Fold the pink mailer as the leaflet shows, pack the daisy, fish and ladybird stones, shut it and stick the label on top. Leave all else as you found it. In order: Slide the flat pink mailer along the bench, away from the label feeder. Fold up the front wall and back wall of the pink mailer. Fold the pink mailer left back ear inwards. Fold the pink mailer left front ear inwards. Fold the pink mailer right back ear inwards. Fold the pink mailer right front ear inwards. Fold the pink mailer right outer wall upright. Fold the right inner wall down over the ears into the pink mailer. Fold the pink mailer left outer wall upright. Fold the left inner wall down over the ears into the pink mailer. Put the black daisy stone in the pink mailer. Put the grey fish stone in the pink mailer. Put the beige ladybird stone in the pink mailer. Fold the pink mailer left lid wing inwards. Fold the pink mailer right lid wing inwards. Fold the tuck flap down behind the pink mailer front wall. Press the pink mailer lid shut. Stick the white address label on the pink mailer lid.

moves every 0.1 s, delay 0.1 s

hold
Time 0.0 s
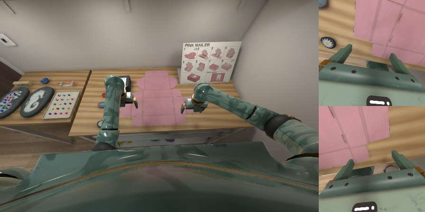C561 R554660326500600500600500504110e605593277 L453652329501600500600499505110e450614258

Le495500500
Le487501501
Le483501501
hold
hold
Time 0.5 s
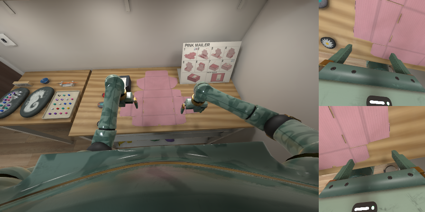C561 R554660326500600500600500504110e605593277 L453652329500600500600500505110e446614259

hold
B497499500
B488496498
B476493496
B467491495
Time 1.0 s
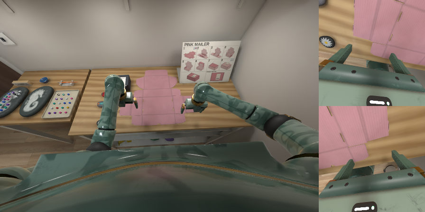C561 R554660325500600500600500504110e605593277 L453652328501600499600499505110e445614258

R501498496 B468491495
B480494496
hold
hold
hold
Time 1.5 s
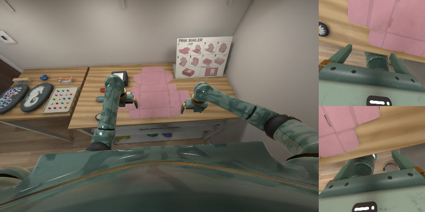C561 R554660326500600501600500504110e605593277 L453652329500600500600500505110e445614259

hold
hold
hold
hold
hold
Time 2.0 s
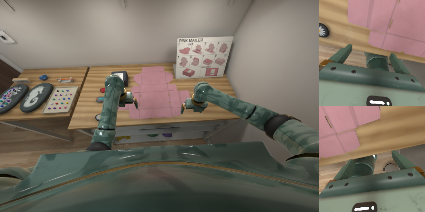C561 R554660326500600500600500504110e605593277 L453652329501600500600499505110e445614259

L500499499
hold
R498498498504496499495 L506496505502503500497
R495496496512488496500 L517487516506508499500
R492494493518482494491 L527478525509513498492
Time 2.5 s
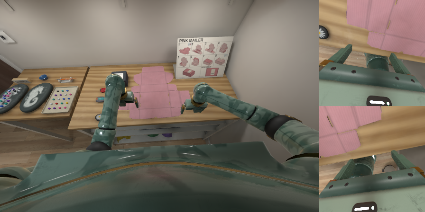C561 R553659325502600505600498509105e606593276 L455651330501600502600499502107e445614259

R490492492521480493500 L533473531511516497500
R489492492522479493494 L537471534512517497496
R489492493522479493500 L537471534512517497500
R488491492523479493495 L538470534513518496495
R488490492523479492500 L538470534513518496500
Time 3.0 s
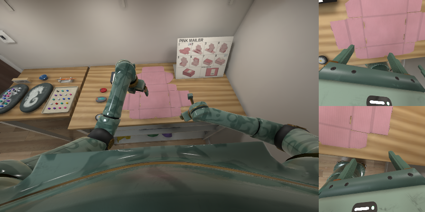C561 R547655321505589545587474541088e609595268 L474636348509597521596497471093e447608270

R488489492522479492494 L535472531512516497497
R487489492522478493500 L530476527510514497500
R486489491523478493494e508496494 L522482520508510498500
R486488490523479493500e506496496 L511491509504505499500
R486488490523479493495e506496497
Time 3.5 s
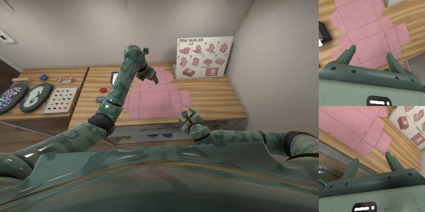C561 R540650316491563577560442555077e613595262 L489624362520592535585501448090e448600282

R486489489522478493500
R485488488522478493494
R484488488523478493500
R484488487523479493495
R485488486523479493500e501495509
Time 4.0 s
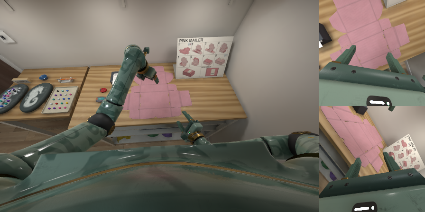C561 R532644310463531587529414543060e615592262 L490623362521591535585500448090e448600282

R485489485523478492494
R484489485522478492500
R485490485521479493495 L500499500
R486491485520480494500
R489493488515485495500
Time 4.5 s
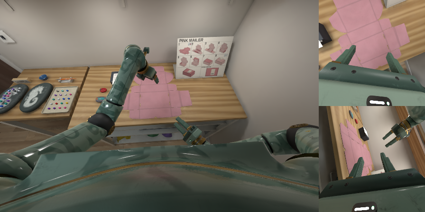C561 R524639302432505573504401510050e616590267 L490623362521591535585500448090e448600282

R495496494508492498500
hold
hold
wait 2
R499499500
hold
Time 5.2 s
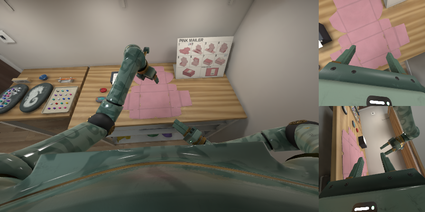C561 R522637299425500566500400500050e615588269 L490623362521591535585500448090e448600282

hold
R500499500
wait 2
R500501500 L500501500
R500505500e502507493 L500505500e499505500
R500511499e504515487 L500512500e500513500
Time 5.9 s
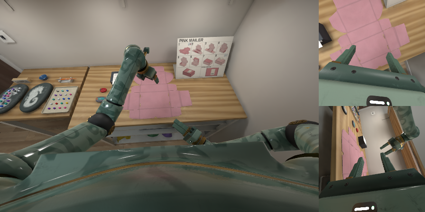C561 R522637300425500566500400500050e615588269 L490624362521591535585500448090e448600282

R500517499e505521486 L500517499e501520500
R500521500e503525488 L500522500e502523499
R500526500e501527489 L500527500e501525498
R500525500e501526491 L500526500e501525499
R500522500e502524493 L500522499e502524500
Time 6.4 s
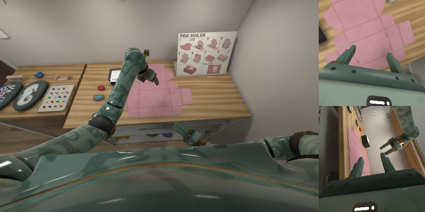C561 R522639298425500566500400500050e617590261 L490626360521591535585500448090e449600280

R500520500e502522495 L500519500e502523500
R500520499e501522496 L500520500e502523500
R500521499e501522496 L500521500e502523500
R500518500e502521496 L500519499e502522501
R500519500e502521496 L500519499e502523501
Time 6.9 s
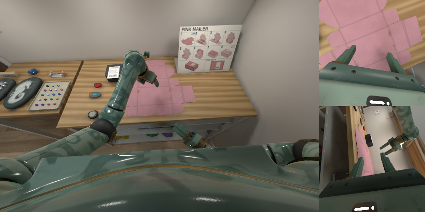C561 R522639295425500566500400500050e618591255 L490626357521591535585500448090e450601277

R500519500e502521497 L500519500e503523501
R500520500e501522497 L499520500e503523501
R500520500e501522497 L499520500e503523501
R500520500e501522497 L500520500e504523500
R500520499e501522496 L501519500e504523500
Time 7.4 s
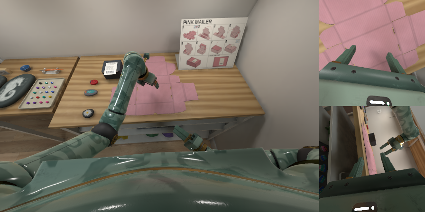C561 R522639292425500566500400500050e619592250 L490626354521591535585500448090e451603274

R500517500500501500500e502521496 L501517499e505523500
R500513500e503519496 L500513499e508523501
R500507500e503513496 L499507500e508516500
Re501505496 Le506505500
hold
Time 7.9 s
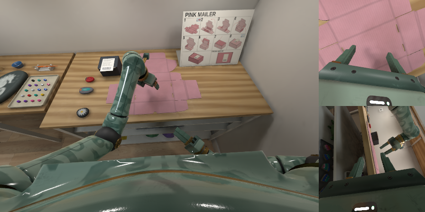C561 R522636288425500566500400500050e620592244 L490623350521591535585500448090e455605271

hold
hold
hold
L496516497
L492530496500501499500
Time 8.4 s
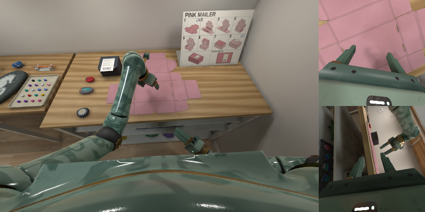C561 R522637288425500566500400500050e620593244 L490624351521591535585500448090e455605271

L493529497
L497522499
L500515499
L500510499
L500505499
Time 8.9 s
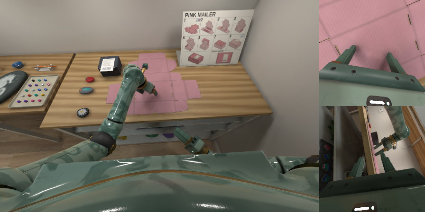C561 R522637288425500566500400500050e620593244 L488636350522591535585500447090e449608267

hold
hold
L502505489
L504505478
L505506472
L505506471
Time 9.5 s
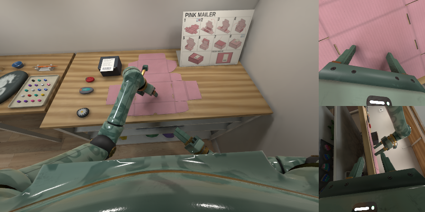C561 R522637288425500566500400500050e620593244 L489636346523591536585499447089e450610263

L505506472
L506506472
L506506471
L505506471
L505506472
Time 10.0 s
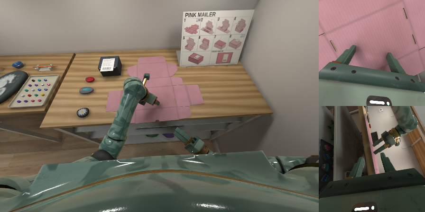C561 R522637288425500566500400500050e620593244 L491636332523590536585499448089e451615251

L505506472
L505506472
L505506471e494504482
L505506471e492504483
L505506473e496502482
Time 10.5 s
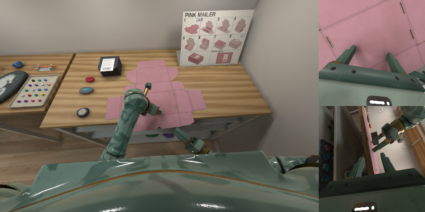C561 R522637288425500566500400500050e620593244 L494636318523590536585499448089e451617240

L504506482
hold
L500506497
hold
R498500501500499500485
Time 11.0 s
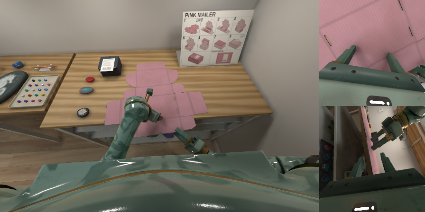C561 R522637288425500566500400500050e620593244 L495636311523591536585499448090e450618235

R488502507500496500500
R479503512501494500500
R483502509
hold
hold
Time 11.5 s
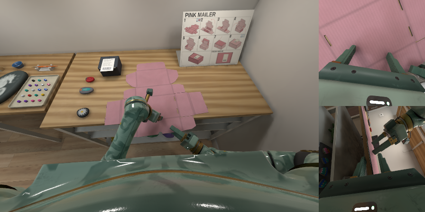C561 R516638292421500562500400499035e616595248 L495636311523591536585499448090e450618235

R501499500499500500465
hold
hold
hold
hold
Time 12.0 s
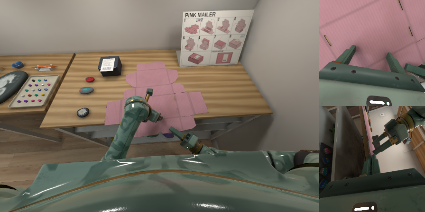C561 R516638292421501562499400501003e617595248 L495636311523591536585499448090e450618235

hold
Le490501506
Le473500517
L500506499e462498526
Le459494531
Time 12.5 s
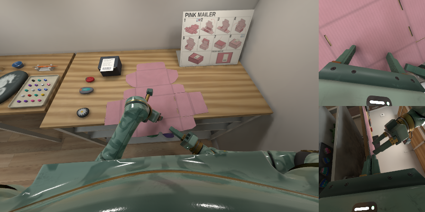C561 R516638292421501562499400501003e617595248 L495636311522591536585499448089e445618239

R499499501501500501500 Le460490533
Le462485534
L501505500e464482535
Le468479536
L499502500e472477534
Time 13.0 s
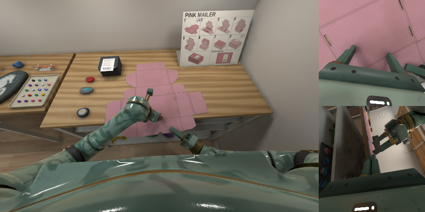C561 R516638292421501562499400500003e617595248 L495636311522591535585500448089e425612256

L494487499e480481525
L487468498e487486516
L483454498e486482519
L482450499500500499500e484477523
L479451503499499496500
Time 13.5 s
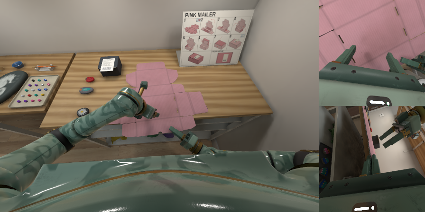C561 R516638292421500562500400500003e617595248 L489622310522591534585499447090e415602269

L475456507497499493500
L470463513495499487500
L467470519494498481503e466491480
L466479525493497477500e472500470
R500497499 L465486529493497474500e479504469
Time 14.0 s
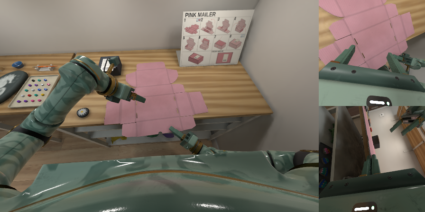C561 R516638292422500562500400500003e617595248 L474602317543586528583475451093e399592271

R500486500501499501500 L464489532493497473500e486505474
R500474500502498501500 L463489532492497472503e494505483
R501468500503498501500 L463489532492496472500e499504491
R501467501505498501500 L463489532492496472500e502502500
R500468501511495503500 L463489532492496473500e504499508
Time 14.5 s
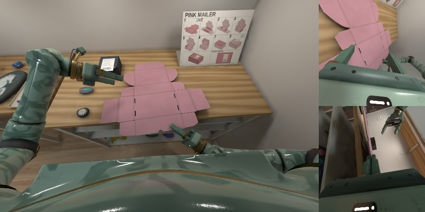C561 R516627292420498560500400497003e620591248 L454596334580557520560429463096e393594260

R500470502516492504500 L463489532492496473503e506496515
R501476503520490505500 L462489533492496473500
R502484502520490505500 L463490533492496473500
R501492501513494504500 L474499531493497476500
L489509527494498481500e522492531
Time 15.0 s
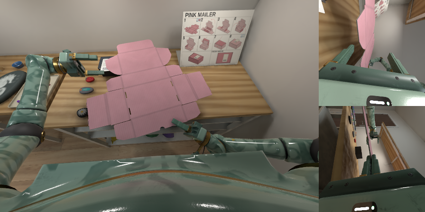C561 R516614293412477542509405469003e623586255 L434590352597513521518404479099e396590269

L511513518496499490500e526502522
L528512511e523509509
L534508507e519510503
L531504506500500501460e515508501
R500499499501500501500 L519501504500500500460
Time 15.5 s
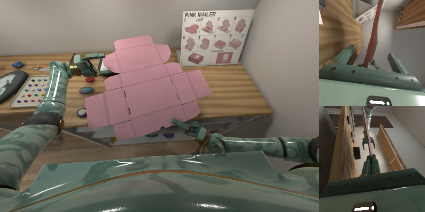C561 R516614293412476542510406468003e622586256 L443595360598501522505401483099e407591279

L507500501500500500460
L500499499500500500476
hold
hold
L500500500500500501460
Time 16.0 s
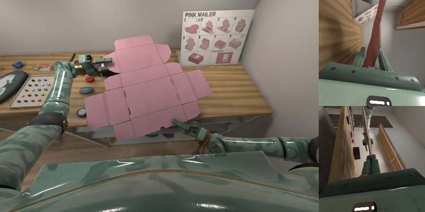C561 R516614293412476542511406468003e622586256 L446595361598501522504401484039e409592279

hold
hold
hold
hold
hold
R500500501500500500500 L502488498510500503500
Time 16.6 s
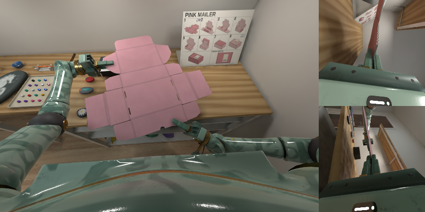C561 R516614293412476542510406468003e622586256 L446595361598501522505401484002e409592279

R500500502498501500500 L505476497520501506500
R499499502497501500500 L507472494525501507500
R499500502497501500500 L508472491526501508500
R499500503497501500500 L509474488526501508500
R498499503497502500500 L510476485527502507500
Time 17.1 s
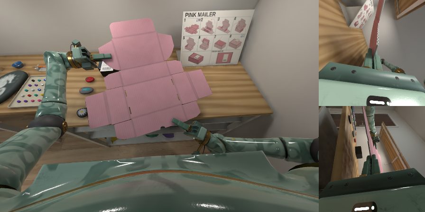C561 R517615294413479544509404472003e623586256 L448583359597505522516416448002e409593277

R498498504497502500500 L512479481527502507500
R497498504497502500500 L513482478526502507500
R496498505497502500500 L513485475526503507500
R496498505497502501500 L514488473526503507500e511514488
R497498504497502501500 L514492472526503507500e514516487
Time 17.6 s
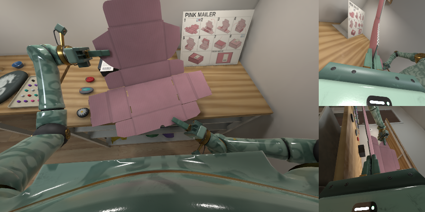C561 R517616295413485547505403478003e623585255 L453572348597508523525455414002e410598272

R498498503497502500500 L513495471525503506500e513516485
R498499504497502500500 L512498470525503505500e514516483
R498499504497502501500 L512501469526503506500e515516481
R498499503497501501500 L512505469526503506500e517517479
R498499503497501501500 L511509469525503505500e520517477
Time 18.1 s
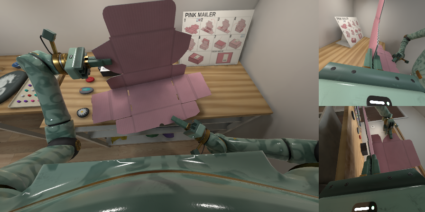C561 R516616297414489551503401484003e623585254 L459571333596510525525505403002e417607263

R498499503497502500500 L510512470525503505500e522516475
R498499503497502500500 L510515471526504505500e524515474
R499499503497501501500 L510520472526504505500e526514473
R499499503496501501500 L509523474525503505500e528512472
R498499503496501501500 L508525476525503504500e528509472
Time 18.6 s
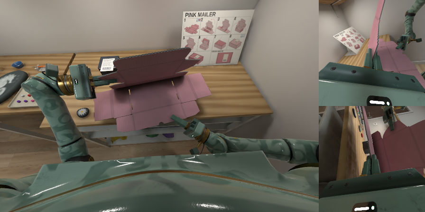C561 R516616299416494553501400490003e624585254 L464579318596509527518553417002e430615249

R498499503497502501500 L507527478525504504500e527506473
R498499504496502501500 L506530481522504504500e525503477
R498500504496501501500 L505531485518504503500e520501481
R499498504498501502500 L504520491509504501500e509501490
R498497503498503502500 L503507498500504500500e496500500
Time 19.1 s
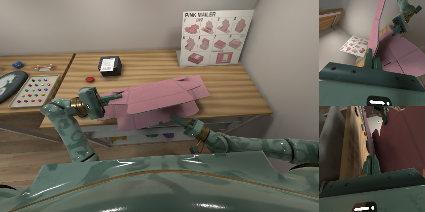C561 R516618300416500554498400498003e624585253 L466594308596505529512584447002e446618235

R497500503493505501500 L500498511489506499500e479499516
R496504502486507500500 L499492523479508497500e467497530
R496507500482507500500 L498490530473507495500e464494536
R497507499482505499500 L497491532472506495500e467490537
R498507499482503499500 L497493534472505495500e472487537
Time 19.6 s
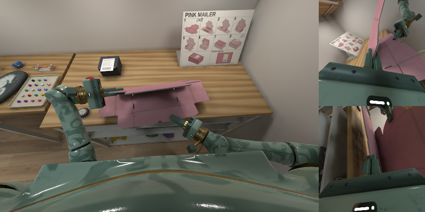C561 R515620300421514560497402519003e624586250 L466592318598508519509564424002e437617244

R498508500480503499500 L498495537471504496500e476484538
R498509501478502498500 L498499539471503496500e480482538
R498510502477502498500 L498503539471502496500e484479537
R499511502475501498500 L499507540471502496500e488477537
R499510503473501498500 L499510540471502496500e492474539
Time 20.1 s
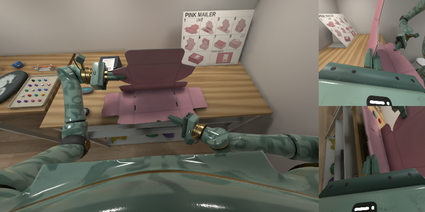C561 R514624301425537555497416554003e624584256 L465593339599510507506516401002e425609264

R499509504472500498500 L499513537474500497500
R499508505475500498500 L499512531478499497500
R499505502484500499500 L499508518486499498500
hold
hold
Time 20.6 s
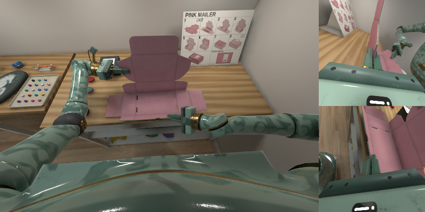C561 R514627303428557539496440580003e623576270 L465599353600507503504480402002e423597280

L500500500499500502500
hold
Re500505495
Re500512487
Re499516482
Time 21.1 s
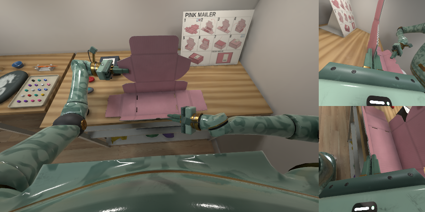C561 R514627303428557539496440580003e622577269 L465599353600507503504480402002e423597280

Re497517480
R499503499e496518479 L500500501
Re495519479
Re493520478
Re491520476
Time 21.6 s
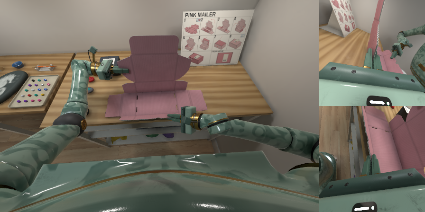C561 R514627303428557539496440580003e621586258 L465599353600507503504480402002e423596281

Re489520474
Re486521473
R500503499e484521473
Re488514483
hold
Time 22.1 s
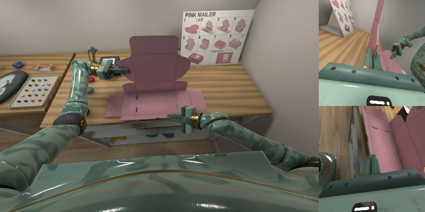C561 R514627303427557539496440580003e615597244 L465599353600507503504480402002e423596281

hold
R499502502488500500500 L500500500499501501540
R499500505478500499500 L500501500500501501540
R499500508473500499500 L499500501500500501540
R500501510472500499500 L496500500
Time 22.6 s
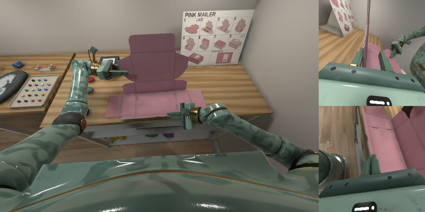C561 R513626305428564526495457590003e614598249 L465599353600508502504480402056e423596281

R501503510471500499500 L481498499
R501504510470501498500e488493534 L466498499499500501495
R501507510471501497500e485495531 L460501499493497502500
R501508509471501497500e483495530 L462506498487494503490
R501510509471502496500e482496527 L477513498481492505500
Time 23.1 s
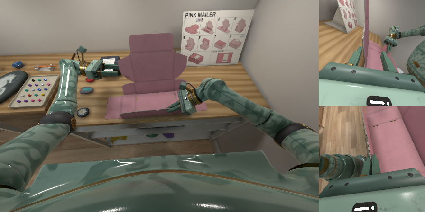C561 R513624311428569491493506600003e610592269 L451599353599510505508473404045e415593281

R501511509471502496500 L492518499476490506490
R501512508474501496500 L500521498474489507500
R501512506477501496500 L500521498474488507491
R501510503487501497500 L500521498474488506500
R501507499497501498500 L500521500474489506490
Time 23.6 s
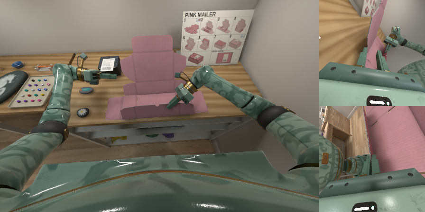C561 R513625316430559460494551586003e600589283 L446610352595527516530436430026e409597273

R501505495509501499500 L500521503474489507500
R501504491519501500500 L499520507474488507492e500496504
R501504489524501500500 L499520510474488507500
R501505488526502500500 L499521512475489507493
R501508489525502500500 L498520513476490506500
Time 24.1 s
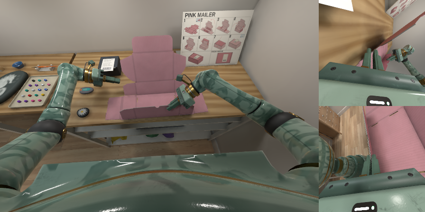C561 R513624313429567478494525597003e604591278 L446622356586548517550417477000e408595274

R501509491522502500500 L498517512479491505500
R501510495513501499500 L499510507488494504500
hold
hold
hold
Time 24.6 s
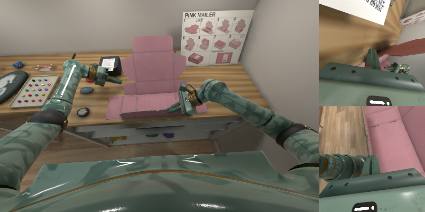C561 R513624310428569496494500600003e611592269 L446628359581557513557418503000e410590281

L500500501
hold
L505503499
L515510495500498500500
L522514494
L524513497
L517506495499500500500
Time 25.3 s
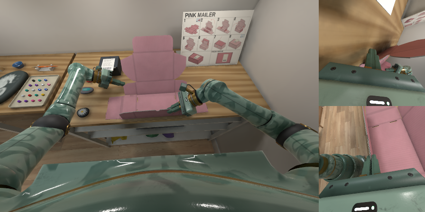C561 R513624310428569496494500600003e611592269 L451631358581557515557418504000e411594278

L504497484498502500500
L497491474
L501489471500500501500
L508489473502497503500
L513490477505493507500e491514467
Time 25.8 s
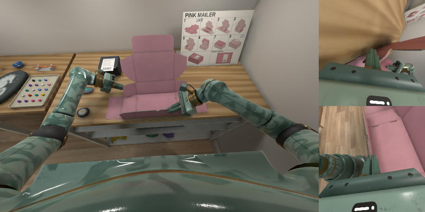C561 R513624310428569496494500600003e611592269 L455630348580558513558419504000e407599268

L518492481507491511500e496514470
L522495485508491515500e501511479
L525498490507492518500e507508491
L527500495506493521500e514506504
L526502500504496523500e520503517
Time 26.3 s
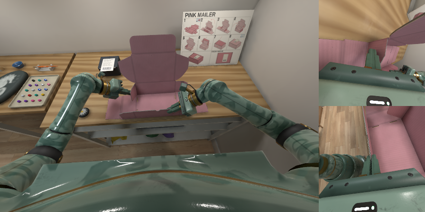C561 R513624310428569496494500600003e611592269 L465626338561572532575434505000e406605256

L525505503501498523500
L522507507499500521500
L518509511498500518500
L514510514498500515500
L511510516499500513500
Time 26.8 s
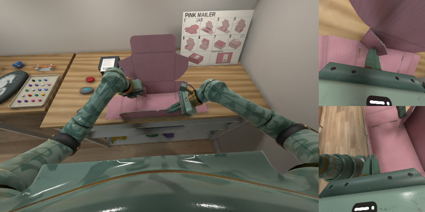C561 R513624310428569496494500600003e610592269 L478629340527589537595469507000e419605268

L508507514500501509500
L503503507500501504500
L500501502500500501500
hold
L500501501
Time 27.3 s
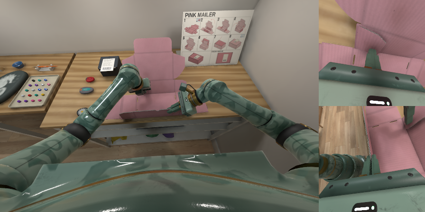C561 R513624310428569496494500600003e611592269 L481632345514592536598482507000e427603275

hold
hold
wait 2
L500501501
L500501502
hold
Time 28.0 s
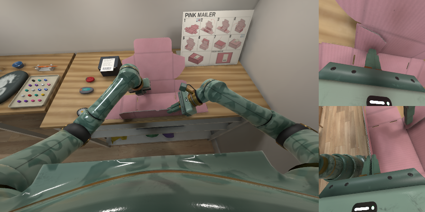C561 R513624310428569496494500600003e611592269 L481632345514592536598482507000e426603275

hold
L500501501
hold
L494497494500500494500
L484489482501500483500
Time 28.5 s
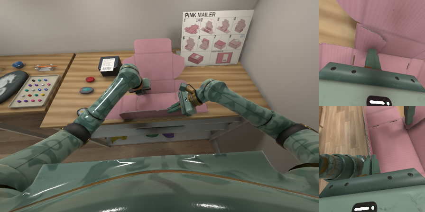C561 R513624310428569496494500600003e610592269 L481632345515592536598481507000e427603275

L476484479501500476500
L476484486501500475500
L476483495500502476500
L474480501497504476500
L477478494494504486500
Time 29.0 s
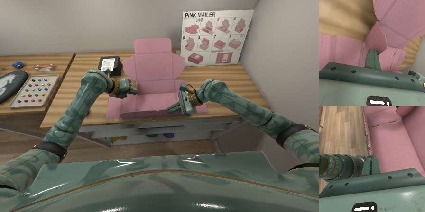C561 R513624310428569496494500600003e611592269 L469623337552577536582442505000e408605259

L484480479492505503500
L490483466491505515500
L492485459490505519500e477473514
L495488455490504520500e481473516
L499493453490504519500e486474518
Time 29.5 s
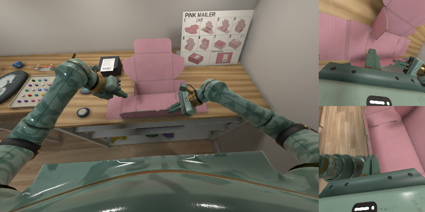C561 R513624310428569496494500600003e610592269 L462613322544588519589454507000e393594261

L501499453490503517500e491477518
L503503454491502516500e496481518
L503514461492502514500e502491512
L502529473494502510500e506508499
L501538485497501505500
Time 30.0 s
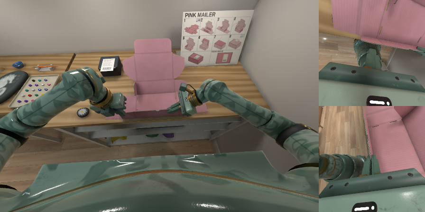C561 R513624310428569496494500600003e610592269 L462616299517598503598483507000e389584269

L501538495499500502500
L497528505
L490513516
L488503522
L491500524e503499505
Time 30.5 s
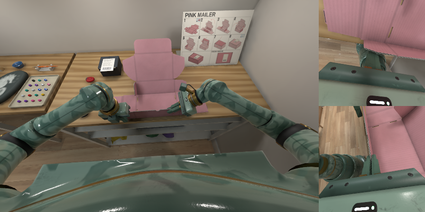C561 R513624310428569496494500600003e611592269 L460630300514599501599486507000e392591263

L497499524500500500500e507501508
L502500524e510501512
L507500524e514502515
L513500523
L519500520
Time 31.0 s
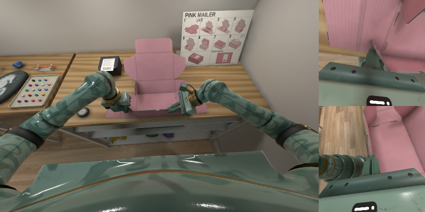C561 R513624310428569497495500600003e611592269 L461630312514599501599486507000e396591268

L522500515
L524500510
L524500505
L523500499
L522500493
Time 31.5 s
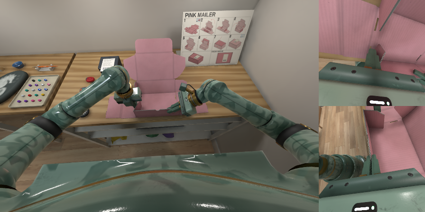C561 R513624310428569497495500600003e611592269 L473630318514599501599486507000e407592277

L521500487e512506502
L517500481e508507498
L511500483
L505500492
hold
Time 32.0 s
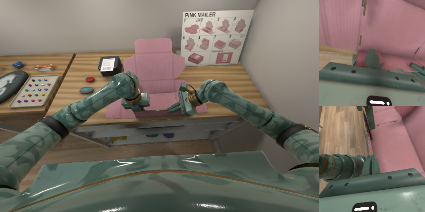C561 R513624310428569496494499600003e611592269 L481630311514599502599486507000e412594278

R500510502500502499500
L501501499
hold
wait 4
L493501507
L479501521
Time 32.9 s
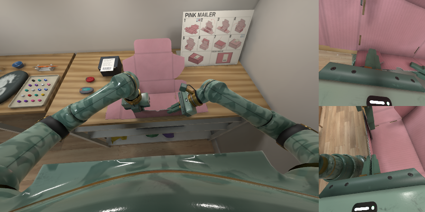C561 R513624309428569496494499600003e611592269 L481630311514599501599486507000e412594278

L470499525
L471497514
L474493502
L476487494e479492491
L482477494
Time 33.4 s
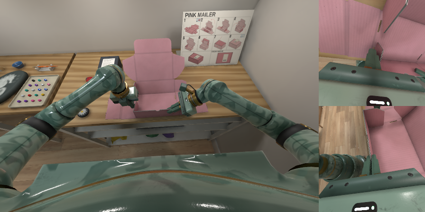C561 R513624310428569496494499600003e611592269 L467627317514599502599485507000e403591276

L492465497501500501500
L503467502508500504523
L510484505518499508500e508496510
L514497506525498510538e515510504
L514503506525498510500e518515501
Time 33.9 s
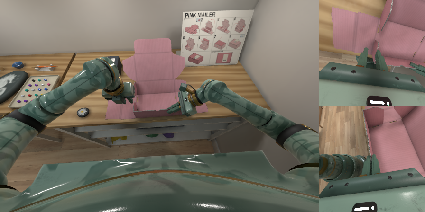C561 R513624310428569496494499600003e611592269 L466615317506598520600492506036e399584279

L510503505519498508500
L505502503
L501501501502500501500
hold
hold
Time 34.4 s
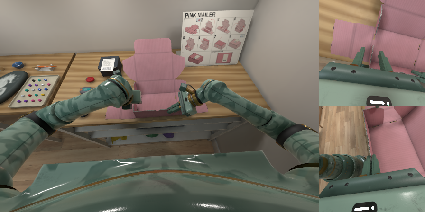C561 R513624310428569496494499600003e611592269 L470616318497591542600500507040e404588279

hold
L499513507500500499503
L499526514500500500504
L499532516
L500532516500501500500
L499529515
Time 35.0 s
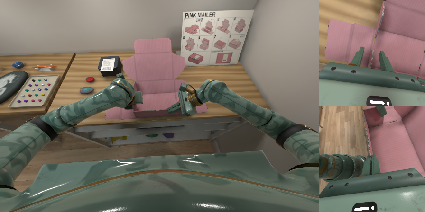C561 R513624310428569496494499600003e611592269 L470625323497591542600500507044e405592276

L499525512
L500519507
R500510501500502498522 L500514502500500500503
L500511500
R501505501 L499513500
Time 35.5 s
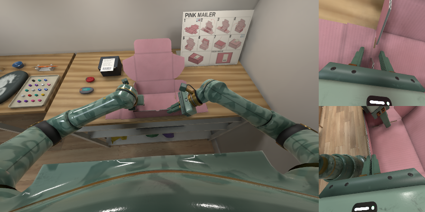C561 R514625310429570496494500600010e610592269 L470636328497591542600500507045e406595273

R514488502
R527476505499501500500 L499513500
R531472511493506501500
R529475518488512502494
R521483525483517503500
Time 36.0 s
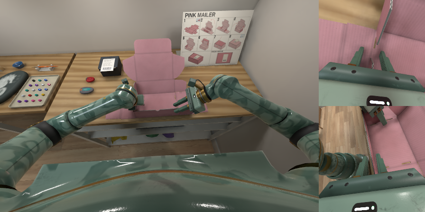C561 R523617312428570497499504600025e618585268 L470637328498591542600499507046e406595274

R513492529480520503492
R509496530479522503500
R508497530479522504496
R509496530479522504500
R510497530478522504500
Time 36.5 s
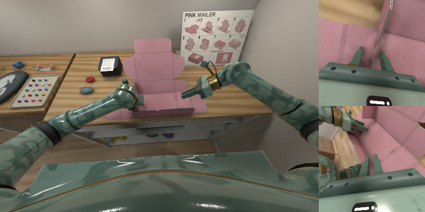C561 R531612326423564501533539586011e620580271 L470637328498591542600499507046e406595273

R509497530479522503500
R509497530479522503496
R509497530479522504500
R510498531480522504495
R509503536480522503500
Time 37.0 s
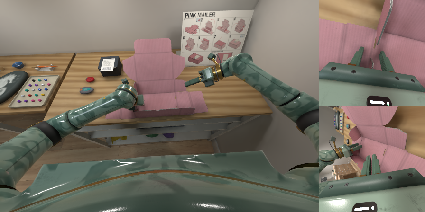C561 R537610342420560508557570543005e618578276 L470637328498591542600499507046e406595273

R507511540481520503500
R502521541488513502500
R499531540494507500500
R496536535
R494538528500500498500
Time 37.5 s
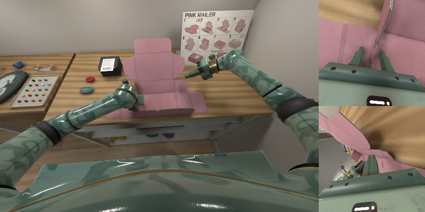C561 R540617362420559515560580504000e607580286 L470636328498591542600500507046e406595273

R492537512499498496500
R491533499499498495500
R495521496500499496500
R498508498
hold
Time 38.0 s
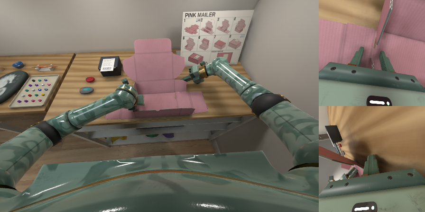C561 R536634368423563513564577504000e594584292 L470636328498591542600500507046e406595273

R500501501
R499500499500499501500
R497491489498497505500
R495483479495495509500
R493481479495494511500
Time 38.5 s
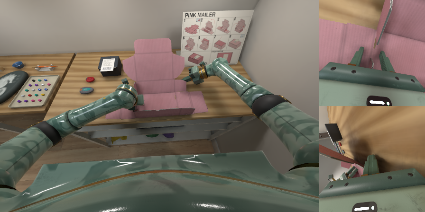C561 R536633365421561511562579505000e596585291 L470636328498591542600499507046e406595273

R491483484495494511500
R491486485495494511500
R492488485496494511500
R495491484497495508500
R498494485498497504500
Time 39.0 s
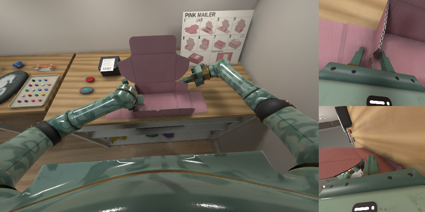C561 R532624355410544497544590503000e598586288 L470636328498591542600499507046e406595273

R501497488
R502500491 L500513500500500500460
R502501492 L500513500500500500460
R501501493500500498500 L499513500500500500460
R502502493501502496500 L499513500500500500480
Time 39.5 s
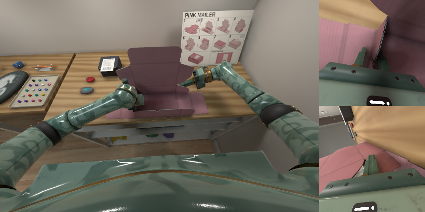C561 R532622349409541494541591503000e602588284 L470636328498591541600499507019e406595273

R501502492502505496500
R501504492505508494500 L499513499
R501506490507511492500
R500509486508512490500 L499513499500499501500
R499513483508512487500
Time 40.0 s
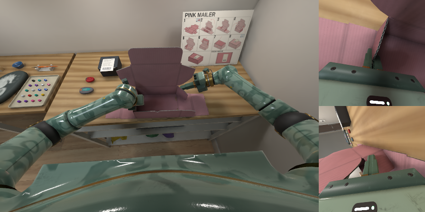C561 R533623345414550509551586504000e611587275 L470636328499591542600499505003e406595273

R495514482508508483500
R489514482506504479500
R482510488507504476500
R478505495508505475500
R477501501510505477500
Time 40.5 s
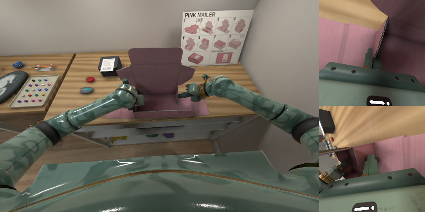C561 R529630336438573529577563506000e616584272 L470636328499591542600499505003e406595273

R478500505510505478500
R479500508508504480500
R481501511506502483500
R483502516504501486500
R486502518502500488500
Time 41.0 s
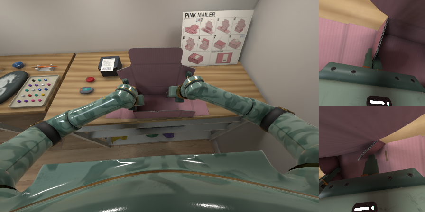C561 R518630338472585544596528506000e599590284 L470636328499591542600499505003e406595273

R492501512501500493500
hold
hold
hold
hold
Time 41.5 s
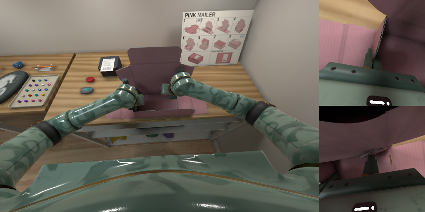C561 R514631342481587546598518506000e590591289 L470636328498591542600500506003e406595274

R513500490497499511500
R525498479494498522500
R528496481491497525500
R524493491490496524500
R522487499490495524500
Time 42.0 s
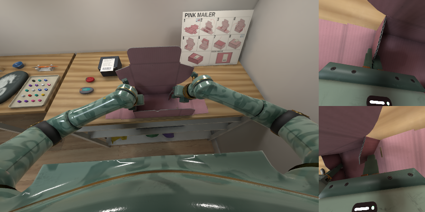C561 R523630336456582537589545506000e606588279 L470636328498591542600500506002e406595274

R523479501490495522500
R522471492490494504500
R519468479490493484500
R515472465489492475500
R514479455490493473500
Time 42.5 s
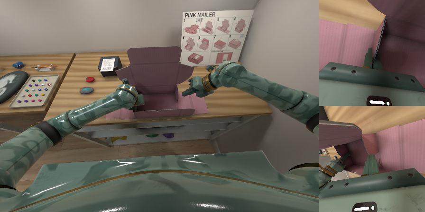C561 R534616329448584517585552505000e620574276 L470636328498591542600499506002e406595274

R510489449491495475500
R505500448492497479500
R503517455494498484500
R502532466495498488500
R500541481 L498513499
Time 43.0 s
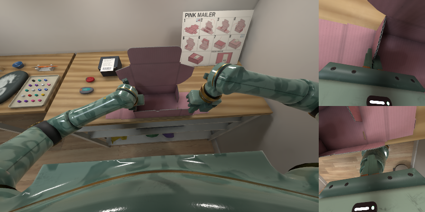C561 R538617303482598502598518506000e618566284 L470636328498591542600500506002e406595274

R500540496
R505524510499500499500
R509507521
R507500526
R503499525
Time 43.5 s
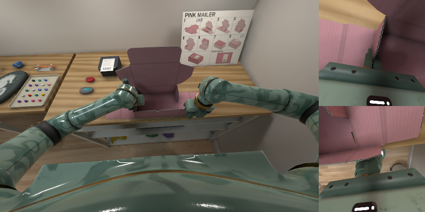C561 R541630306486599499599514507000e616573282 L470636328498591542600500506002e406595274

R497498524
R492498524
R485499523
R479499520
R476499515
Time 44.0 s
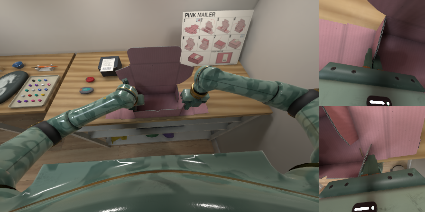C561 R537629318486599499599514506000e611573288 L470636328498591542600499506002e406595274

R474500509
R475500503501500500500
R476500498
R478501493
R480501488e486507504
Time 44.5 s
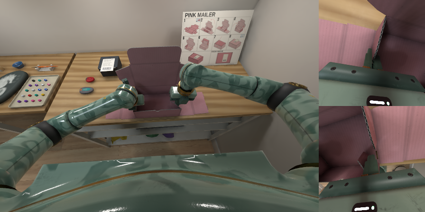C561 R524629320486599499599514507000e599574296 L470636328498591542600499506002e406595274

R483500482
R488501478
R494501485
hold
hold
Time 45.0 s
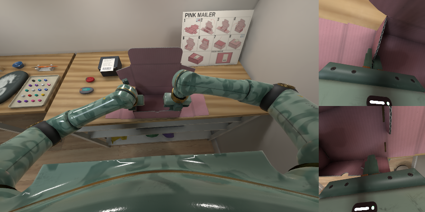C561 R517629312486599500599514507000e595577297 L470636328499591542600499505003e406595273

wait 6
R501501502
R511500516
R523499530
R526498525
R525496512
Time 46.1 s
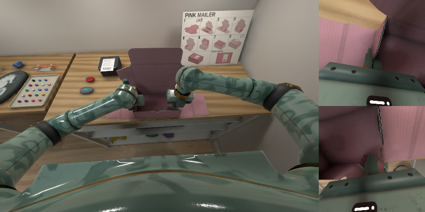C561 R522629319486599500599514507000e598575296 L470636328499591542600499505003e406595273

R524490501
R523486497
R515491498
R505497500
hold
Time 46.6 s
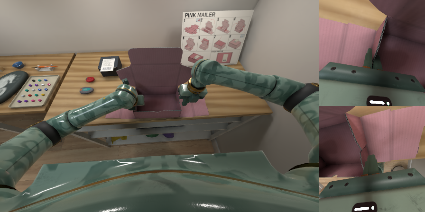C561 R534624320486599500599514507000e608571292 L470637328499591542600499505003e406595274

hold
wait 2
R499501501
R499502502
hold
hold
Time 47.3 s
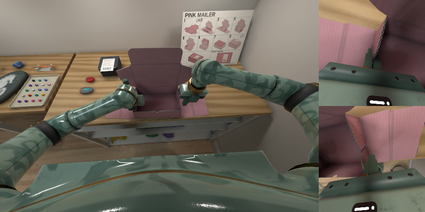C561 R535625320486599500599514507000e608571292 L470636328499591542600499505003e406595273

hold
R505501490504502505500 L497507502
R511501479508504509500 L497501504500498500500
R515500472511505512500 L497500504500498498500
R514500472512506512500 L498500502500499495500
R513505475513506511500 L498500499500500492500
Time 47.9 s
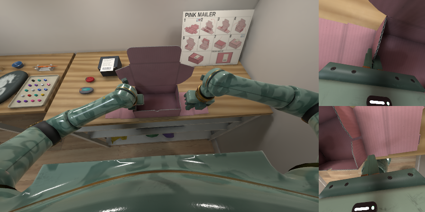C561 R539625312475596511597524504000e619571279 L470636328499591542600498507003e406595273

R511510480515506510500 L499500499500500491500
R507514488518507507500 L500501500500500492500
R504516497519508505500 L500501500500500492500
R502515508519508503500 L499501500500500493500
R501513516518507501500 L499501500500500494500
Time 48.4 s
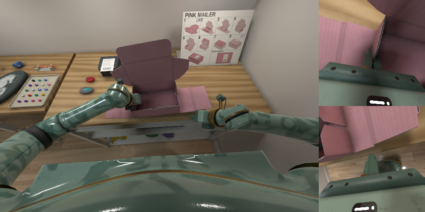C561 R544631304465584542592538502000e630572258 L469636328512590542599484506002e400594269

R500508520516507501500
R499503521514506501500
R500498514509504500500 L500501499499500500500
R502495506 L500501499499500502500
R502492501501500502500 L501501499499500505500
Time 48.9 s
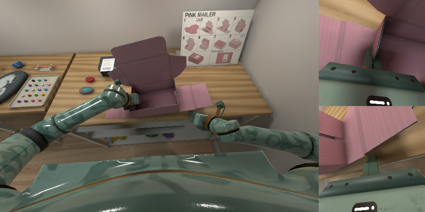C561 R544634312469569566592539502000e627580253 L469636328516589543598480506002e399594267

R501490500500500504500 L501501500499499507500
R495487500500500506500 L501501500499500508500
R487485500500500507500 L501501500499500509500
R483487500500500508500 L500501500500500509500
R482492500500500508500 L500501500500500508500
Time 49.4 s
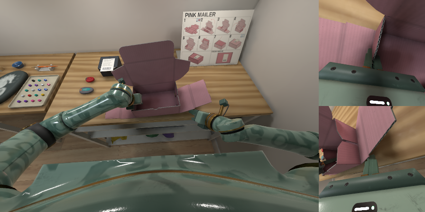C561 R542628312464566566589546502000e629578253 L469636328504591542599492507002e404594271

R482493499500500507500
R484491499498499506516
R493488504490493505500
R501484509482486505527
R506483512480484505500e514453525
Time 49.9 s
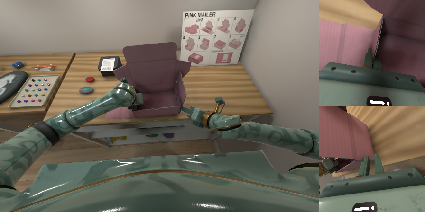C561 R535624313454565560582557502015e628578256 L470636328500591541600496507002e406595273

R506482512481485505500
R507484513482486504516
R503485515481486504500 L500500500500501501500
R499487517481485503500
R490490515485487502500
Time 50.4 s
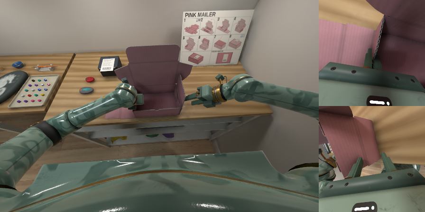C561 R538615320437575520577564502054e630561268 L469636328498591541600500507002e406595273

R480494510490491501504
R477501506495496498500 L500500499
R479506503499499495509
R483509501501500491500
R486509499501501488500
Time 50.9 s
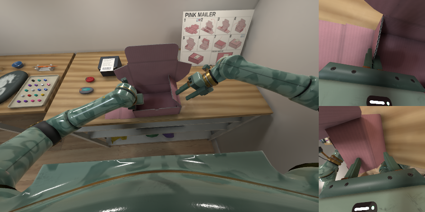C561 R529614325437578498578563503066e620564282 L469636328498591542600499507002e406595273

R489509499501501486500
R492512500501501486492
R494513500501501486500
R497513500501501485491
R498513500501500485500
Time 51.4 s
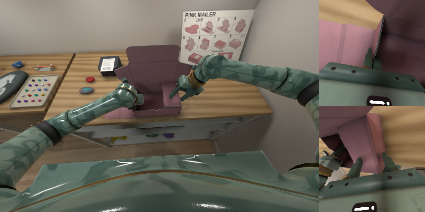C561 R523619325457590499590543503058e611563293 L469636328498591542600500507002e407595273

R499515500501500486494
R500516499504501487500
R500517499508502489495
R502517499511502489500
R503516499512502490497
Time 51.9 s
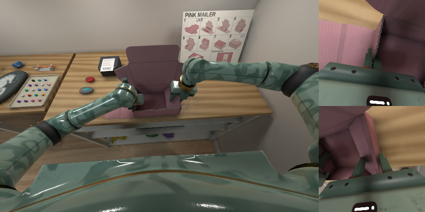C561 R523626325482598505598518503039e601561300 L469636328498591542600500507002e406595273

R509515500510502491500
R514518501507501491500
R513516501504500494500
R507514500501500497462
R506513500
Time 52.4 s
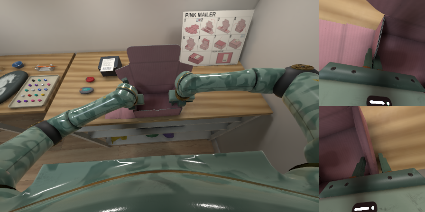C561 R527633326498598521600502503038e598564301 L470636328498591542600500506002e407595273

R507512500
R506511500
R504508500
R502506500
R501504500
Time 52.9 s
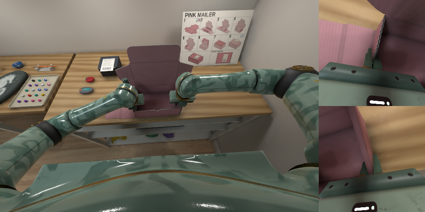C561 R528634326499598521600500504009e598564301 L470636328498591542600500507002e407595274

hold
hold
R501504502505502500509
R501505504511502500500
R501505505513501500500
R501505504510501500500
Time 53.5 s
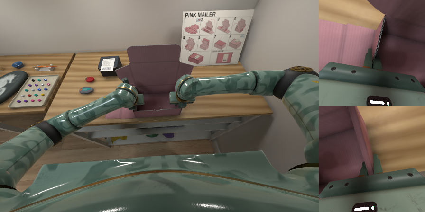C561 R528634326499596529600500503010e598565300 L470636328498591542600500506002e407595273

R501508502506501500500
R501511500
R501514500
R501514500
R502514500
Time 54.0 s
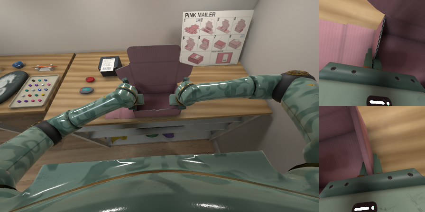C561 R528636328499593536600500503010e598567300 L470636329498591542600500507002e407595274

hold
R502514501
hold
hold
hold
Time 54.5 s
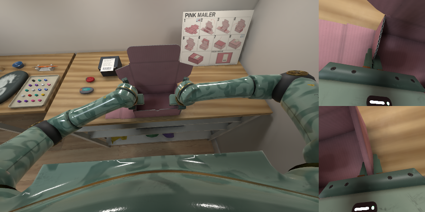C561 R528636328499593535600500503010e598567300 L470636329498591542600500507002e407595274

L500501501500500500500
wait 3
R501507501503499500490 L500501501500500500528
R501502501503497500500
R501500501503496500500 L500500501
L500497499
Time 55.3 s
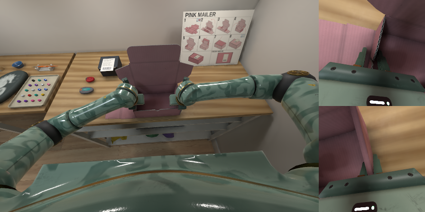C561 R528636327498594535600500505009e599567299 L470636328498591541600500507030e407595273

L500483493
L500467485
L501458481
R501501500501500500500 L500456480500500499494
R502501500500500503500 L494461479497501495500
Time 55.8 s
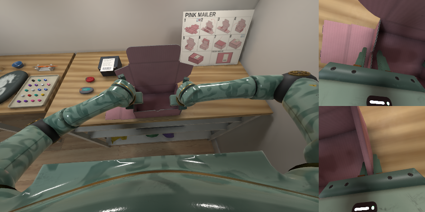C561 R528635327497593537600500507009e599567299 L470624323498591542600499507030e406593275

R502501500500500506500 L486470477493501489488
R501501500501500508500 L477486476489502481500
R501501500501500508500 L471501476488502477494
R501502500500500508500 L476514473493501481500
R501502500500500508500 L486526470499500487495
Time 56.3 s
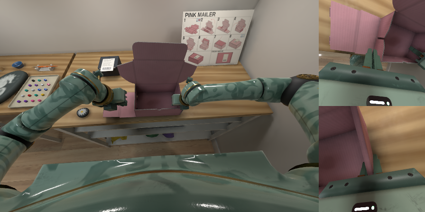C561 R529635327488592536599510506009e604568296 L461612310523593529596474506003e389587263

R501501500501500507500 L495536472507497493500
R501501500501500505500 L499539480513495497500e501516436
R500501500501499503500 L500535495519492499500e511519442
L499528510523490501500
L498517521523490502500
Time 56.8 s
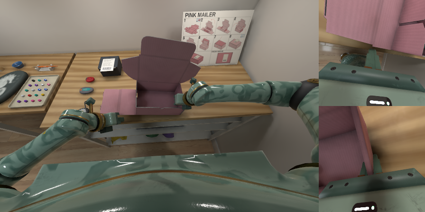C561 R529635327479591536598520507009e609568292 L457630300533583545592460506000e384593230

L498506525519492502500
R500501500501500500500 L499498517511495501500
R500502500501500498500 L499495507
R500502500501500495500 L498493501501499498500
R499502500502500493500 L499490500501500496500
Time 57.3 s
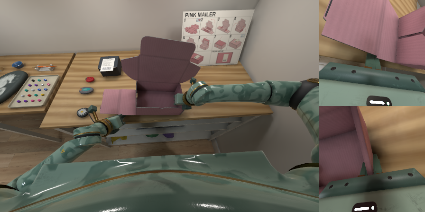C561 R529635327480591535598519507009e608568293 L456633308525569569592461506000e391600220

R499501500502499491500 L506486501501500494500
R500502500502499490500 L513484502501500492500
R500502500502499490500 L517487502501500492500
R500501500502499491500 L518491501500500492500
R500501500502499494500 L518493501500500493500
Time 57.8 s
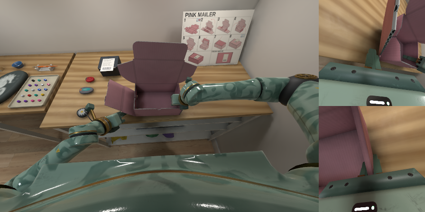C561 R528635327493593536600505506009e602568297 L460627309532564570587451506000e391600220

L515491502499501494516
L507487506491507493500
L498483510482514492524e464468552
L490482514477518492500e458453560
L491478515476519492517e471455555
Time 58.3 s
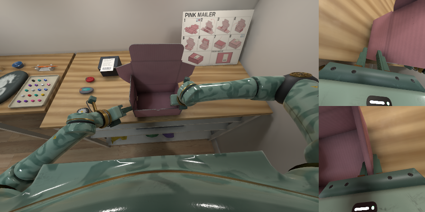C561 R528635328495593537600503506009e601568298 L465622311546568556581441505036e387596232

L492480518477518493500e490469550
L499483519479517494500e506484550
L510488517484514496500
L519494513491508499504
L522501508496503502500
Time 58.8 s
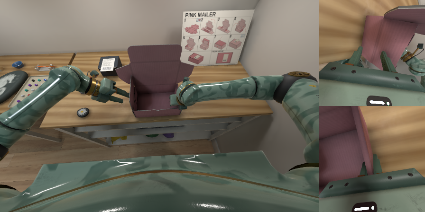C561 R528635327498593536600500506009e599568299 L464613320565575510575434505053e383582259

R500501500 L520507504498501505509
L516509503499500509500
L514509502499499512500
L511509501499499513500
L508511500500499514492
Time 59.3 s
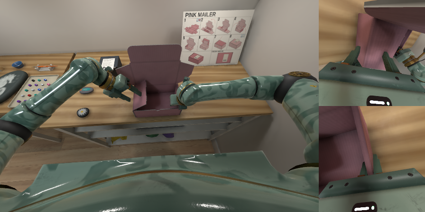C561 R528635327498593536600500506009e599568299 L474615323556583504583444506065e392583272

L505513500500500514500
L503513500499500514487
L502513501499500514500
L503514500499500514493
L502516499502499513500
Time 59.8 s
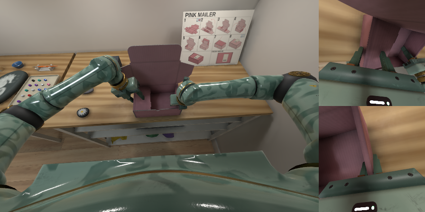C561 R529636327499594535600499506009e599567299 L476621323532595503595468506049e399580282

L502517499507498511495
L500517498510498511500
L499517498511498511495e508511497
L493518499509499509500
L488520499505500508500
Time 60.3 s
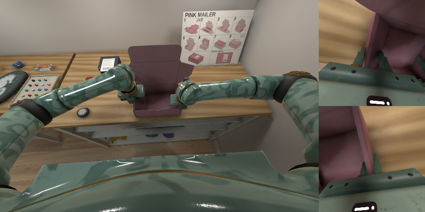C561 R529636327498594535600499506009e599567299 L475628323507598516599492507036e405581285

L488518499503500506500
L494513499501500502463
L495511499
L494510500
L496509500
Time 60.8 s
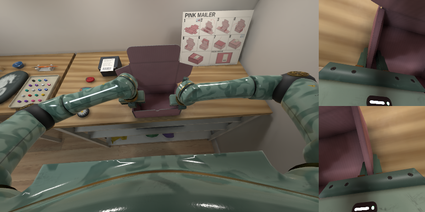C561 R528636327498594535600500506009e599568299 L472634324501598522600497507021e404584283

L500506499
L500504499
L501503499
hold
hold
L501503501505500500509
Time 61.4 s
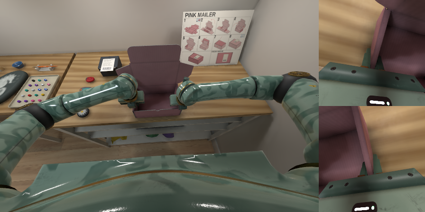C561 R528636327498594535600500506009e599568299 L471634323499598521600500507008e405584283

L500503503511500501500
L500504504513500501500
L500505503510500500500
L500508501506500500500
L501511500
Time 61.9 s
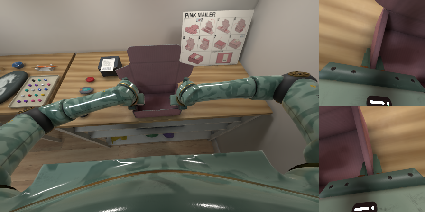C561 R528636327498593536600500506009e599568299 L471635325498593536600500507009e404586281

L501512499
L500513499
L500513499
hold
hold
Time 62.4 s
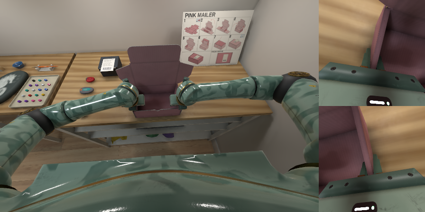C561 R528636327498594535600500506009e599568299 L471636325497593536600500507009e404587280

hold
hold
R500501506503500500511 L501505502502501500510
R501501509503500500521 L502500504502502500520
R501500509 L501498505
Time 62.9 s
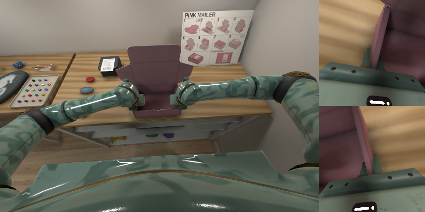C561 R528636328498594535600500506013e599568299 L471636325498594535600500507020e404587281

R501497503 L500495502503500500500
R501485497 L501483496
R500472492 L501471491
R501464488 L501464488
R501462487e504475506 L501462487
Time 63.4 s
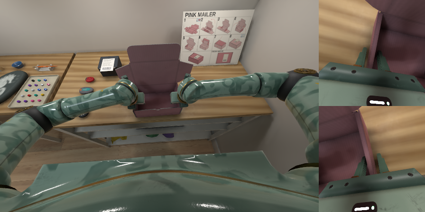C561 R529629327498593537600500506030e600564299 L471629324498593537600500506029e403584281

R501465488 L501464488
R504471491499500500505 L498470489499500500529
R517481498498500505500 L485478490497500500500
R532491506496500511505 L469485490495500500540
R541495510495499514500 L460489490494500500526
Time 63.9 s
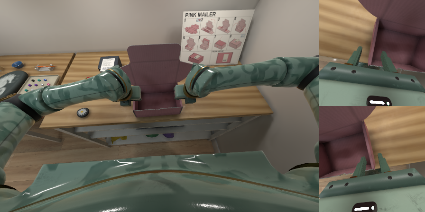C561 R532612323495593537600503506035e607554298 L469612318498593536600500506058e400574286

R543496510494499515506 L454490491494500499512
R543495510494499515500 L451495493494500499500
R543494511494499515504 L449500495494500500500
R540495510495499514500 L449503496495500501500e471489460
R534496509496499512500 L449504497496500501500e475489460
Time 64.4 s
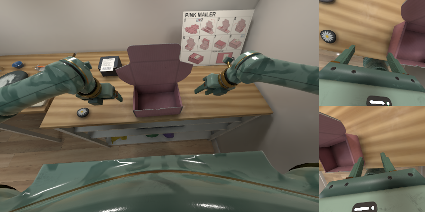C561 R555609328468591527595532506050e631550272 L444608314500596526600499505093e379566269

R520497505 L449505497496499500500
R506499502500500502500 L449506498496499500500
R500500500 L449505498496500500500
L450505497496500500500
L451508497497500500500
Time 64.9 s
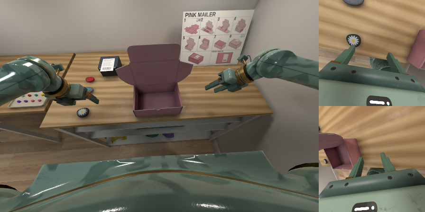C561 R565608331457587524590543505050e635548264 L416611313500598519600499506093e368557249

L454512498497500500500
L469523499
L487531499499500501500
R500500500 L497522499
hold
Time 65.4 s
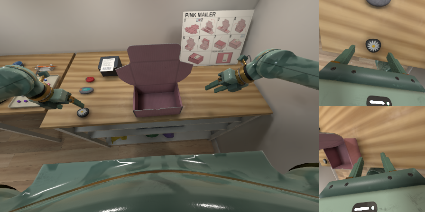C561 R565608331458587524590542505050e635548264 L397621312500599514600499506093e365553241

L501500499500500500500
hold
L500500500
hold
R500499499
R500499498
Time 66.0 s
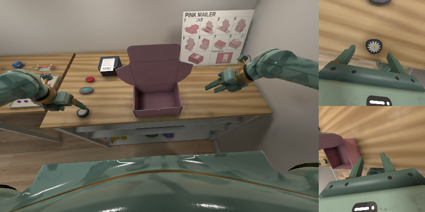C561 R565608331458587524590542505050e635548264 L397623312500599514600500506093e365554241

hold
hold
hold
L505513498500500500504
L508525497500500500505
L507529497
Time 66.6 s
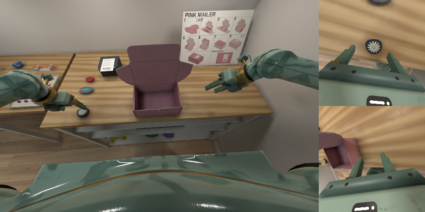C561 R565608330458587524590542505050e635548264 L397625312500599514600500506096e365555241

L503526498
L501519499
L501512499
L500506499
hold
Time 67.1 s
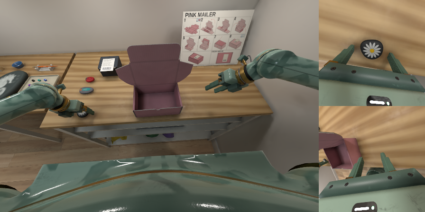C561 R565608330458587524590542505050e635548263 L400637311500599514600500506098e367561243

hold
L500500500500500500460
L500500500500500500460
L500500500500500500460
L500499500500500500460
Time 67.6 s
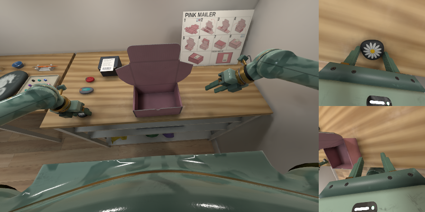C561 R565608330458587524590542505050e635548264 L399638311500599514600499506062e367561243

L500499500500500500490
L500499500500500500490
L500499500501500500490
hold
hold
hold
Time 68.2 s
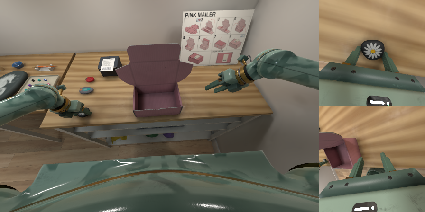C561 R565608330458587524590542505050e635548263 L399638311500599514600499506062e367561242

hold
hold
hold
L500498499
L500498498
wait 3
L500478500
L501456500
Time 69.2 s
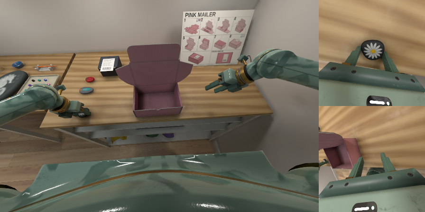C561 R565608330458587524590542505050e635548263 L399637311500599514600499506062e367560242

R501499499 L507444500
L515444501
L532457504499500500500
L549472506
L557485508
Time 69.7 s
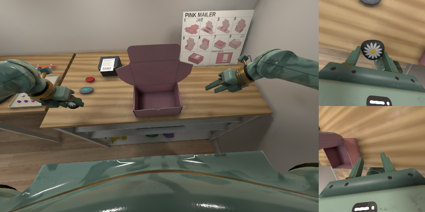C561 R565608330458587524590542505050e635548264 L407612312500599514600499506062e366554244

L561492508
L562495508
L561496508
L561496510501499499500
L561497512
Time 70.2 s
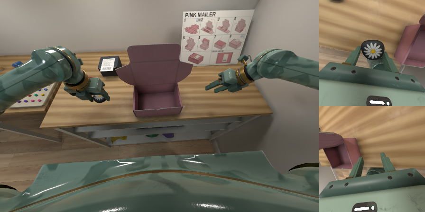C561 R565608330458587524590542505050e635548263 L439607316499599514600500506062e379565270

L561497513
L561498515
L559499518e551503534
L558499519e555504529
L558499519e556502524
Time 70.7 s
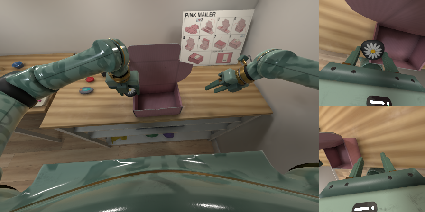C561 R565608330458587524590542505050e635548263 L472607324499599514600500507062e405565294

L558501520e557501519
L558505520e559504512
L554512518e556508505
L536531512e539521495
L518549506
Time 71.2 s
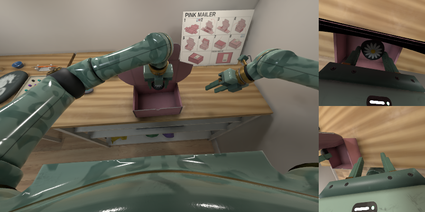C561 R565608330458587524590542505050e635548263 L504609334499599514600501507062e437567303

L505552503
L500546501500499499500
L499536499
L498525499
L498513500
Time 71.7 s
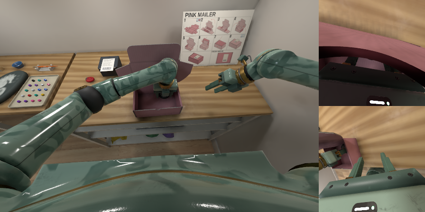C561 R565608330458587524590542505050e635548263 L509633336499599514600500507062e444580296

L498504500
hold
hold
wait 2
L500500500500500500512
hold
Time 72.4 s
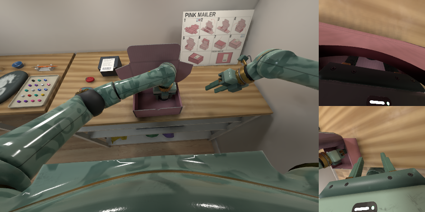C561 R565608330458587524590542505050e635548263 L509636336500599514600499507062e444582295

L500499499
hold
L499491500
L499476500
L500465500
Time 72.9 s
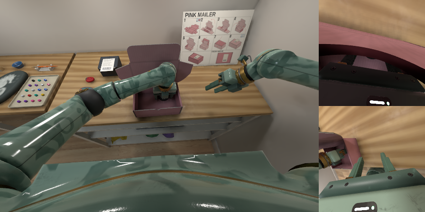C561 R565608330458587524590542505050e635548263 L509635336500599514600499507074e444581296

L500460499
L500459499
L500463500
L490473496500497500504
L472486489500492500500
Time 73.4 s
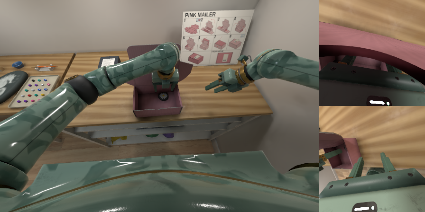C561 R565608330458587524590542505050e635548263 L508615336500599514600499507074e442571301

L457493483500488500503
L451495481499485500500e452495494
L449496480499485501504e451494491
L449496479499485501500e451491488
L448495480499484500504e452489484
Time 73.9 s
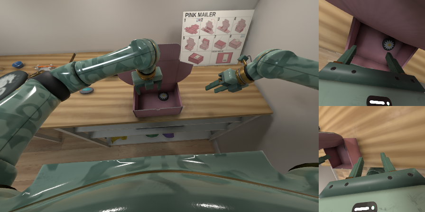C561 R565608330458587524590542505050e635548263 L487609328497599514596499529085e420566300

L447495481499484500500e453489480
L447497484499484501503e455490477
L446498490500483501500e457491474
L446499498500482500500e461492472
L446501505499481500500e467493472
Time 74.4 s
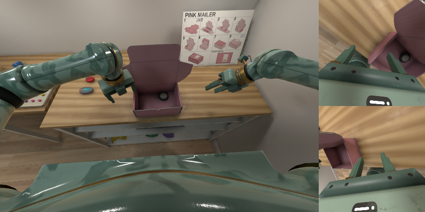C561 R565608330458587524590542505050e635548263 L459607319493599513583499556092e395561288

L447502512499481500500e475495475
L449503519500482501500
L451504522500483501500
L452503524500482500500
L453504525500482500500
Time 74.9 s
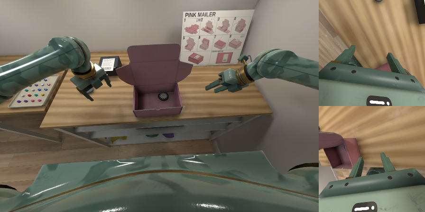C561 R565608330458587524590542505050e635548263 L430608327489599509559500581092e381559276

L452504525500482501500
L453504524500482501500
L453504524501483500500
L453505525501483500500
L453506525501482501500
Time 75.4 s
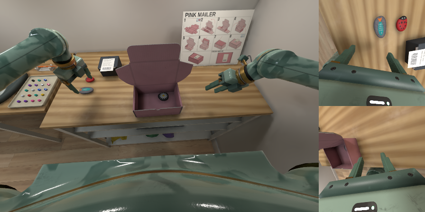C561 R565608330458587524590542505050e635548263 L404611341487599504529500596092e379558274

L464515520501486501500
L480529511501493501500
L493529504501497501500
L499515501
hold
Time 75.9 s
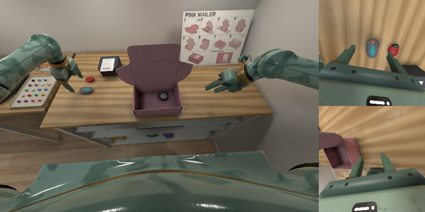C561 R565608330458587524590542505050e635548263 L388621349486599501508500600092e384561277

L501500500
hold
L503507501500497500496
L509519503500491500500
L511526504500489500500
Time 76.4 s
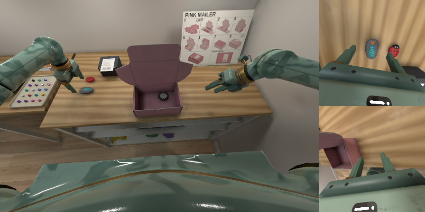C561 R565608330458587524590542505050e635548263 L389624350486599501506499600088e384562278

L508527503500493500500
L503523501500497500500
L501516499
L500509499
L500503500
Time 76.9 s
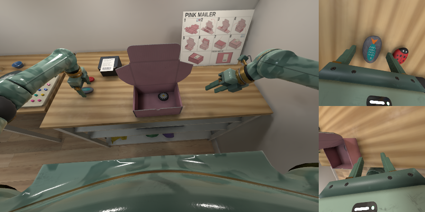C561 R565608330458587524590542505050e635548263 L392636351486599499494500600088e390568281

hold
hold
L500500499500500500460
L500500499500500500460
L500499500500500500460
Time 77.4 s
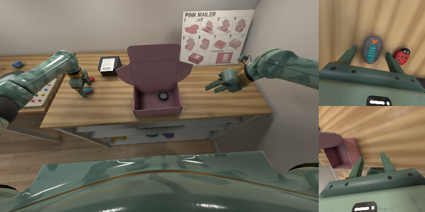C561 R565608330458587524590542505050e635548263 L392637351486599499495500600068e390568281

L500499500500500500460
L500499500500500500490
L500499500500500500490
L500499499500500500490
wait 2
L500499500
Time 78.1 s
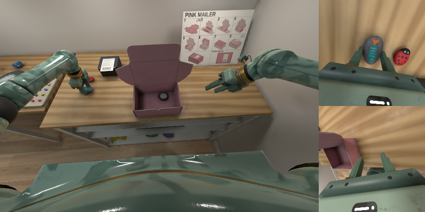C561 R565608330458587524590542505050e635548263 L392637351486599499495500600050e390568281

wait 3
L500477500
L501455499
L506442496500503500500
L514443492500507500500
L530456484500515500500
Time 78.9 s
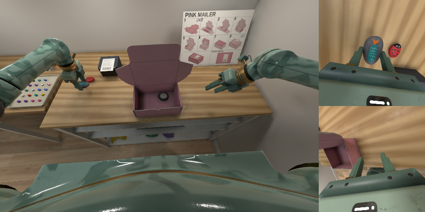C561 R565608330458587524590542505050e635548263 L393622350486599500496500600050e386562280

L545474476500523500500
L553486471499527500500
L556493469499528500500
L557496469499529499500
L557496469499529499500
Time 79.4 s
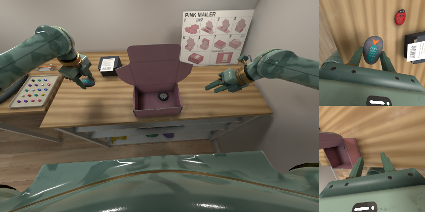C561 R565608330458587524590542505050e635548263 L417608338486599506536499593050e381558276

L557496470499529500500e511507511
L558496472499529500500
L561498477499529500500
L563498485500529500500
L564498496500528499500e541510530
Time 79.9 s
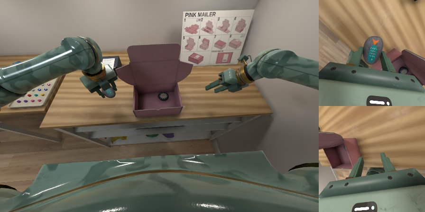C561 R565608330458587524590542505050e635548263 L448607323491599511580500561050e389560283

L564499505500527499500e548513529
L563503512500526500500e552515525
L558510515500524500500e551519517
L541529511500516499500
L523548506501509499500
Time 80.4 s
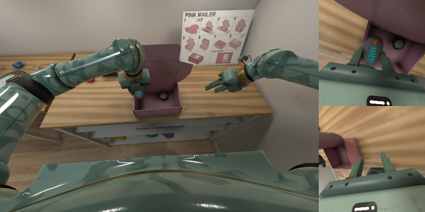C561 R565608330458587524590542505050e635548263 L481609326497599513599501515050e415568297

L509554503
L501548501
L499536499
L499524499e502517489
L498512499500500500500
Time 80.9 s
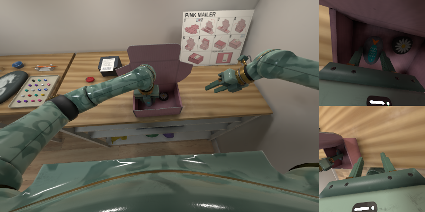C561 R565608330458587524590542505050e635548263 L488633328499599514600500507050e422584291

L499504500
hold
hold
L499499499500500500512
hold
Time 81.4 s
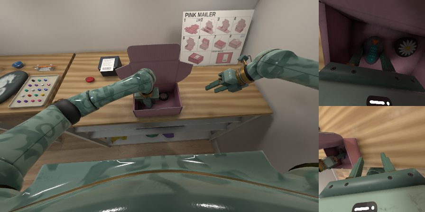C561 R565608330458587524590542505050e635548263 L488636328499599514600500507050e422587289

hold
hold
L500497500
L500484500
L500470500
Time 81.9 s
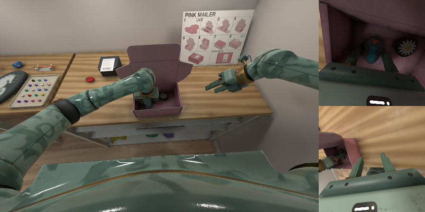C561 R565608330458587524590542505050e635548263 L487635328499599514600500507062e422587289

L500461500
L500459499
L500462499
L497467498500500500508
L481478493501500500500
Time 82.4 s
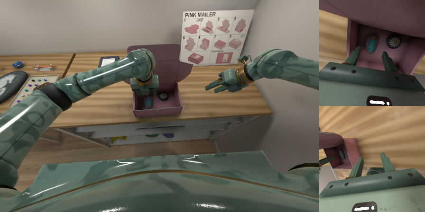C561 R565608330458587524590542505050e635548263 L487615328499599514600500507064e420575296

L464488486502500500508e464495488
L453492483503500500500e456499480
L449493483503500501507e453497474
L448494488503500501500
L447495496503500501503
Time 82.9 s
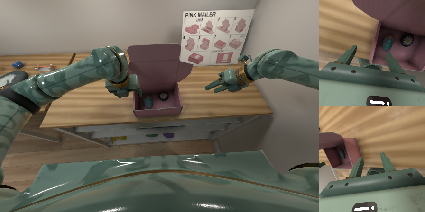C561 R565608330458587524590542505050e635548263 L466608321499598520600499507085e401570289

L447498507503500501500
L449499518503499501500
L453501528503499501500e482503477
L458502533
L459503536502500500500
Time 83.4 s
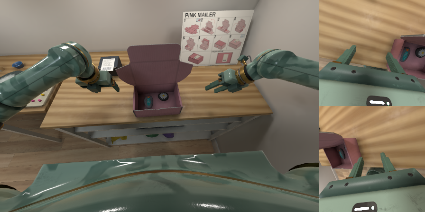C561 R565608330458587524590542505050e635548263 L439608329499597525600499507088e384569274

L459503537503500500500
L459503537503500501500
L460503537503500501500
L461503537503500501500
L461503538503500500500
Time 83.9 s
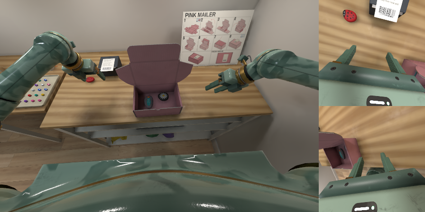C561 R565608330458587524590542505050e635548263 L417610350499596529600499507088e382570271

L461503537503500500500
L460503537503500501500
L461505538503499501500
L465509535503499500500
L477522523
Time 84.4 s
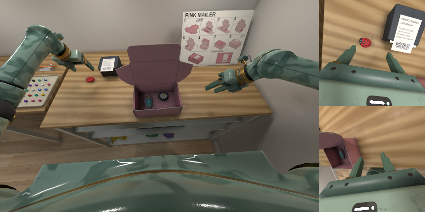C561 R565608330458587524590542505050e635548263 L395612370499595532600499507088e389569279

L489531511502500501500
L497523504
L500509501
hold
hold
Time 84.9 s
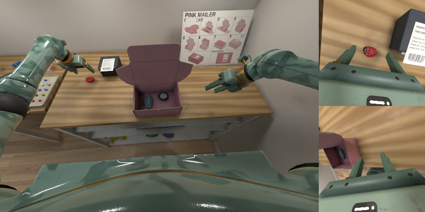C561 R565608330458587524590542505050e635548263 L390622375498594534600499507088e394571284

hold
hold
L500512494497500500497
L500525488494500500500
L501529490495500499500
L500526495497500500500
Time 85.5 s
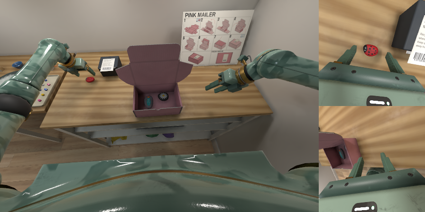C561 R565608330458587524590542505050e635548263 L390628373498595530600500507085e395572284

L500519498
L500513499
L500506500
hold
hold
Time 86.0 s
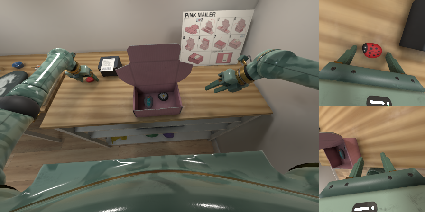C561 R565608330458587524590542505050e635548263 L390637371498596528600500507085e398575285

L500499499500500500460
L500500499500500500460
L500500500500500500460
L500500500500500500490
L500500500500500499490
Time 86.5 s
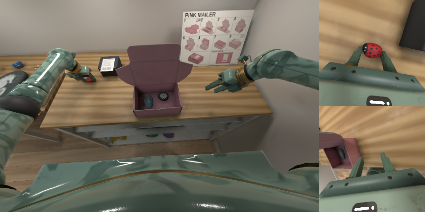C561 R565608330458587524590542505050e635548263 L390637371498596528600500507054e398575285

L500500500500500499490
L500500500500500500500
hold
hold
hold
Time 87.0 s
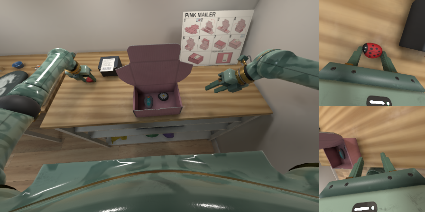C561 R565608330458587524590542505050e635548263 L390637372498596528600500507054e398575285

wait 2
L500478499
L501457499
L504444496
L511443490
L524456479
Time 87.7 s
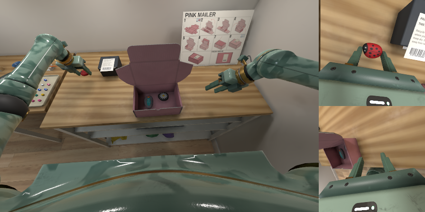C561 R565608330458587524590542505050e635548263 L392619370498596528600500507054e394571283

L537472469
L545486462
L548493459
L549497459
L549498459498500499500
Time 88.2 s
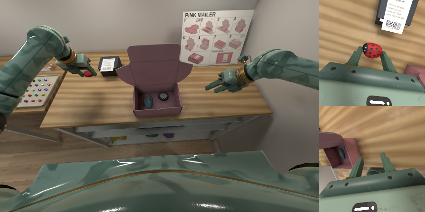C561 R565608330458587524590542505050e635548263 L413608352498596528600500507054e384570273

L549498459
L548498459
L549497460499501500500
L550497461
L553497466
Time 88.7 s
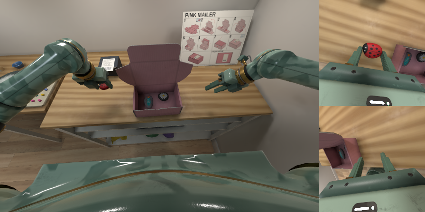C561 R565608330458587524590542505050e635548263 L439607331498596527600500507054e384570272

L556498472498500499500
L560498480
L561498487
L562499494e550499536
L562499499e555500531
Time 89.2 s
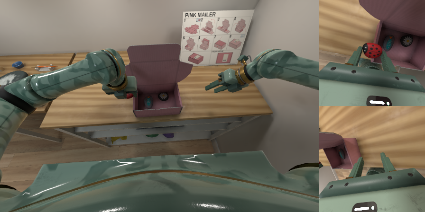C561 R565608330458587524590542505050e635548263 L470606319498597525600500507054e399569289

L562499502e557498526
L562499502e558498520
L562504502e558503512
L557511502500501499500e554510504
L539530501e536526492
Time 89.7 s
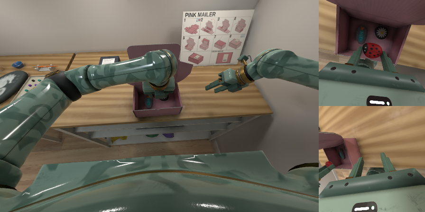C561 R565608330458587524590542505050e635548263 L504608320498597524600501507054e431568302

L519548501500500499500e518538482
L506551500
L501546499
L499535500
L498524500
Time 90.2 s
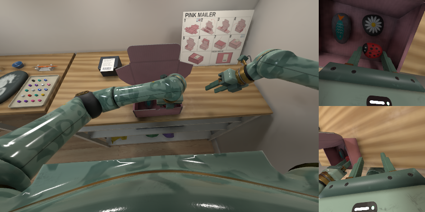C561 R565608330458587524590542505050e635548263 L513631320498597524600500507054e443583294

L498512500
L499504500
hold
hold
L499499500500500500512
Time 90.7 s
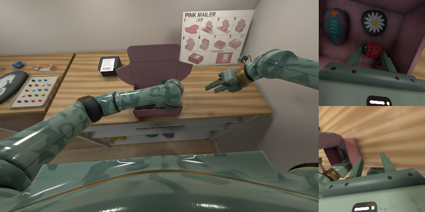C561 R565608330458587524590542505050e635548263 L512636320499597524600500507054e442587292

hold
hold
L500500499
L500497499
L500484499
L500470500
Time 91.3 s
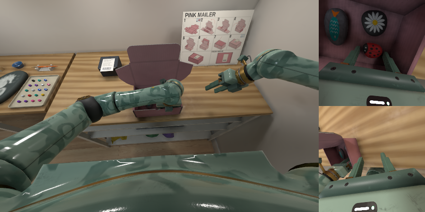C561 R565608330458587524590542505050e635548263 L512635320499597524600500507066e442587292

L500461500
L500459500
L500461500
L497467499499500499497
L483479496497497496500e480489505
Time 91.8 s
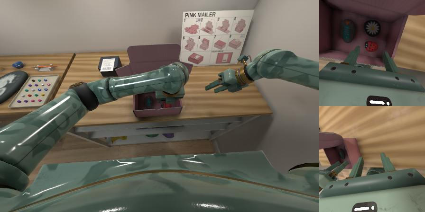C561 R565608330458587524590542505050e635548263 L512616320499597524600500507066e442576299

L466489493494493494500e461500497
L455494491493491492500e450504491
L452494490492490491495e445504486
L452494490491490490500e444504481
L453494491491489490500e446503475
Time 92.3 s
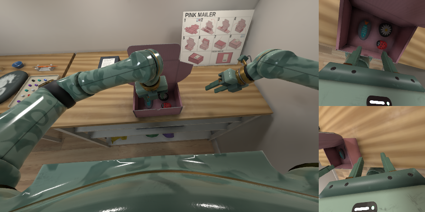C561 R565608330458587524590542505050e635548263 L495609317509598515597489519058e421574297

L452495493490488489500e447503469
L453494496488486486496e450503464
L459495501486484484500e457503464
L465496506485482483500e466502467
L472498511484482482500e476503472
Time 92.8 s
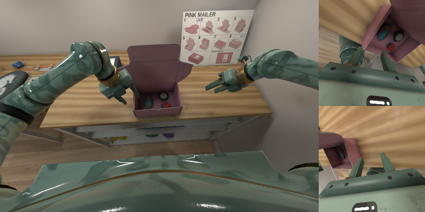C561 R565608330458587524590542505050e635548263 L470605314531595500584473546054e393576280

L478498514484482482500e484503478
L481497516485481482500e489504482
L482497516485481482500
L482498517485482482500
R497500499500500499497 L481497518485482482500
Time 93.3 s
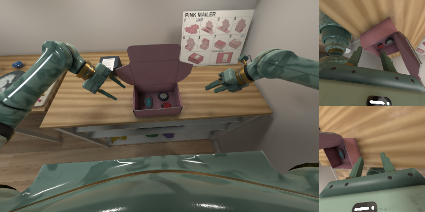C561 R565608330458587524590542505050e635548263 L458603322564577490551468580054e384577268

R484502495502500494500 L482496518485482482500
R469504489504500489500 L481496518485481482500
R460505486505500486500 L481497520485481482500
R457505486506501485495 L482497524486482483500
R457505486506501485500 L490498534489486486500
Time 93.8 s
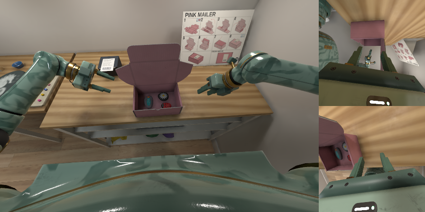C561 R553610326471591528596529507047e630551273 L447602333588548499510484598054e383579263

R458505486506501485500 L499498544492490490500
R462504488505501486500e450503549 L506499545496495495500
R468503489504501489500e451498540 L509501538
R481501493503500493500 L508500521
R494500497501500498497
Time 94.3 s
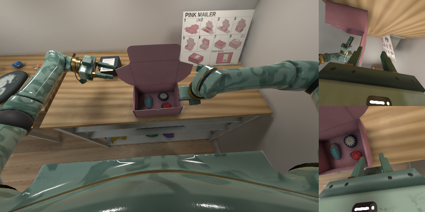C561 R532613320496593537600502507042e606555298 L446602354594533508493498600054e394580277

R500499498500500500497
hold
hold
hold
R499513504499500500496 L512504498499499500500
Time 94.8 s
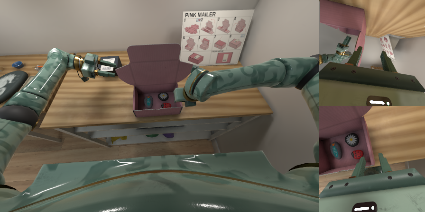C561 R530613319498592538600500507039e603554301 L447602356594534508493497600054e395579279

R497526509499499500500 L524508498
R498531511 L530510499
R499530511 L528509501
R499529511 L517505501
R499526510501500501465
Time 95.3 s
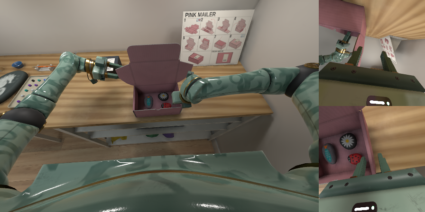C561 R529625324498593537600499508035e601562299 L458605355594534508492498600054e399583279

R499515506 L500500499500499500500
R500505502500500500500
hold
L500500500
L500500494
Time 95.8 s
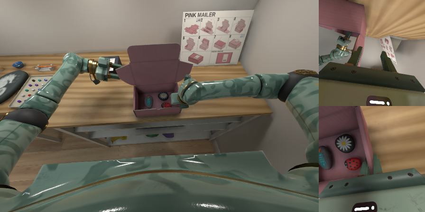C561 R529631327497593538600500508009e601566299 L460606356593534509491498600054e399584279

L500500487
L502500484
L504500483
L507499484
L510497486
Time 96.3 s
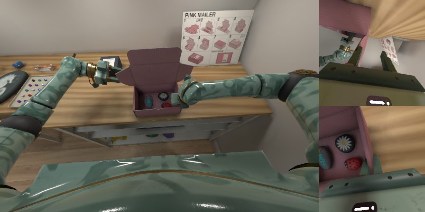C561 R529631327497593538600500509009e601566299 L460606349593535509491498600054e395586273

L513494488e498505492
L515492489
L518490489
L519489488499501499493
L519489491
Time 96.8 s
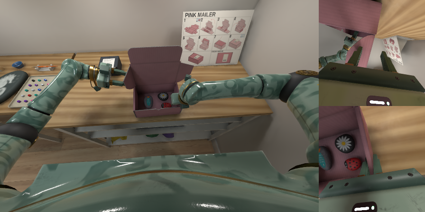C561 R529631327495593537600501509009e601566298 L467603342593535509491497600054e393588268

L519489496500500500495
L519490501
L519492504500500500489
L517494507
L516496508500500499487
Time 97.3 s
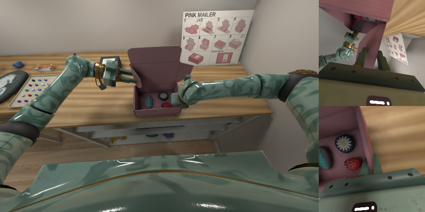C561 R529631327497593538600500508009e601566299 L476598340593535509492498600031e394587271

L513498508
L510499507500500500491
L507500507
R501505500500500500521 L504500506499500500489
L502501504
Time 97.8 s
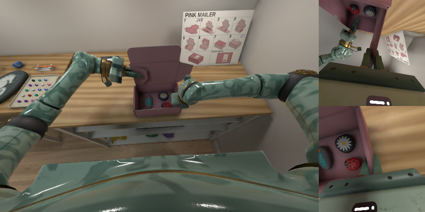C561 R529631327497593538600500508009e601566299 L482596344594534509492498600010e399587275

hold
L501501501
hold
hold
R500498500
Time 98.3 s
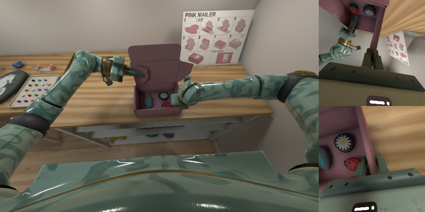C561 R529632327497593538600500508030e601567298 L483596345594534508492499600008e400587276

R500487497
R500474494
R501467493
R502466492
R502469493
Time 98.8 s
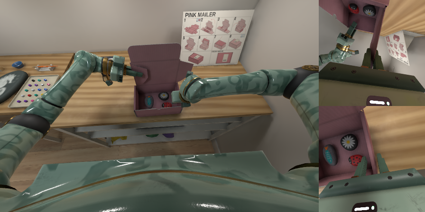C561 R529623325497592538600500508030e602562299 L483596345594534508492498600008e399587276

R502474495498501501503
R506484501492507506500
R510493508485513512500
R513497512481517515500
R513497512480518516505
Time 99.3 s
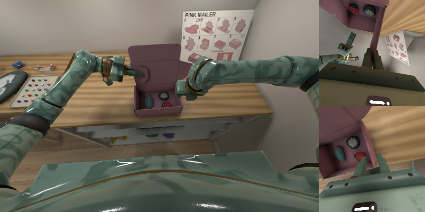C561 R532611324491596527599510498033e608554298 L483596345594534508492498600008e400587276

R513496512480517517500
R513496513480517517500
R513496513480518517500
R512494513480518517505
R512494513481517516500
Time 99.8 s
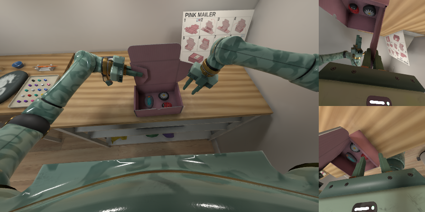C561 R539609331464593498585532457038e617554290 L483596345594534508492498600008e399587276

R512493514481518516500
R512493514480518517500
R512493515480517517505
R512493516480517517500
R512492517480518517503
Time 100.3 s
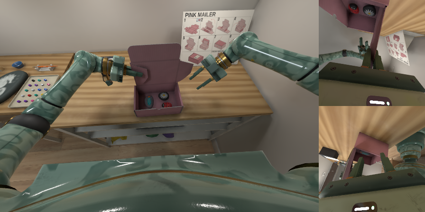C561 R546606339433573484553531421048e619557286 L483596345594534508492498600008e399587276

R512492516480518516500e497515498
R511491518481517516500e493525496
R507493525482516516500e483534502
R500496532484515514500e472534510
R483503534491509508500e461527519
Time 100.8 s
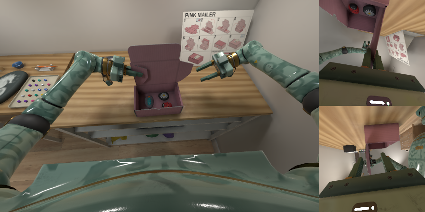C561 R552601350410542489517510402051e615568286 L483596345594534508492498600008e399587276

R468509530497503502503e455519524
R460513517e462518516
R461512504e475516505
R475507499
R483503499501501500500
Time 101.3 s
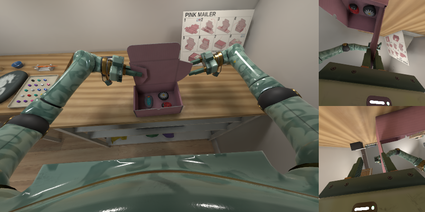C561 R539605362406534492509501400054e596579294 L481596345594534508492499600008e399587275

R487502500
hold
R488502499
R490502493
R491502487
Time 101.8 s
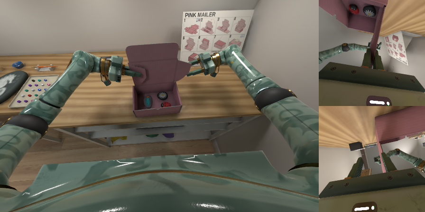C561 R538606361406534491510501400054e595580295 L481597345593535509491499600008e398587275

R490501483
R490501482
R488499483
R487497484
R486493486
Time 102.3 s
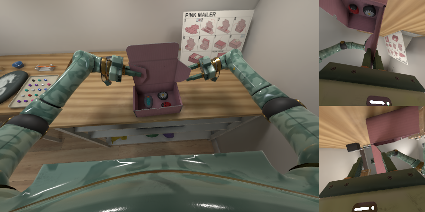C561 R536607353407535492509501400055e602584287 L481597345593534509491499600008e399587276

R486490487
R484488486
R483487485500500500493
R483488487500500500500
R482489491500500501491
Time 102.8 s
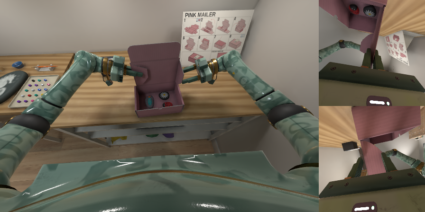C561 R528602346407535493508502400050e606585282 L483597345594534508492499600008e399587276

R480490495
R477492498500499500490
R478494502
R481495503501499500488
R486497505
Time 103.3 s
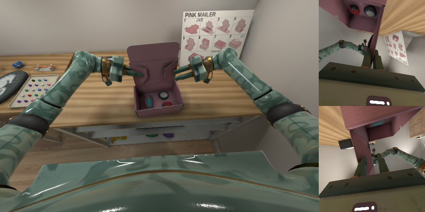C561 R519598344406535493508501400030e604585284 L482597345594534509491499600008e399587276

R489498505500499501492
R492499506
R495500505500500500490
R497500503
hold
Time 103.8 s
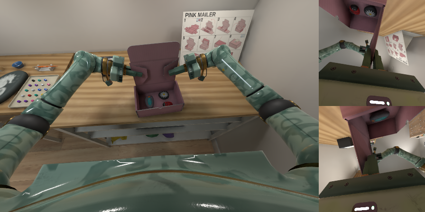C561 R514597347406534492509502400000e600585287 L482597345594534509491499600008e399587276

hold
R500500500502500500500 L502501499502500501500
R500501501508500501500 L502501499508500501500
R500501501515500502500 L501502499516500502500
R500502500519500502500 L501503500520501502500
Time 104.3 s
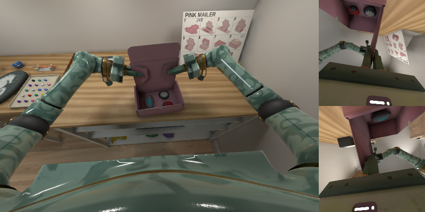C561 R514597347406534494509507401000e600586287 L483597345593534511491494599008e399588275

R500503501520501502500 L500504502521501502500
R500504502520501502500 L500506502522500502500
R499505502520500502500 L500507503523500503500
R499506503520500502500 L499509503523500503500e509517487
R499507504520500502500 L499510504522500503500
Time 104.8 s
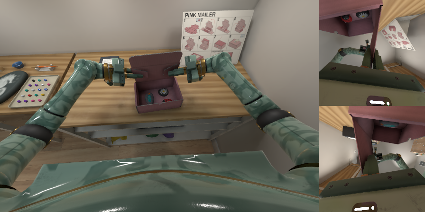C561 R514599348405531507508543410000e600592281 L483598345593530522492459591009e400594269

R499508504520501502500 L500511504522500503500
R499509504520501502500 L500511505522500503500
R499509504520500502500 L500512505521500502500
R499508504518500502500 L499511504519500502500
R499504503511500502500 L499508503512500502500
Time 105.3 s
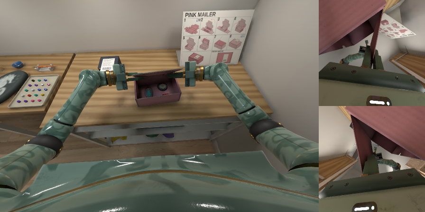C561 R514604350404524518506574433000e596600274 L483603347592523533493427568008e406602262

hold
R500499500 L500502500
R500499500500500500500
R501499499
R507499497
R514500496e506501492
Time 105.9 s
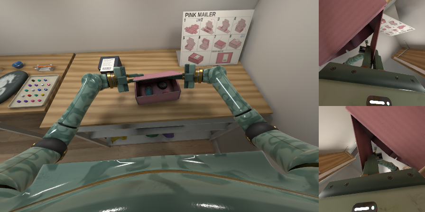C561 R514606351404521520505580440000e594602273 L482605348591520535494421561008e408604261

R522500496e509500491
R526499496
R528497497
R529495498
R529495497503498499500
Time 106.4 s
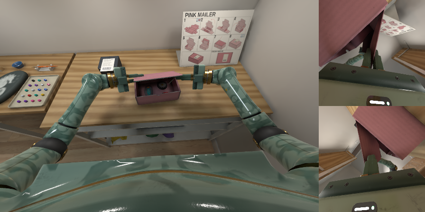C561 R526605349404521520505580440000e600600269 L483605348591520536494421560008e408604261

R526493497508495498510
R516491497516490497508
R507489497524486496500
R502489496527484495506
R502489496528483494511
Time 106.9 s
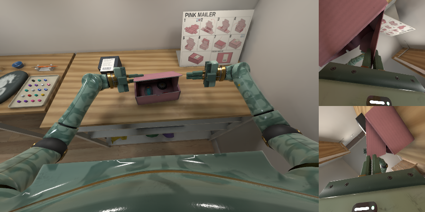C561 R537601347403522512516591462006e604597270 L482605348591520536494421560008e408604261

R502489497527483494500
R502490497527484494506
R503490497527484494500
R503490497527484494505e495493513
R503490497528484495500e494494512
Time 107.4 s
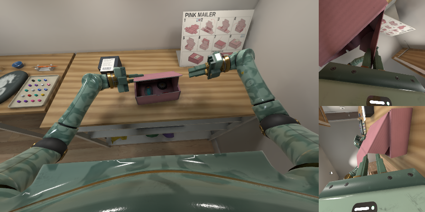C561 R538596345405531495530594519023e603592278 L482605348591520536494421561008e408604261

R503490497528484495505e496493512
R504489498527484494500e498491512
R503490498527484494505e498492511
R503490498527484494500e497493509
R504490499527484494506
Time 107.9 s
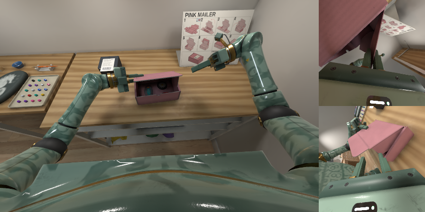C561 R540590344412546487525566571038e601588284 L482605348591520535494421561008e408604261

R504490500527484494500
R502490499527484494505
R496489498526484492500
R488488498524484488506
R474486496518488483500e485487520
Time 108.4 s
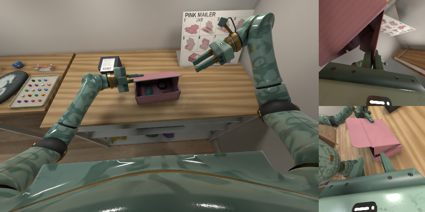C561 R540585344423563490503519598049e599585288 L482605348591520535494421561008e408604261

R462485494512492480503
R455486494507496479500
R453489494504499479500
R452497493502500484500e464476525
R452504493501501489500e459488517
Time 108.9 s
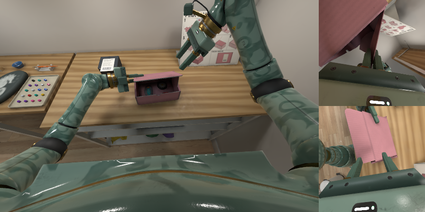C561 R520578341453588496491499600058e588572302 L483605348591520535494421561008e408604261

R455512495500501494500e461501509
R462515496500500499503
R477511497
hold
hold
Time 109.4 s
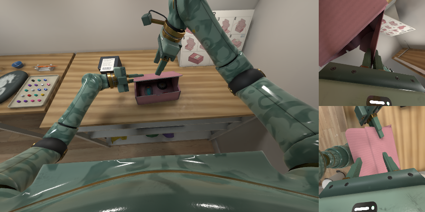C561 R499583339463593497491500600061e571571307 L483605348591521536494421561008e408604261

hold
hold
hold
R503503497500496500500
R507507494500493500500
R507513491500495500500
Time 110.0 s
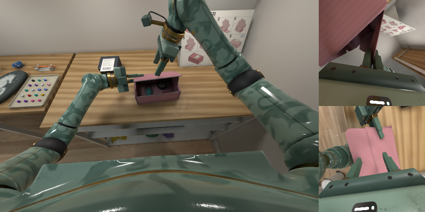C561 R500584338462593496489500599061e571572306 L482605348591521536494421561008e408604261

R504518488
R502522491
R501525496e497521489
R500524501e493519489 L500497501500500499500
R499522506502500500500e492517490
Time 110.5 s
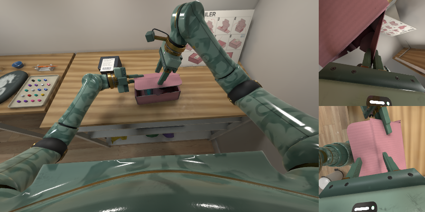C561 R501593334462592494485500599061e573580302 L482606348591521535495420560008e408604261

R499517510510500501500e492522486 L500497499
R499513512518500502495
R498510512523501503500
R498507511524501504486
R498504509523501504500
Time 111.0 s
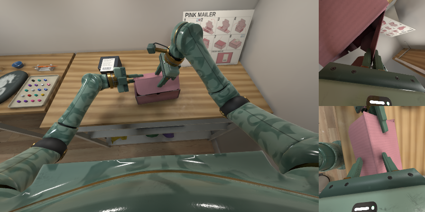C561 R501601339460590515485478596057e569592294 L482606348591522536495420559008e408604261

R499504507522501503500 L502497499501500499500
R500507502519500503500 L502501497506501500500
R501511497516500503500e508521469 L502505494511501501500
R502513495515501503500e510520468 L502508493514501502500
R501514494516501502500 L503509492515501502500
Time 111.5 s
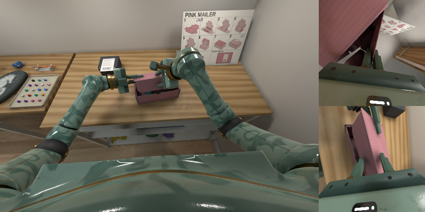C561 R500604341455577546487444582045e571605279 L482607348591519538496415553008e409605259

R501514495515500502500 L502510493514501502500
R500512496513500503500 L502509494513502501500
R500507498508500502500 L502506496508502501500
hold
R500500501501500500500
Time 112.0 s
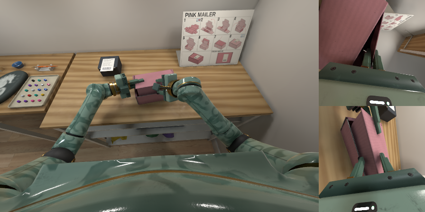C561 R501611338452562562490426567046e578611265 L482611346590513541499406533008e414610253

hold
L501501497501501500500
hold
hold
R500500494493496498509
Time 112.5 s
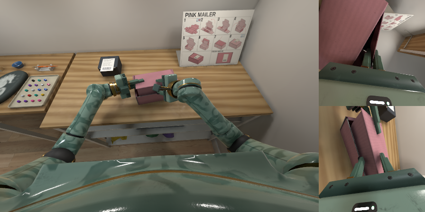C561 R501611338452562563490425566046e578611265 L482611345590513542498405533008e414610253

R501500489486493497500 L502500497501501500510
R500500492489494498500 L501500498500501500508
hold
hold
hold
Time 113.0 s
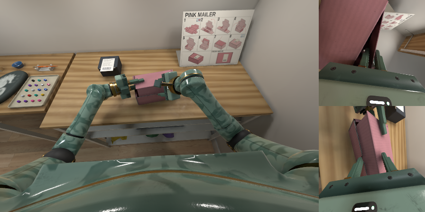C561 R501611336450571550483435574055e578609270 L483611345590513541499405533016e414610253

hold
L498499499
L487498495
L474497490
R500500499 L468496487
R500501498499500500515 L467496487e483496485
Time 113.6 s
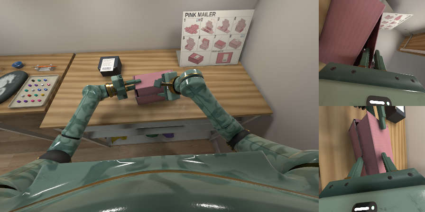C561 R501611336450571550483435574055e578609270 L477611343590513541499405533016e410609250

R501508495498500499500 L468497488
R502515490495500499525 L472498489
R503516489492500498500 L483498493
R503515490489500497500e496500501
R502513493488500497500e493499504 L500499500
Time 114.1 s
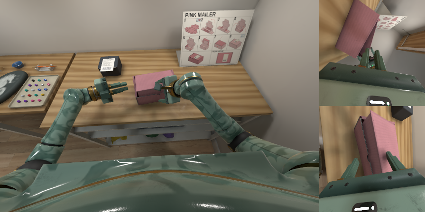C561 R502616332451575545482441579080e579610268 L462610337590513541499405532016e402606243

R501510496490500498500
R500509498 L500500500
R500509500498500499500
R500506500
R500502500
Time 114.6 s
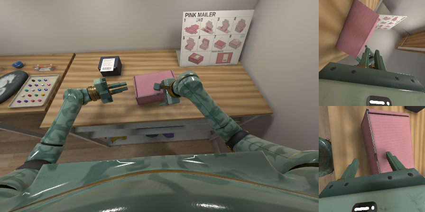C561 R502622330454582534480453586080e577610269 L462610337590513541499405532016e402606243

hold
hold
R501486497 L487498512500494502503
R503471495499501500490 L473497524499488504505
R506466502497505502500 L466497530499485506500
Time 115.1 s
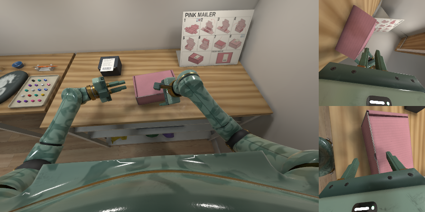C561 R502619329454582534481453586080e577609270 L458609341588514546498405533021e401606244

R510470512494511503480 L464497531499483506500
R515480525490517505500e495490519 L462496529498481506500
R518489536487522507481e494490517 L458495526498479507506
R519494540485524508500e496488518 L456495521498477508500e489493495
R520494540485524508482e496486519 L454495516498476508503e491495492
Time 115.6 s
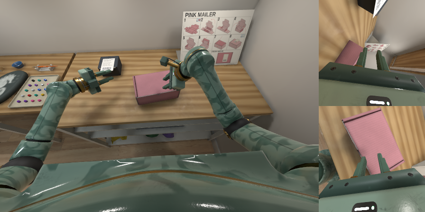C561 R510607341456583533511469594033e576604280 L437607357565526572498406535027e396602246

R520494540486524507500 L456494512498477508500e495498493
R519494540486525507485 L462495509499480507500e500501495
R518495537487523507500 L477497505499487504500
R516496532489520506500
R510497519494512503500
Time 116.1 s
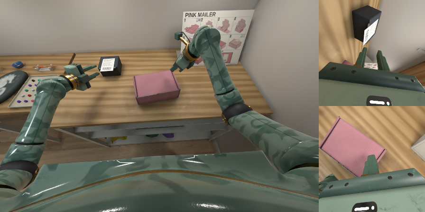C561 R520605363457586529554498584000e573595290 L419605362535534587497407537030e394601243

hold
hold
hold
L504517505510501501500
L508532512518501501500e513511497
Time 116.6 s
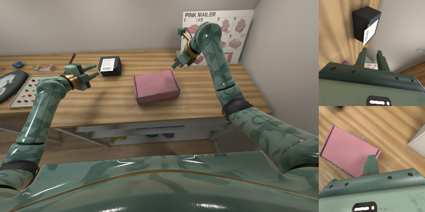C561 R522604366458586529559502580000e573592293 L419606362535532588497406535030e394601243

L505531517517499501500e513508506
L500522521512498502500
L499512522506499501500
L499504520502500500470
L499500512
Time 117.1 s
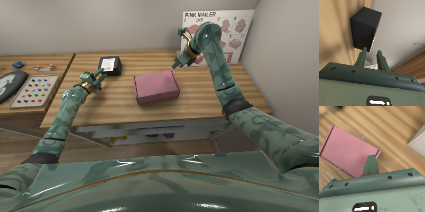C561 R522604366458586529559502580000e573592293 L421618373534512593499401514030e403606248

hold
hold
hold
L500500500
hold
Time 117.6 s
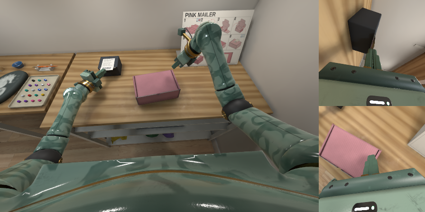C561 R522604366458586529559502581000e573592293 L421618375534512593499401514000e405606251

hold
Le493496500
Le484491501
Le481488502
Le482487502
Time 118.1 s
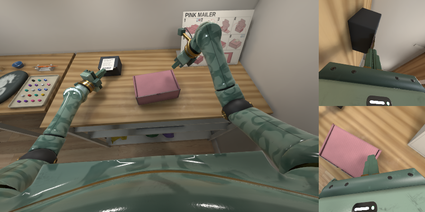C561 R522604366458586529559502581000e573592293 L421618375534512593498401513000e402604251

L501499500e483487503
L502495501496501500500e472475508
L504490502492501499500
L500489490493500499500
L498489470498500500500
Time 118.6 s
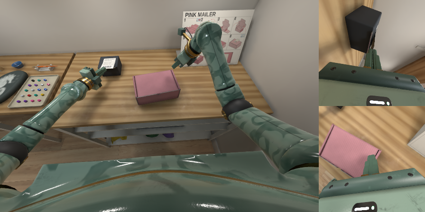C561 R522604366458586529559502580000e573592293 L422615375534518592498402520000e388592255

R500499499 L507487455503500501500
L518484449506500501500e482487466
L533483456506499500500e490493477
L548485469504497500500e499498498
L557488480501496500500e507507513
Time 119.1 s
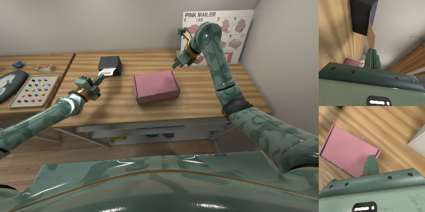C561 R522604366458586529559502581000e573592293 L431608352532513594498401515000e375579243

L559489485499496500500e516518519
L559490486499496500500
L560491487499496500500
L561494488499497500500
L560497490499498500500
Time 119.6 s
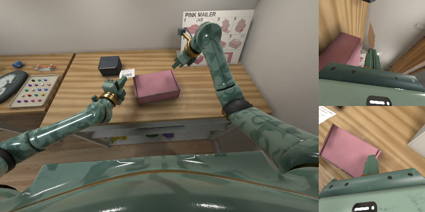C561 R522604366458586529559502581000e573592293 L463603344525515596497401516000e385590253

L561500491
L561503492500499500500
L557505494
L550505495
L535503496
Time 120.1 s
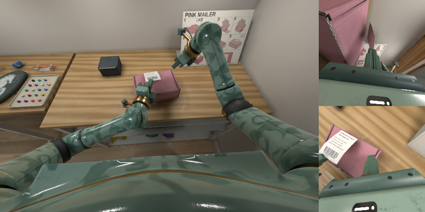C561 R522604366458586529559502580000e573592293 L495604340522515596496401517000e413606261

L515501498
L502500499
hold
hold
hold
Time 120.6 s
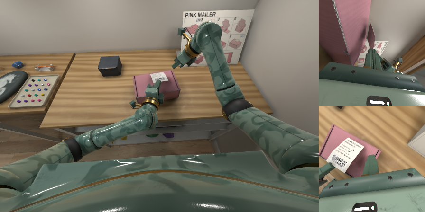C561 R522604366458586529559502581000e573592293 L502605339523516596497401517000e422609262

L499508499
R497500499 L499517499500499500500
R481502497500501500500 L499520499
R463504494 L499519498
R454507492500501500500 L498511498
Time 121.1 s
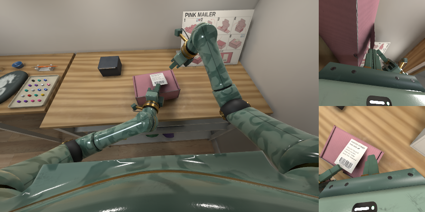C561 R516605365458586529560502580000e571593293 L501612339522515596496401517000e422610260

R455511492 L499504499
R471519495e481508492
R489526497
R498524499
R500516499
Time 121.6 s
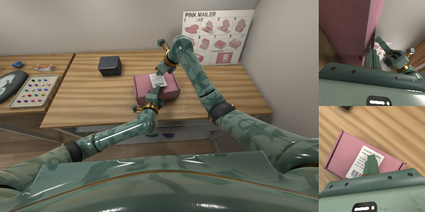C561 R501615362459586529560502580000e560595291 L501614339522516596496401517000e422610259

R500508499
hold
hold
L500498499500500500512
L500496500
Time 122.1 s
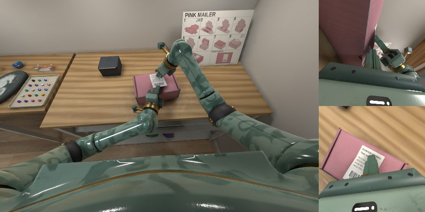C561 R501616363458586530561501580000e560597290 L501614339522516596496401517000e422610259

L500496500
L499498498
L496499488
L490499479500500500504
L474496480
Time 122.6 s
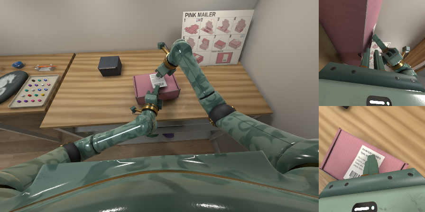C561 R501616363458586531561501580000e560597290 L500613335522516596496401517016e421610258

R500505499 L460493487500499500503e460489488
R501498496 L453491492
R502492490 L451490494500500500504
R504492479 L451489493
R506498471 L451489493501500500504
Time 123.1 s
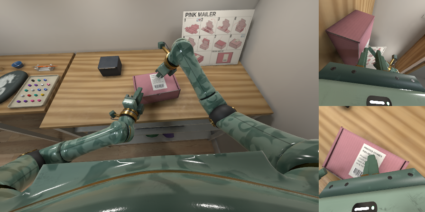C561 R501614359459586530561502580000e561597289 L477609329522516596496402517023e400604250

R505506479 L451490493
R502511493 L451490494500499500503
R501508499 L455491495
R501502499 L462492496
R501497496 L478496498
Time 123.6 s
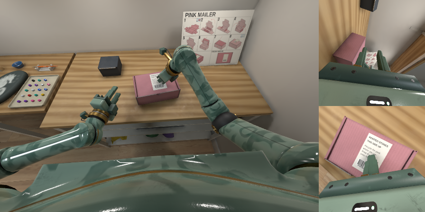C561 R503617353458586530561502580000e565602284 L452604326521516596496402517030e378584241

R503491490 L493499499
R505492480
R506499472e508512482
R504507479
R502511492
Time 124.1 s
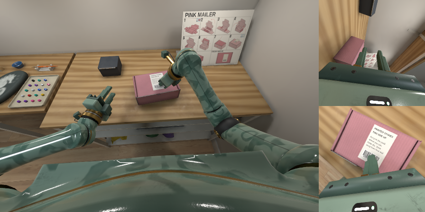C561 R504615344458586530561502580000e567605280 L448603325521516596496401517030e374578239

R500508499500500500500
hold
R500503500
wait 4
L500500501
hold
hold
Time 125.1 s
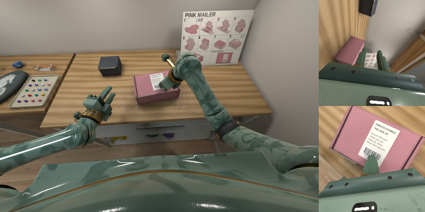C561 R505617343458586530561501580000e568606278 L448603325521516597496401517030e374579239

hold
R504484501499500500510 L500500500500500500530
R510468504499500500518
R526469509500500500500
R541481513500500500515e524490508
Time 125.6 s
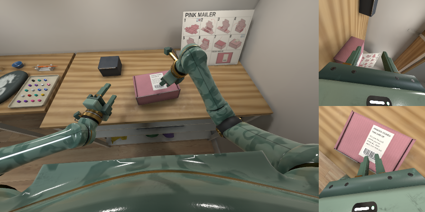C561 R508609344458586530561502579018e569604281 L448603325521516597496401517060e374579239

R549489516e527492504
R549492517500500500515e528491502
R549492516e527490502
R548491516500500500512e525489502
R545492515e522489502
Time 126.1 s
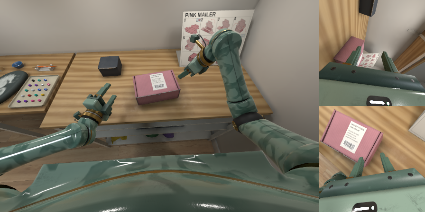C561 R534603353458586530561502579059e583598284 L448603325521516596496401517060e374578239

R539493513e518490502
R523496507
R507498502
hold
hold
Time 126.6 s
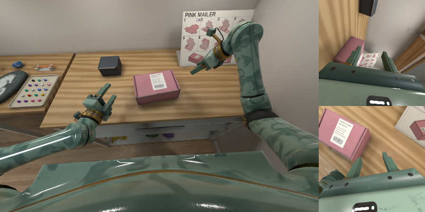C561 R548600357458586530561502579060e591594284 L448603325521516597496401517060e374578239

hold
hold
hold
hold
hold
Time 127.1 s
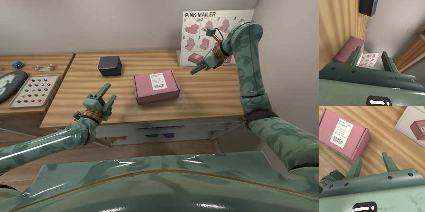C561 R548600357458586530561502579060e591594284 L448603325521516597496401517060e374578239

hold
hold
hold
hold
hold
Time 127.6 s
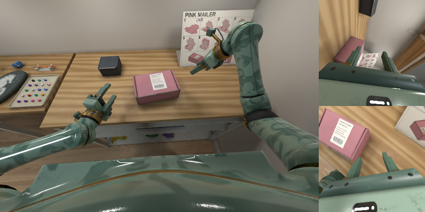C561 R548600357458586530561502579060e591594284 L448603325521516597496401517060e374578239

done
